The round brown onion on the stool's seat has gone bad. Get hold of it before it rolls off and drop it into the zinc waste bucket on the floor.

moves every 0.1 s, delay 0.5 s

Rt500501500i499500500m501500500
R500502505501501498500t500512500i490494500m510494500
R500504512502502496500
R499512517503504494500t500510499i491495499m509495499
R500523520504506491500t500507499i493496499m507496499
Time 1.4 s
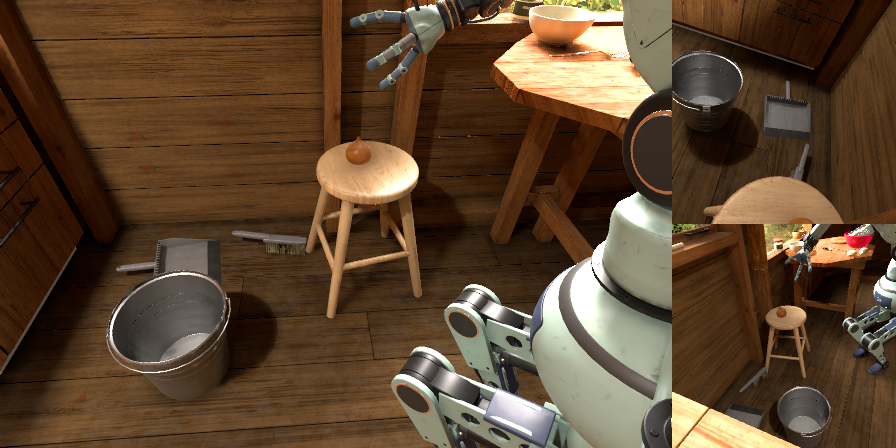C541 R521569460413549500509516598142t500418647i571541647m429541647e572481395

R500533519506507489500t500506500i496498500m504498500
R501540517507508487500t500499501
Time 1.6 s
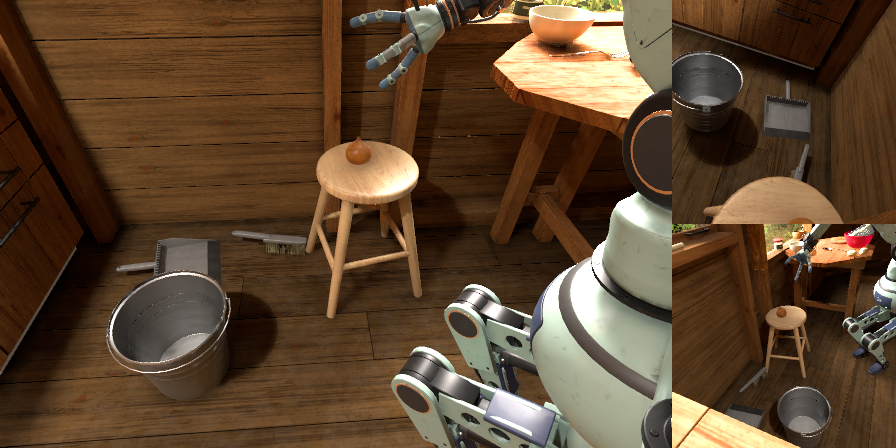C541 R521569461413550500510516598141t500422647i568539647m432539647e572481395

R501545514507509486500t500504502i487492501m513492501
R500547512508509486500t500501500i499499500m501499500
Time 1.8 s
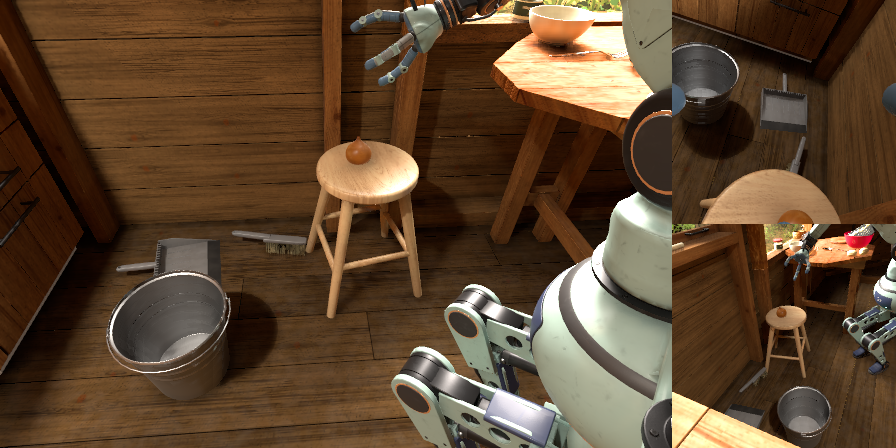C541 R521571465415553504513513598123t500430647i560535647m440535647e571482396

R500548511508509486500t500503500i495497500m505497500
R500548510507509485500t500500499i505503499m495503499
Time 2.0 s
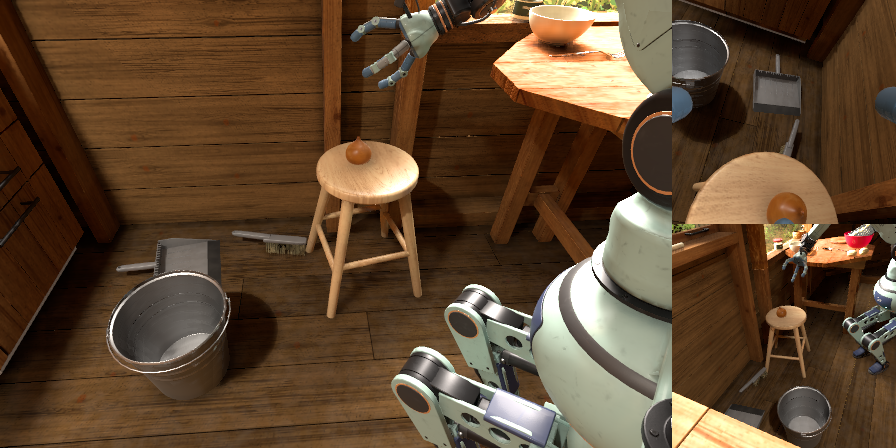C541 R521578469420559510518508598115t500435646i557533646m443533646e570484398

R499546510507509486500
R498541510507508487500
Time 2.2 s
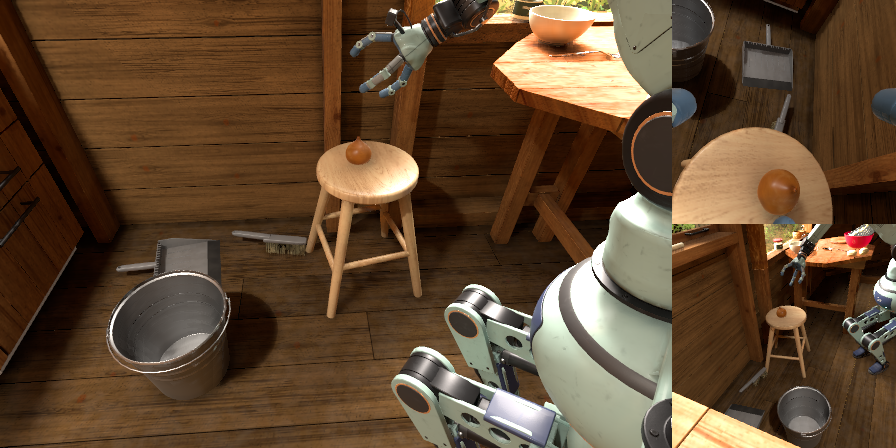C541 R521588473427566518525501597112t500434647i554531647m446531647e568486399

R498535509506507489500
R498529508505506491500
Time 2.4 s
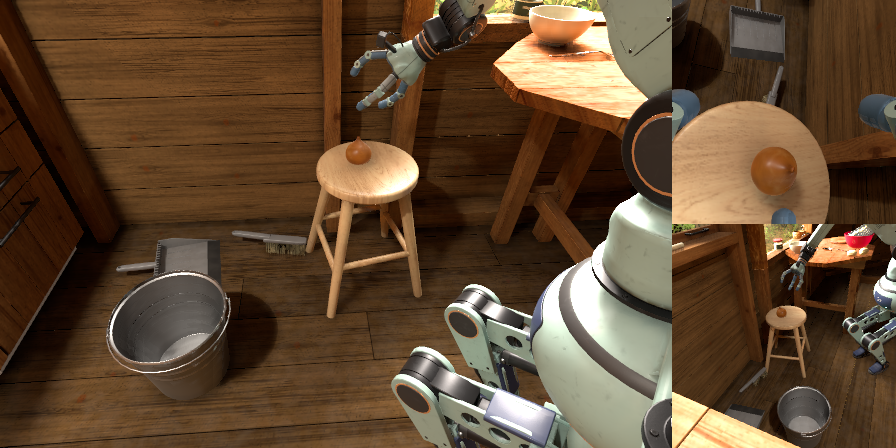C541 R521599476436572526531493595106t500436647i552530647m448530647e565490401

R498523507504505492500
R498517506503504494500
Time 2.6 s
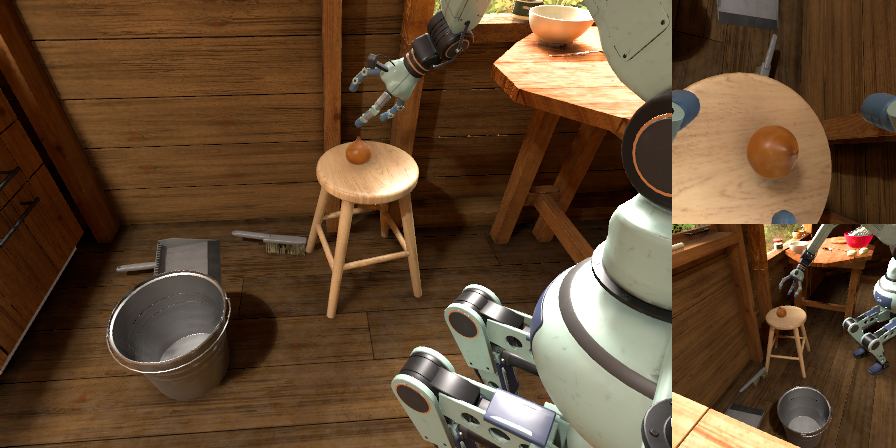C541 R522609478445577533535485592109t500436647i553531647m447531647e562494403

R499511504
R499505501501501499500
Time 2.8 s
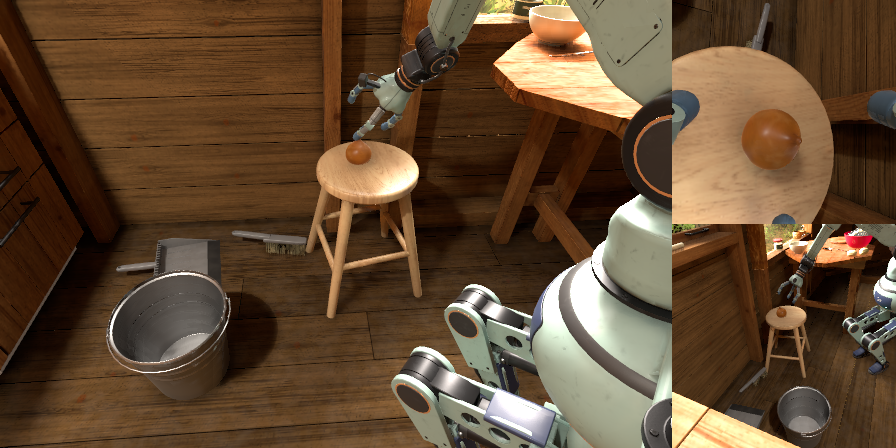C541 R521617480453579539538478590111t500436647i555531646m445531646e558498404

hold
hold
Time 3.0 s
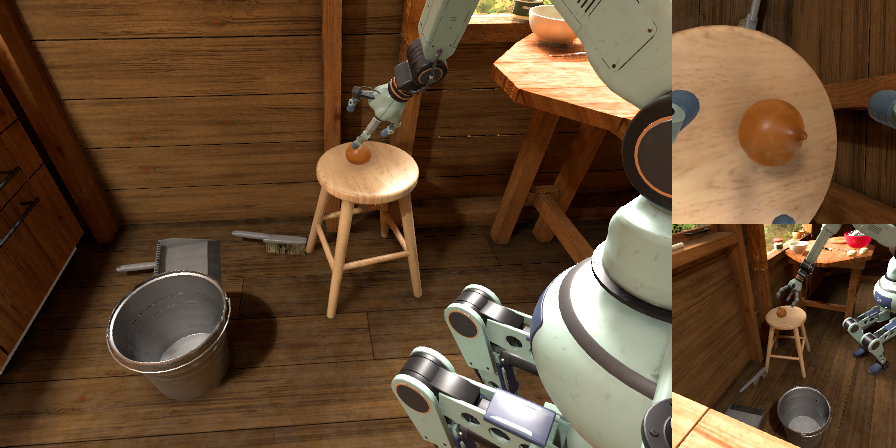C541 R521621482458581542540475588111t500436647i555532646m445532646e557500405

R501501501t500502500i498499500m502499500
R501508504t500508500i491495500m509495500
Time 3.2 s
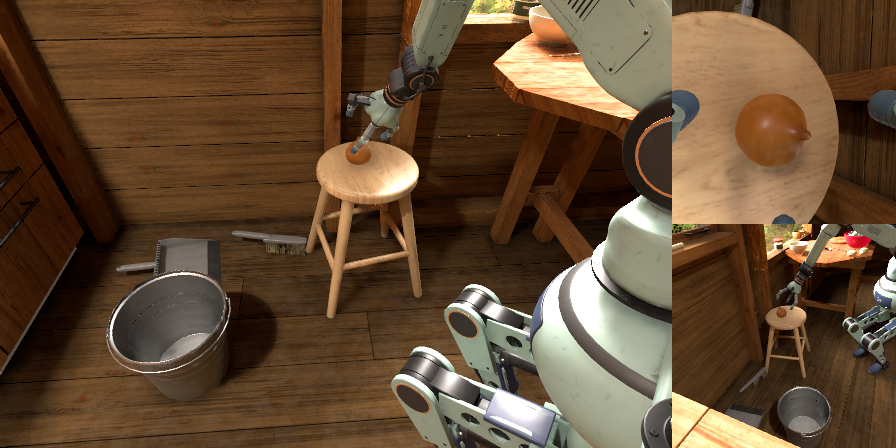C541 R521625483462581544541472587111t500436647i555532646m445532646e555503406

R501515506t500507500i495497500m505497500
R500522509t500504500i495497500m505497500
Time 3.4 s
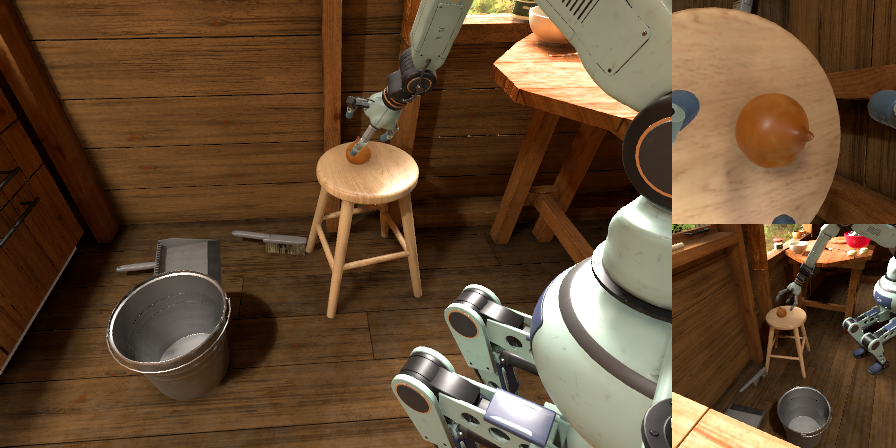C541 R521625483463581545541471586111t500436647i555532646m445532646e554503406

R499526511i496498500m504498500
R497526510
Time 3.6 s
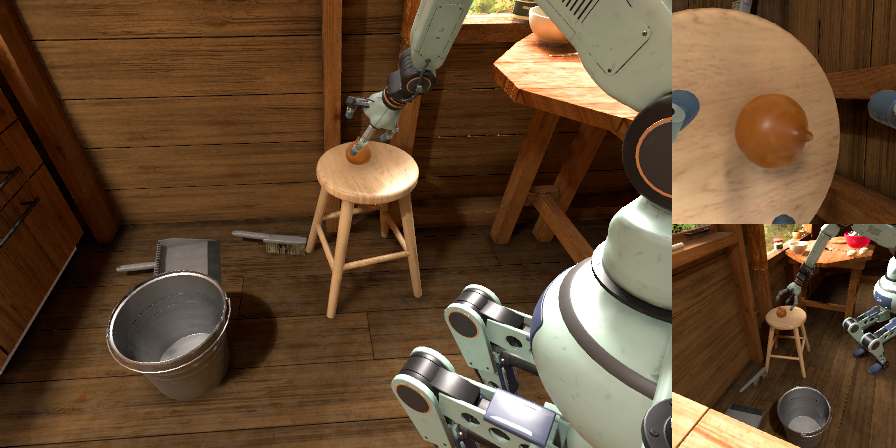C541 R521626483463581545541471586110t500437647i555531646m445531646e554504406

R495521509t500502500
R495516508t500504500
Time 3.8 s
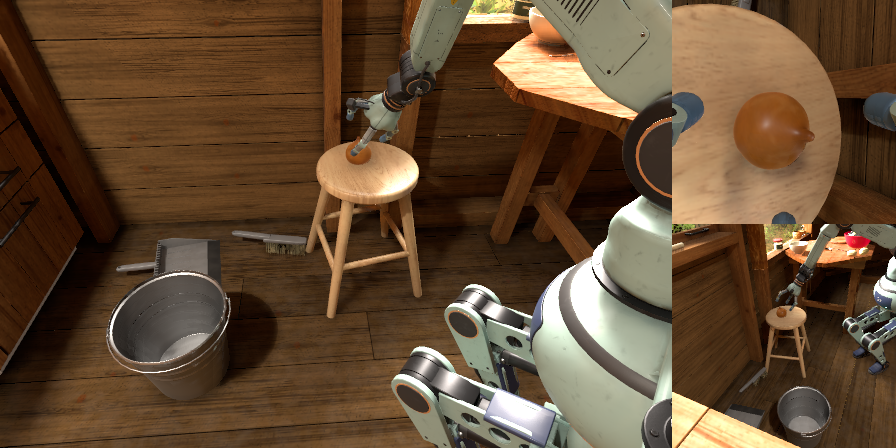C541 R521629484463581545541471586098t500442647i549528646m451528646e554507408

R496513507t500504500i495497500m505497500
R497508505t500504500
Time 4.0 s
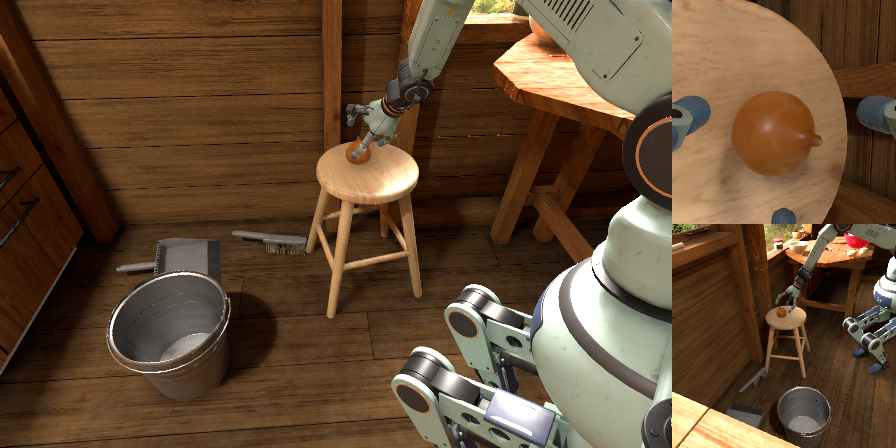C541 R521635487463581545541471586096t500443647i548528646m452528646e554512410

R498505504t500504500
R499503502t500504500i496497500m504497500
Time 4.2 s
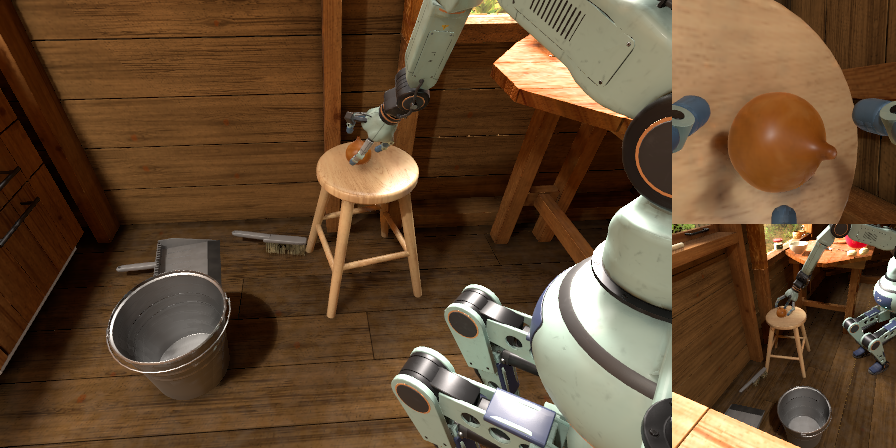C541 R520639489463581545541471586093t500443647i546527646m454527646e554517412

Rt500504500i496497500m504497500
Rt500505500i496498500m504498500
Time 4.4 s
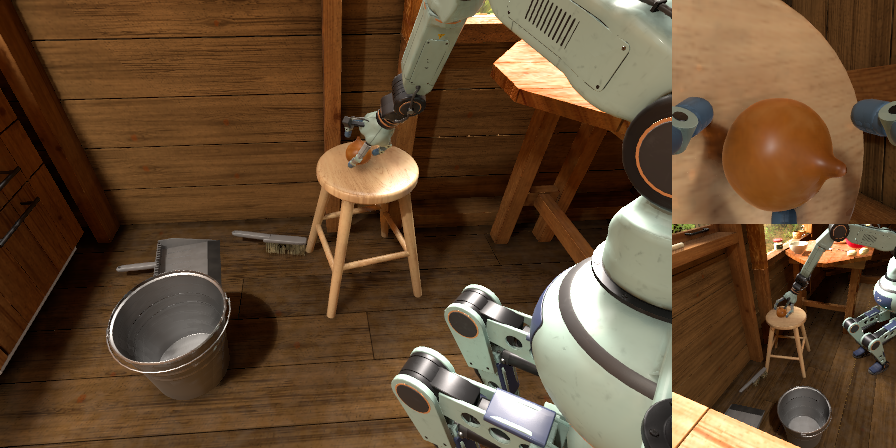C541 R519642490463581545541471586089t500446647i545526646m455526646e553521413

Rt500505500i496498500m500501500
Rt500505500i496498500
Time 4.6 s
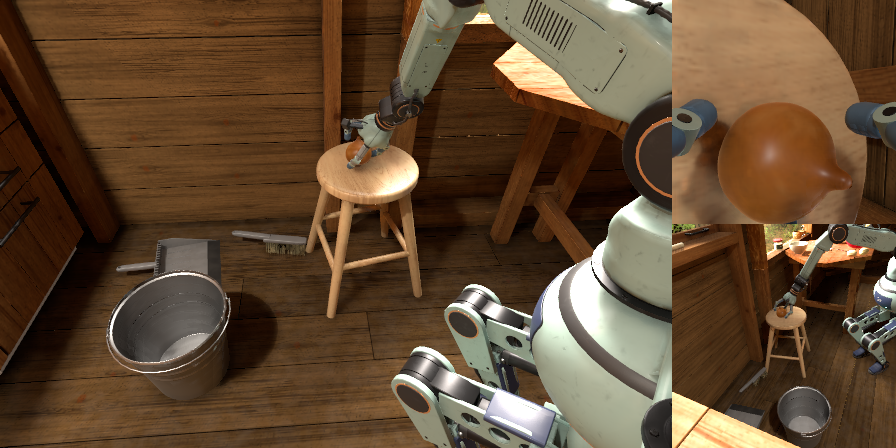C541 R518643491463581545541471586083t500448647i542524646m458524646e553522413

Rt500505500i496498500m498501500
Rt500505500i496498500
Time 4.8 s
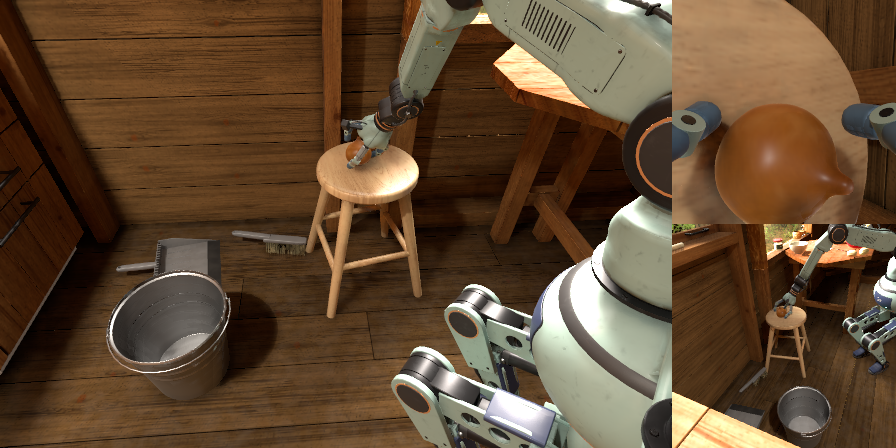C541 R518644491463581545541471586078t500451647i540522646m460523646e553523413

Rt500500499i496498500
Rt500499500i496498500
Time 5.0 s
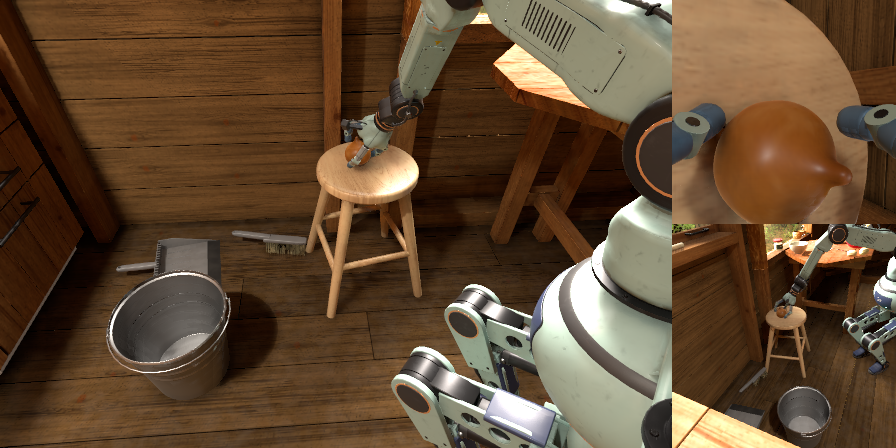C541 R518644491463581545541471586074t500453647i538522646m461522646e553523413

Ri496498500
R500499500t500506499i494497498m507496499
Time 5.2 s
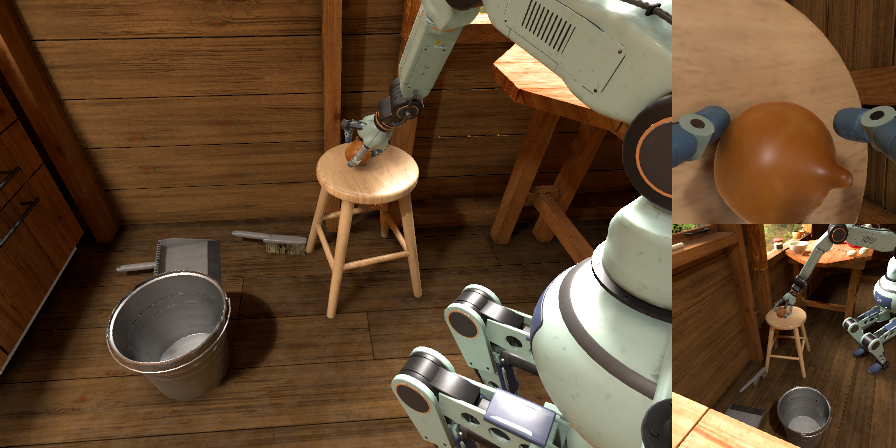C541 R518644491463581545541471586072t500456647i536520646m460524646e553523413

R500493500t500514497i485491495m517491497
R500486499t500521494i477487490m526485493
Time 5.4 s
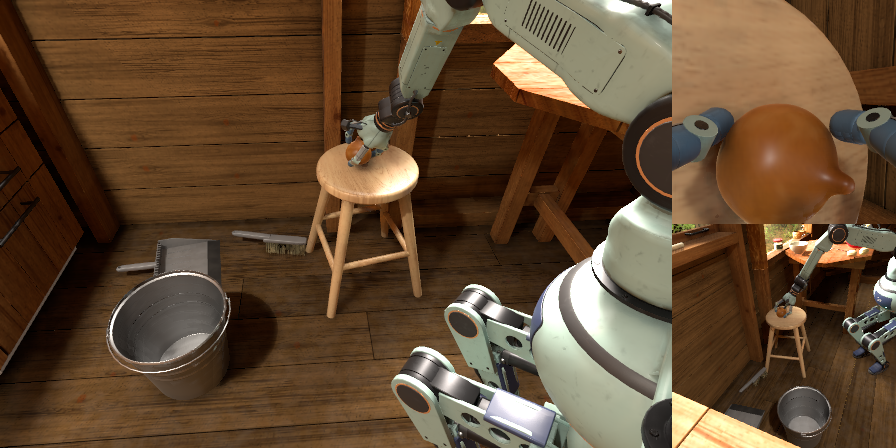C541 R518644491463581545541471586070t500458647i534519646m459524647e553523413

R498477498t500521494i476486490m527485492
R496471497
R494470495i477487491
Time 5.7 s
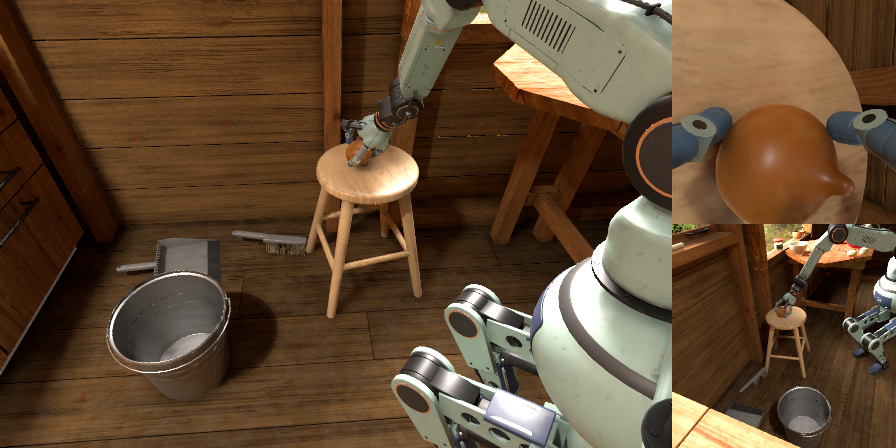C541 R518644491463581545541471586069t500457647i532518647m459524647e553522413

R492473493
R491479492
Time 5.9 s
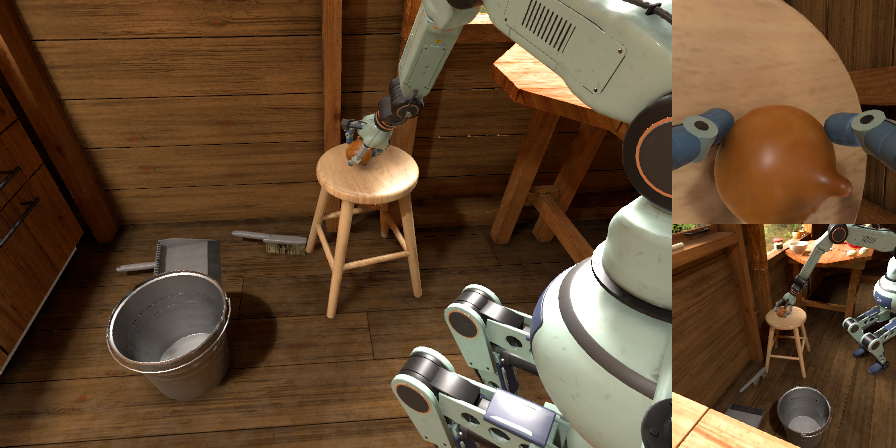C541 R518642491463581545541471586066t500459646i531517646m460523646e553520413

R492486493
R495493496
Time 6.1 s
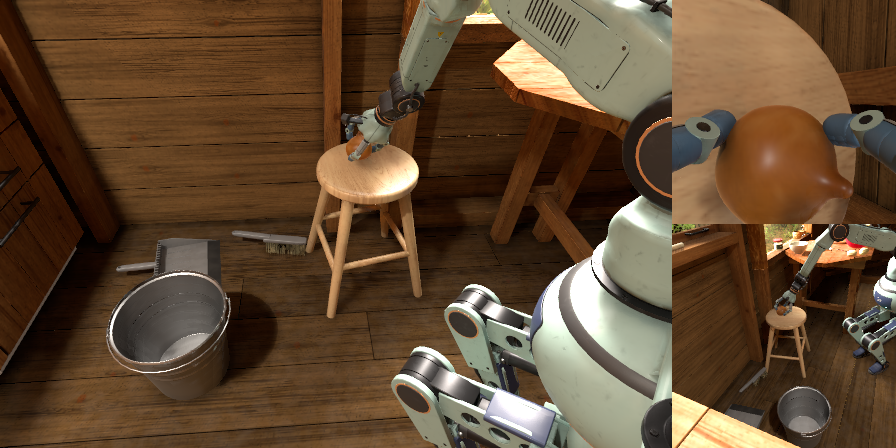C541 R518638491463581545541471586065t500460646i530517646m460523646e553518412

hold
hold
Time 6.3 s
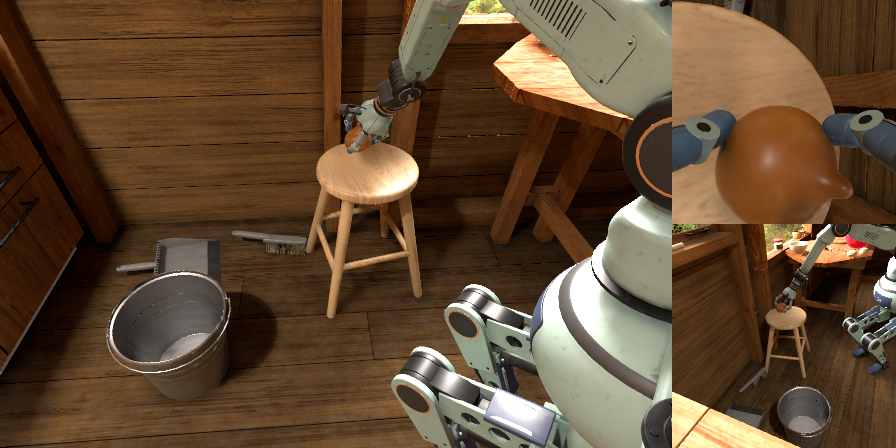C541 R517631490463581545541471586065t500460646i530517646m460523646e553512410

hold
R493499494500498500500
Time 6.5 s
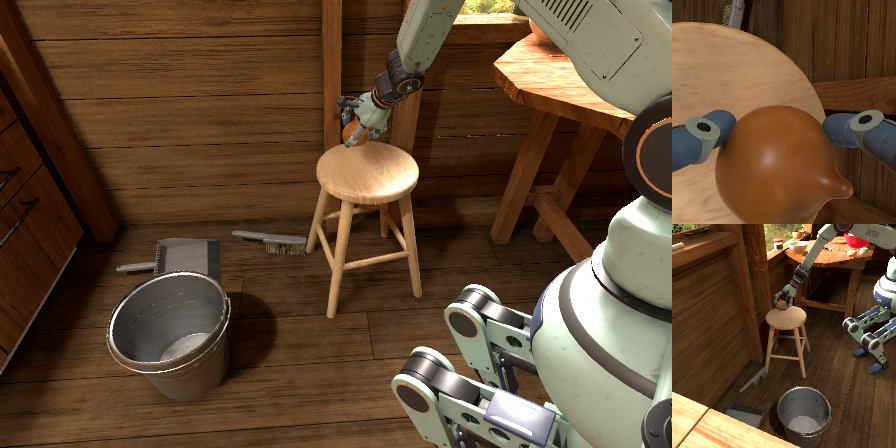C541 R514626488463581545541471586065t500460646i530517646m460523646e552507407

R485499487500496500500
R477499480500495500500i477488491m527486492
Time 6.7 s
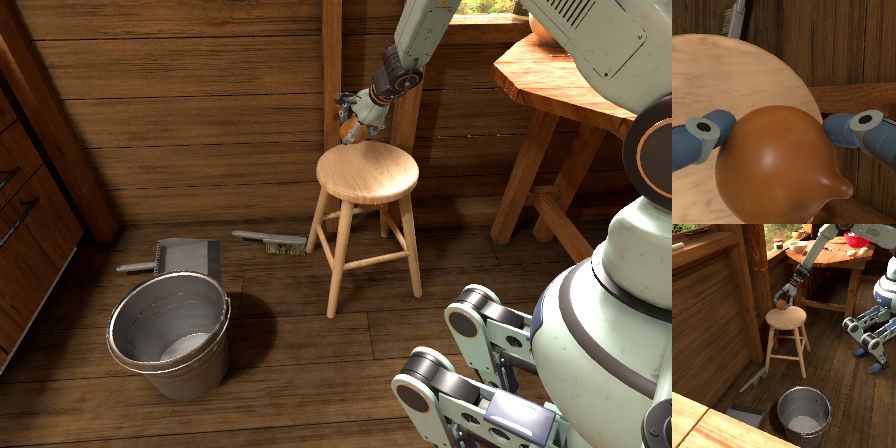C541 R514625487463581545541471586065t500460646i530517646m460523646e552507406

R470500474500493500500
R464501468501492501500
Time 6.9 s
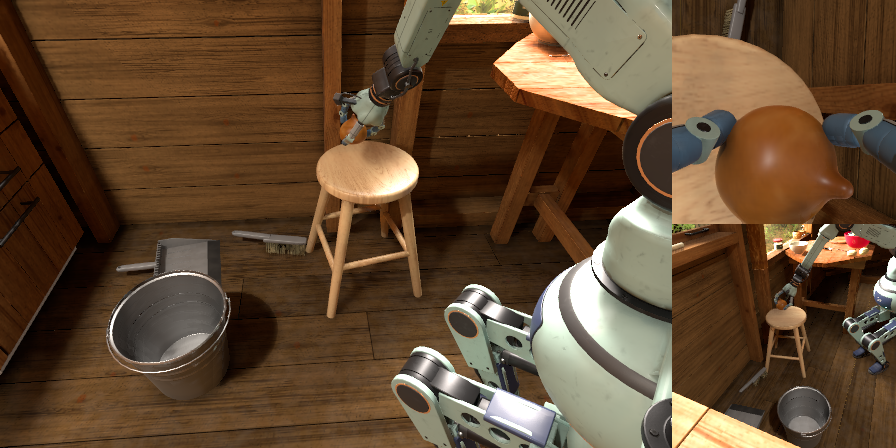C541 R514625487463581545541471586065t500460646i530517646m460523646e552507406

R460501465501491501500
R458503463500490501500
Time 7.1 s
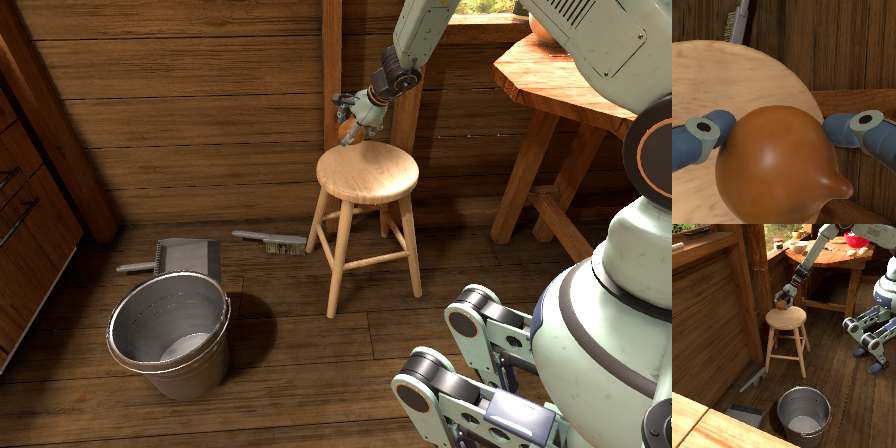C541 R510625485462581544539471587065t500460646i530517646m460523646e550506405

R459505463500490501500
R460507463500490501500
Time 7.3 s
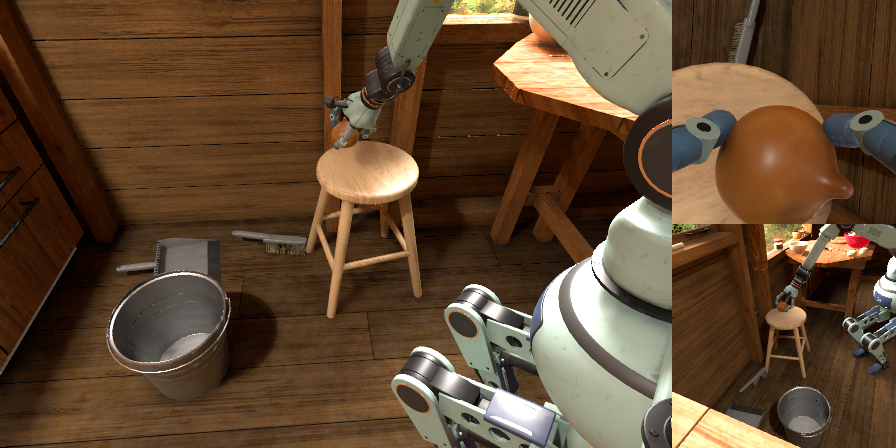C541 R506625481460581543536471589065t500460646i530517646m460523646e549505405

R459508463500490501500
R459509464500490502500t500519495i476489491
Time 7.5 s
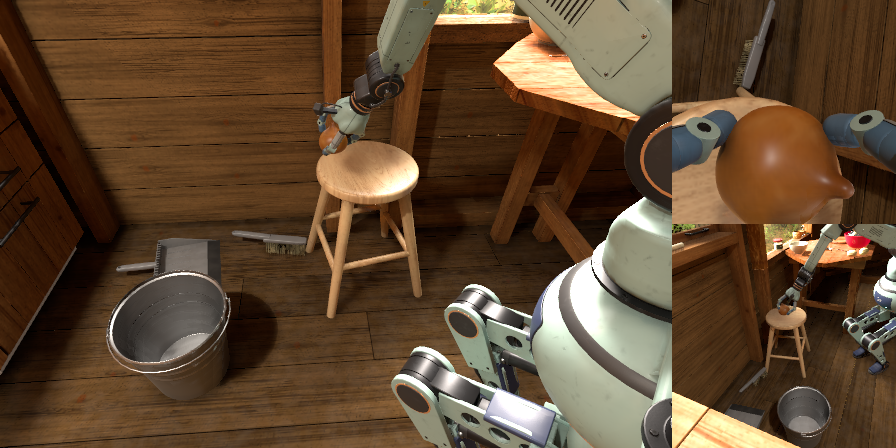C541 R495625472456580540529470591065t500460646i530517646m460523646e544504401

R459510465500490502500
R460511465500490501500
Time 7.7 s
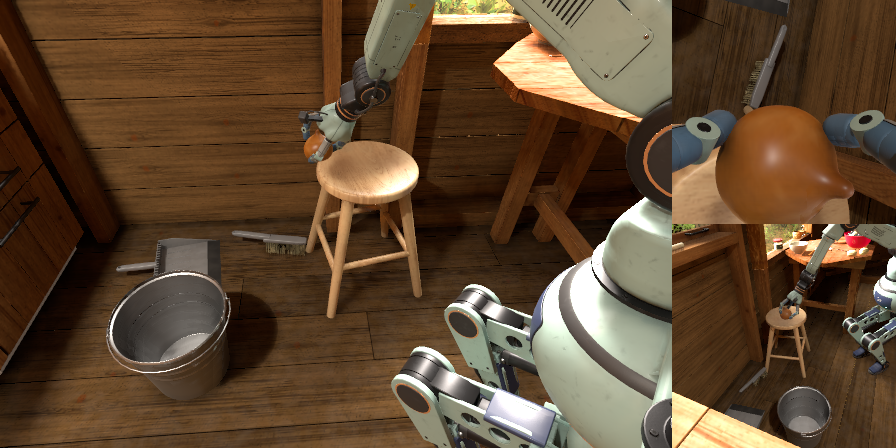C541 R488626466454580538524470593065t500460646i530517646m460523646e542504399

R460513464500490501500
R460514465501490501500
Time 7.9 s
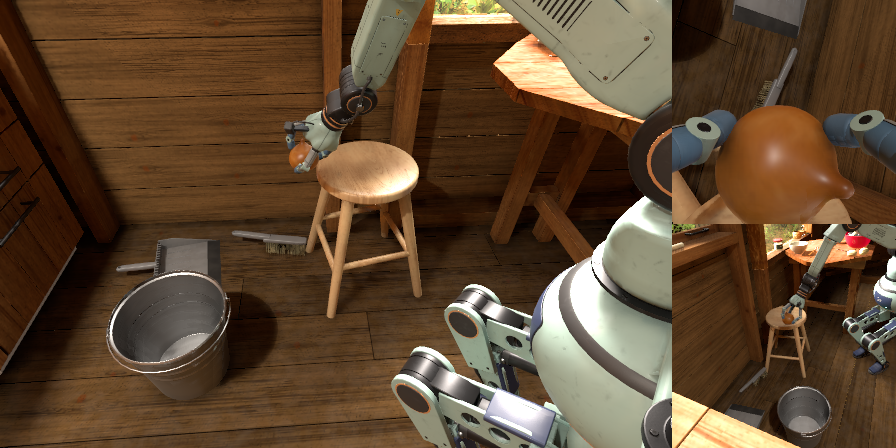C541 R476628455450580533515470594064t500460646i530517646m460523646e535506395

R460516465501490501500
R461517465500490501500
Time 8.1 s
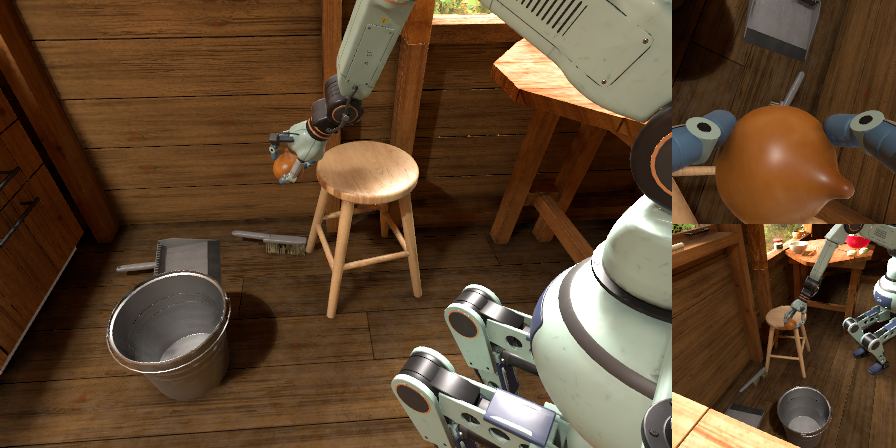C541 R467630448446579529509470595065t500460646i530518646m460523646e531508393

R461519465500490502500
R462521467500490502500
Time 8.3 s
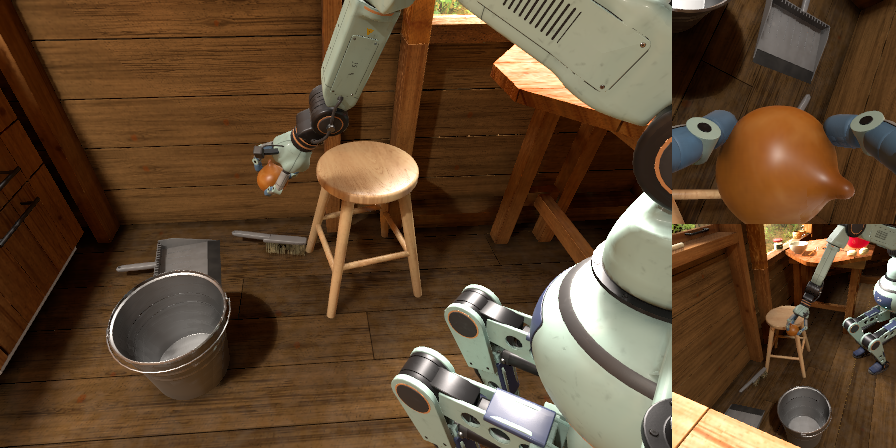C541 R458633440444579525502470595065t500460646i530518646m460523646e527511390

R463523468500490501500
R463525468500490501500
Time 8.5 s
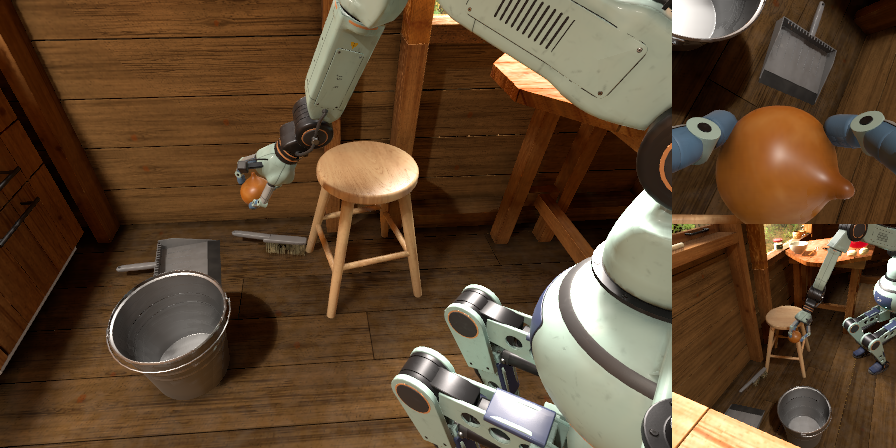C541 R449637432442578522495469595065t500460646i530518646m460523646e522515388

R464527469500491501500
R466530470500491501500
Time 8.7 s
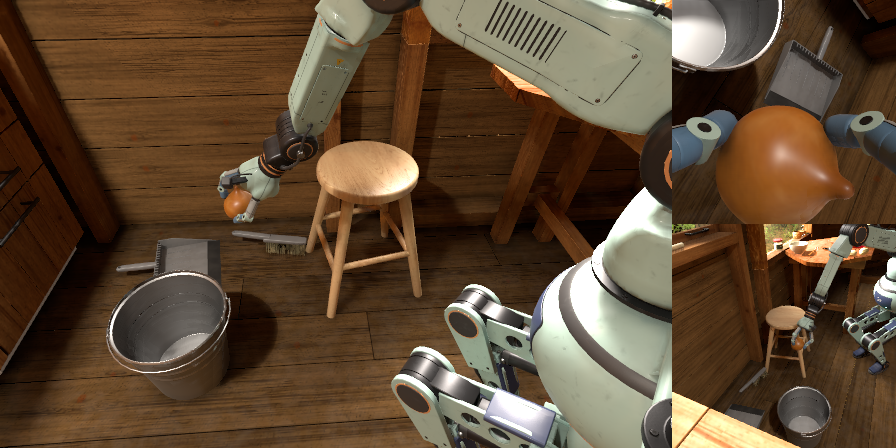C541 R440641424440578517488469594065t500460646i530518646m460523646e518520385

R467533472501490502500
R471534476501491502500
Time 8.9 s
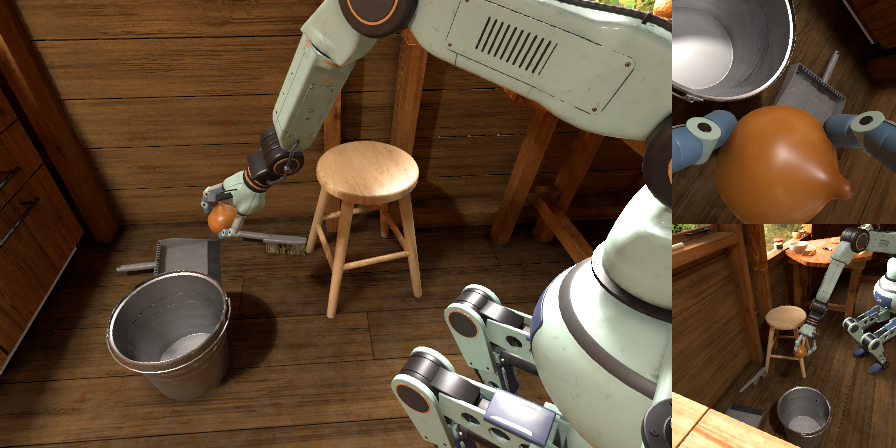C541 R432646417438578513481469593065t500460646i530518646m460523646e514527382

R476533480500492501500m528486492
R481529485500493501500
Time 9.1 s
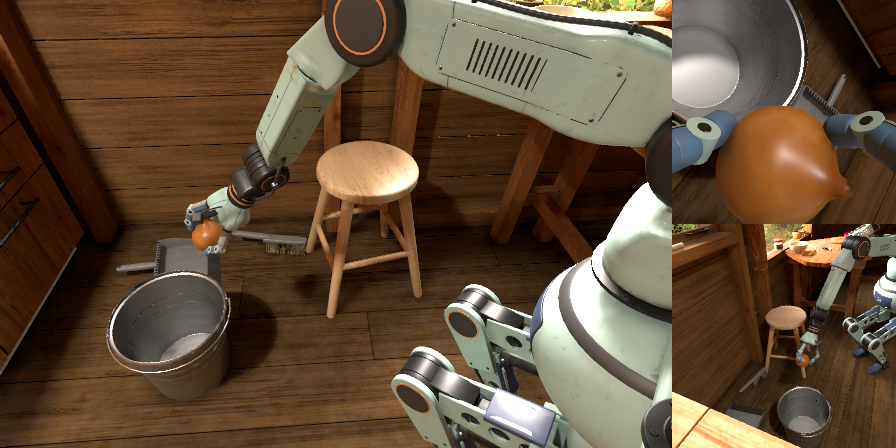C541 R424652410437577508474469592065t500460646i530518646m460523646e510535379

R486527490500494501500
R490522493500496501500
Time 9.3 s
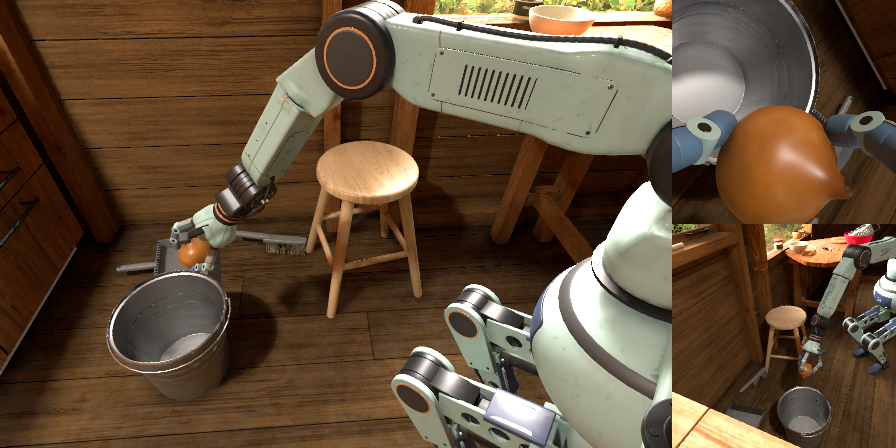C541 R417659404436577504468468589065t500460646i530518646m460523646e507545376

R493519495500497501500
R494514498500498501500
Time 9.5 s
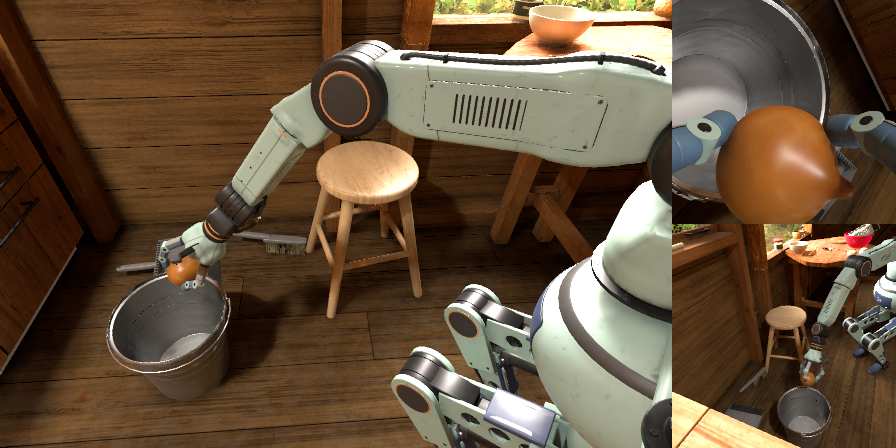C541 R411667399435576500463468587065t500460646i530518646m460523646e506556373

R497511499500498500500
R499506500
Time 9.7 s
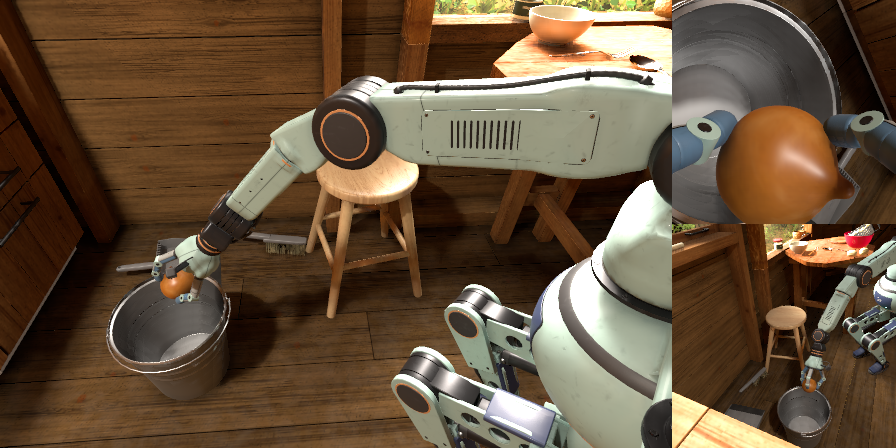C541 R408673396435576497459468585065t500460646i530518646m460523646e507566371

hold
hold
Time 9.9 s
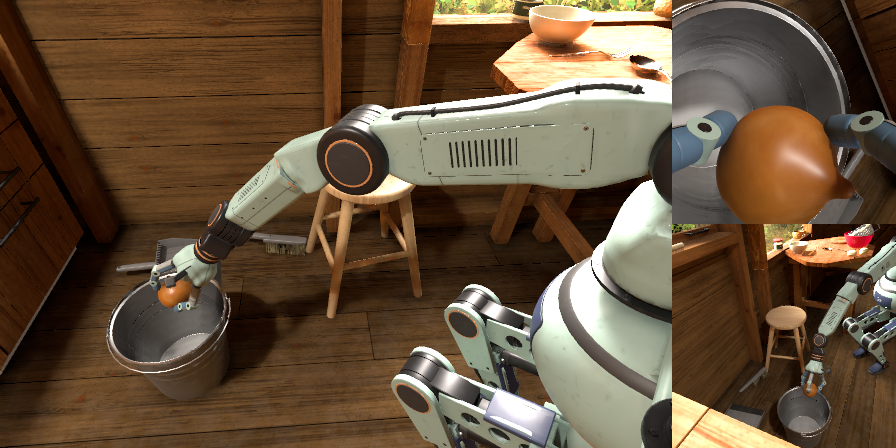C541 R406677394435576496457468584065t500460646i530518646m460523646e509575369

hold
R500499500t500510498i487494496m515493497
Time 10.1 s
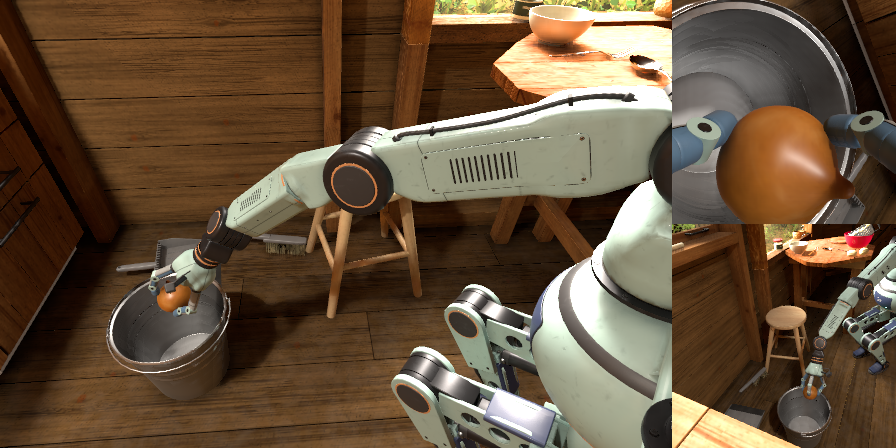C541 R406679394435576494455468583065t500460646i530518646m460523646e511582367

R500497500t500499500i499500500m500500501
R500495500t500498500i502501500m498501500
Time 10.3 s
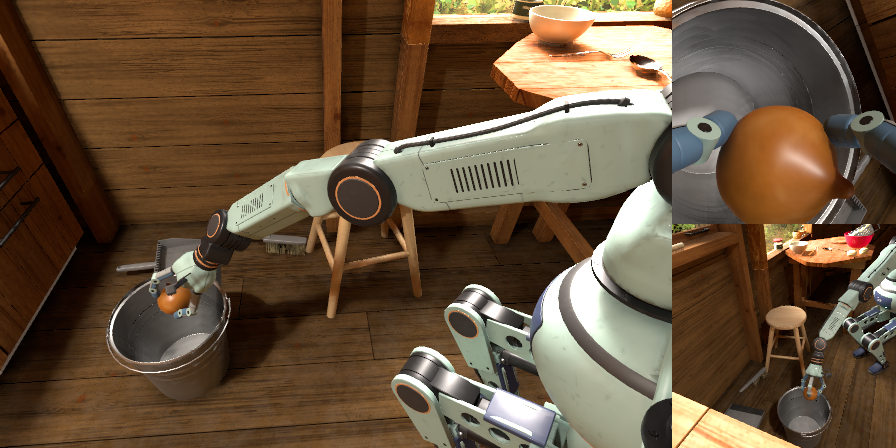C541 R406680394435576494455468583065t500460646i530518646m460523646e511583367

R500493500t500496500i503502500m497502500
R502488500t500490500i514508500m492505499
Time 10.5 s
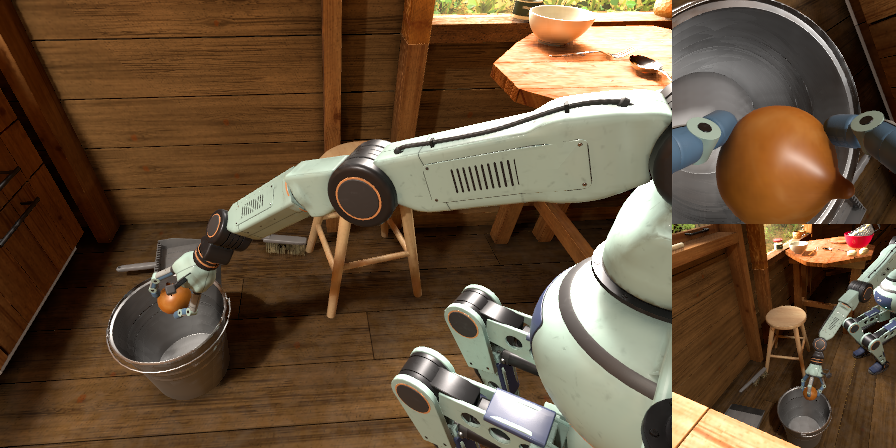C541 R406680394435576494455468583065t500460646i530518646m460523646e511583367

R503481500t500497500i507504500m499501500
R506472501500500500500t500488500i515508500m490506500
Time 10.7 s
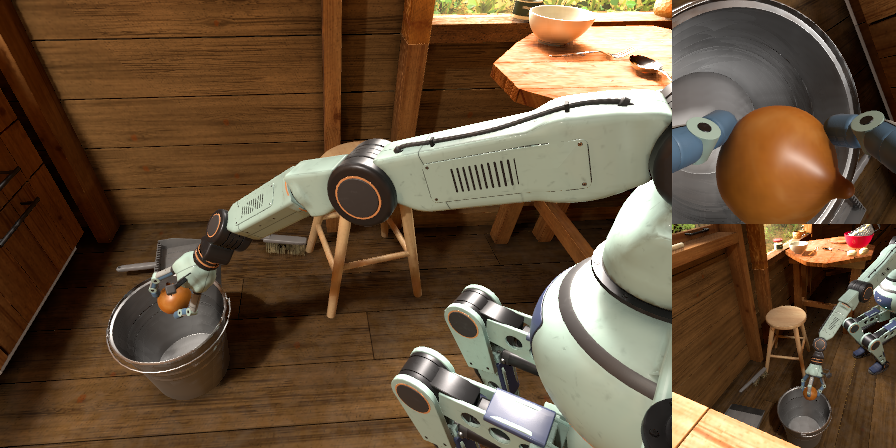C541 R406679394435576494455468583066t500459646i530518646m459524647e511582367

R509464500t500479500i520511500m482510500
R512457501t500468500i529516500m476514500
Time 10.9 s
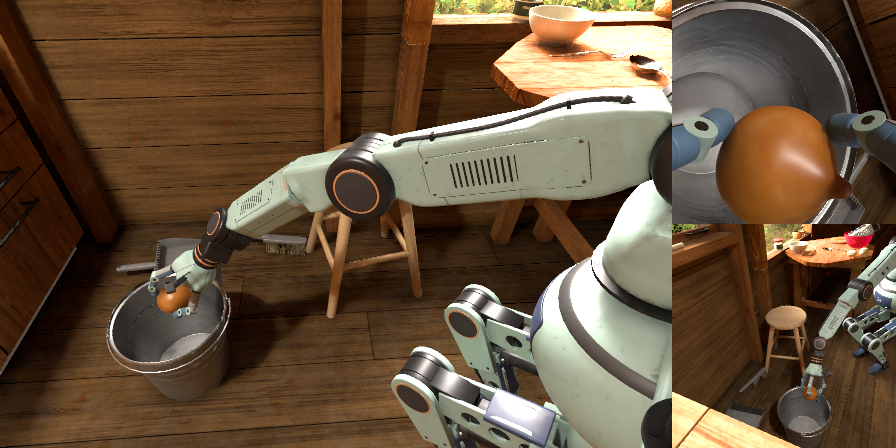C541 R406678394435576494455468583070t500457646i532519646m457525647e510579368

R514454501t500476500i521512500
R514457500t500488500i513507499
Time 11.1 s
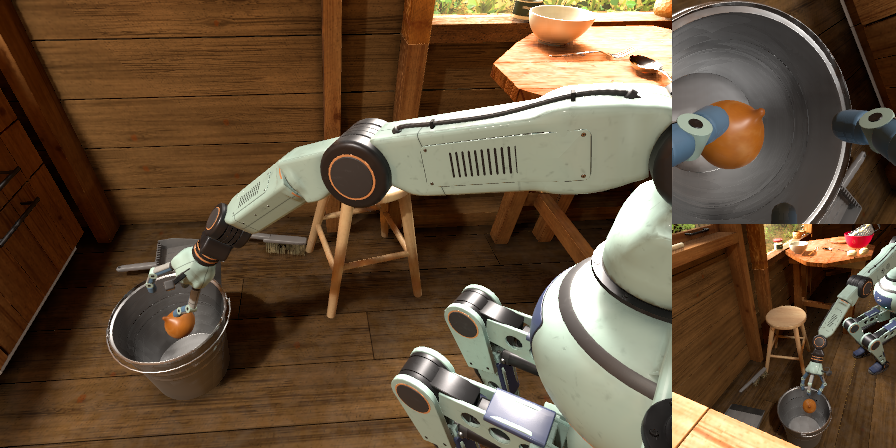C541 R406674394435576495455467583083t500452646i540523646m453527646e508571370

R512464500t500496500
R510473501
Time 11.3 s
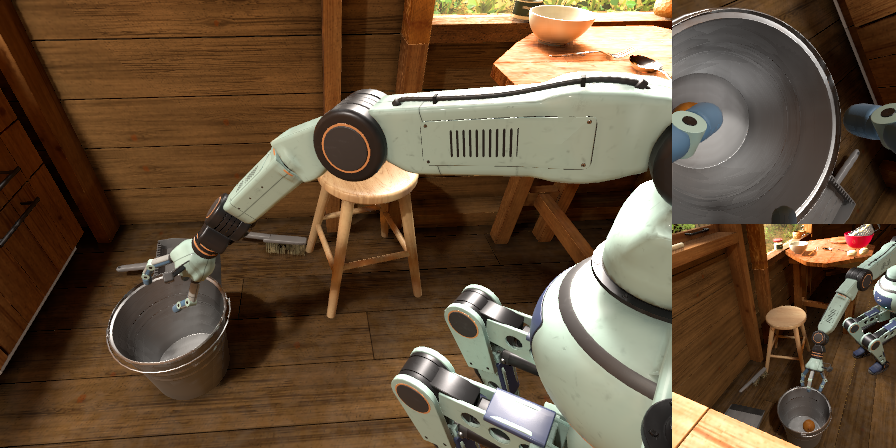C541 R408666394434575495456467583101t500443647i548528647m446531647e506559372

R507482501
R504490500500500500500
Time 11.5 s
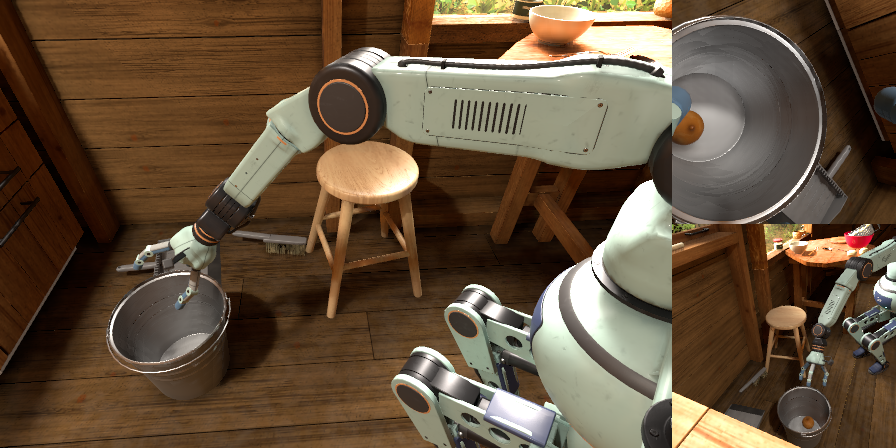C541 R411657395434575495456467583141t500422647i567539647m431540647e506546373

hold
hold
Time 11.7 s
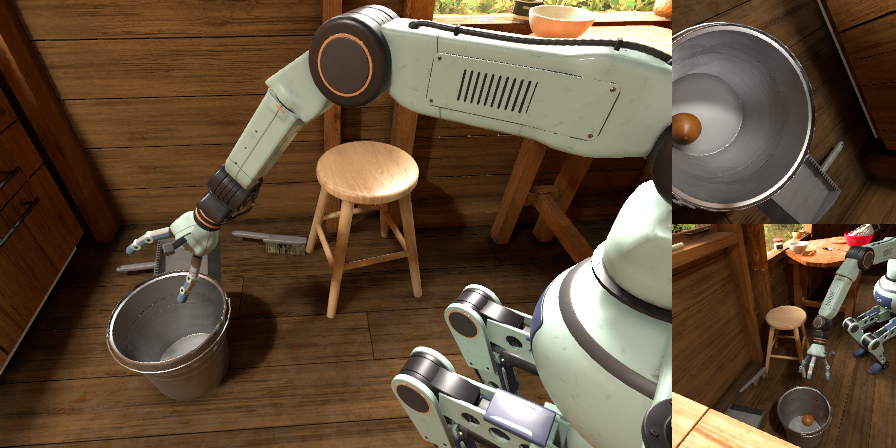C541 R413648395434575495456467583142t500419647i571541646m429541647e507536374

hold
hold
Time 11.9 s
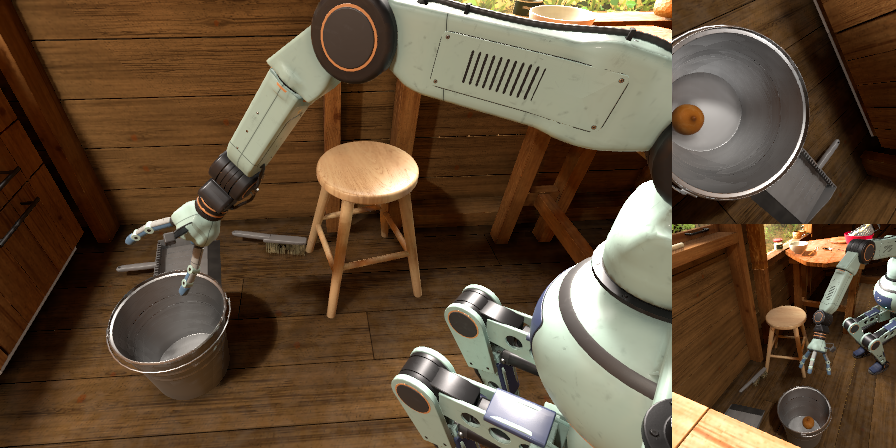C541 R415644395435575495455467583142t500418647i571541646m429541647e508531374

hold
hold
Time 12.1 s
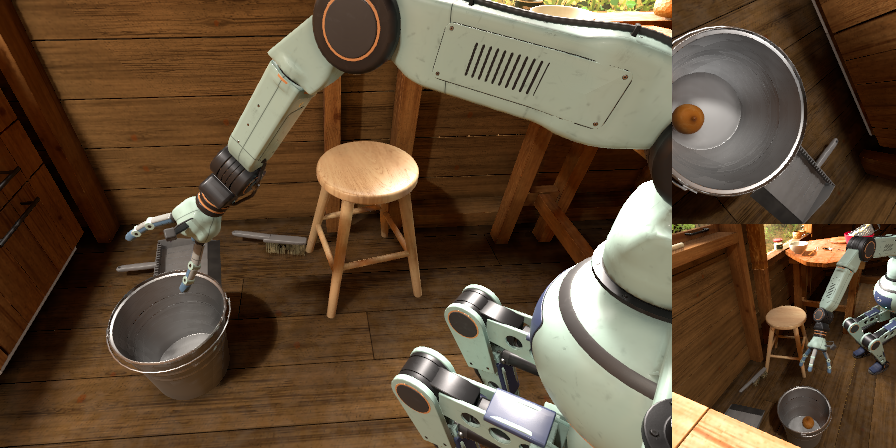C541 R415643395435575495456467583142t500418647i571541646m429541647e508530374

hold
hold
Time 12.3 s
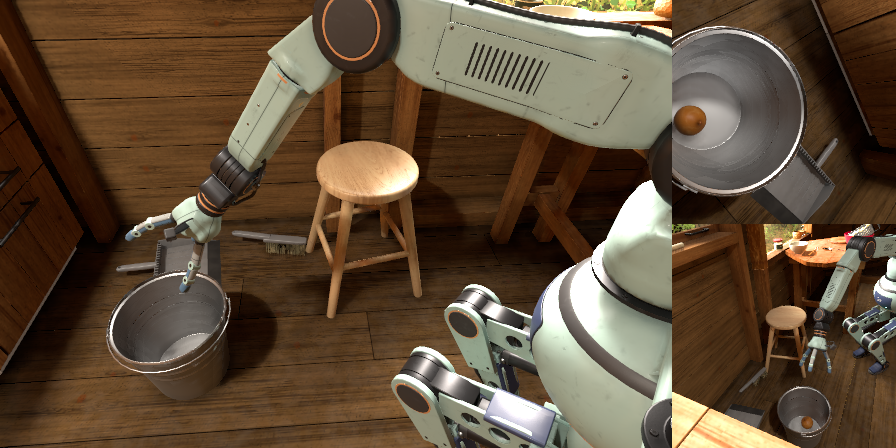C541 R415643395435575495456467583142t500418647i571541646m429541647e508530374

hold
hold
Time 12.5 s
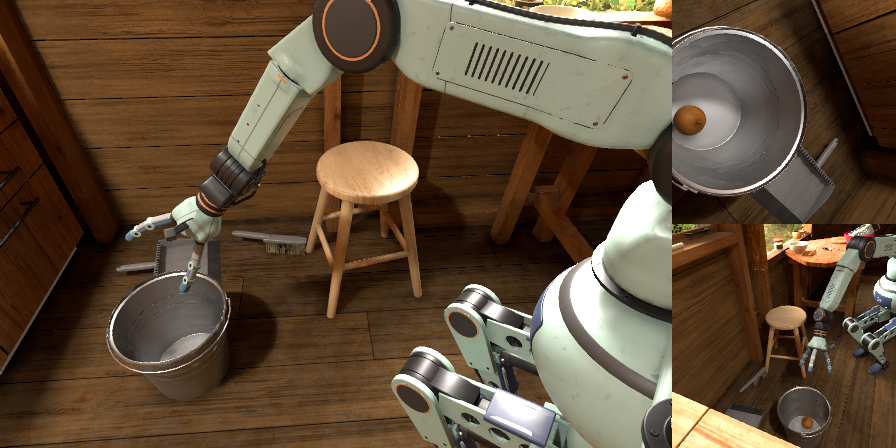C541 R415643395435575495455467583142t500418647i571541646m429541647e508530374

hold
hold
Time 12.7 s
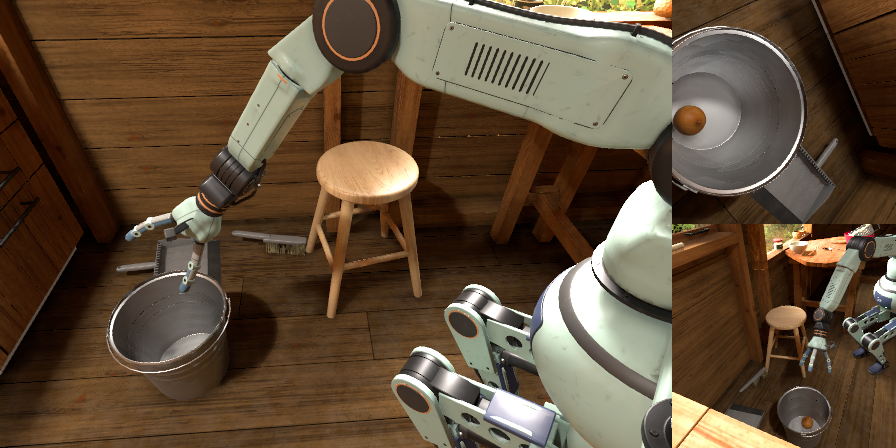C541 R415643395435575495455467583142t500418647i571541646m429541647e508531374

hold
hold
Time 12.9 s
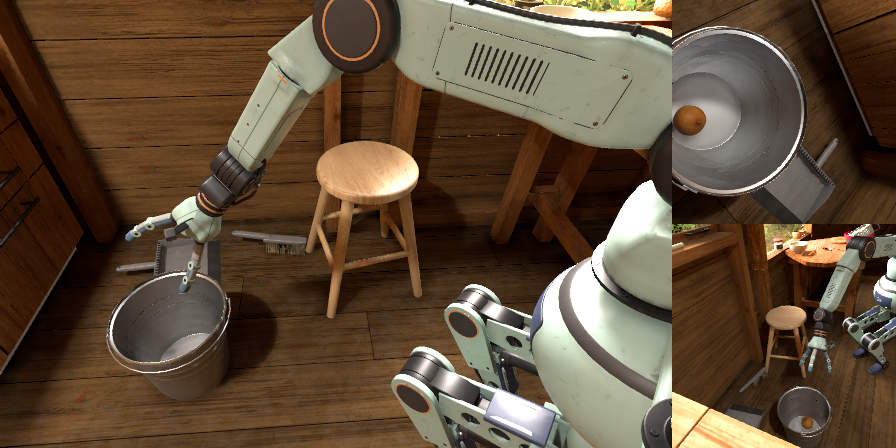C541 R415643395435575495455467583142t500418647i571541646m429541647e508531374

hold
hold
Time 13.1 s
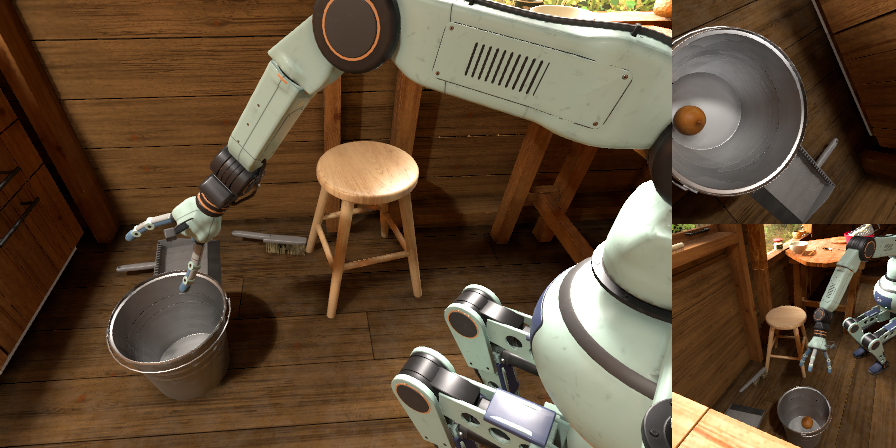C541 R415643395435575495455467583142t500418647i571541646m429541647e508531374

hold
hold
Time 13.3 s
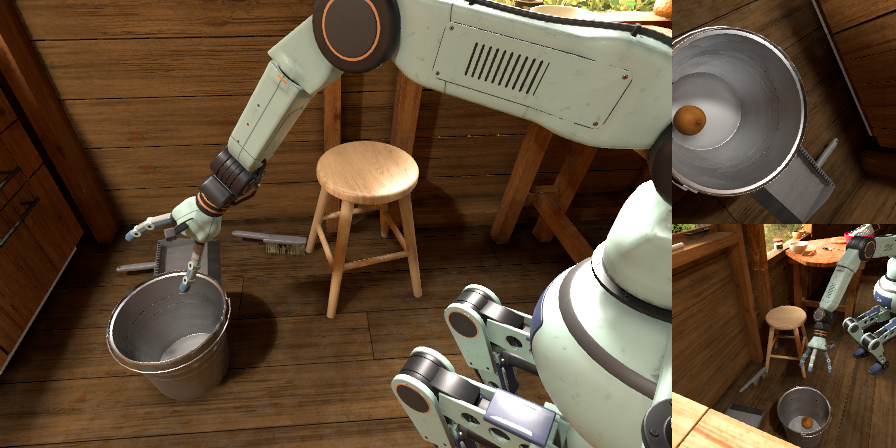C541 R415643395435575495455467583142t500418647i571541646m429541647e508531374

done
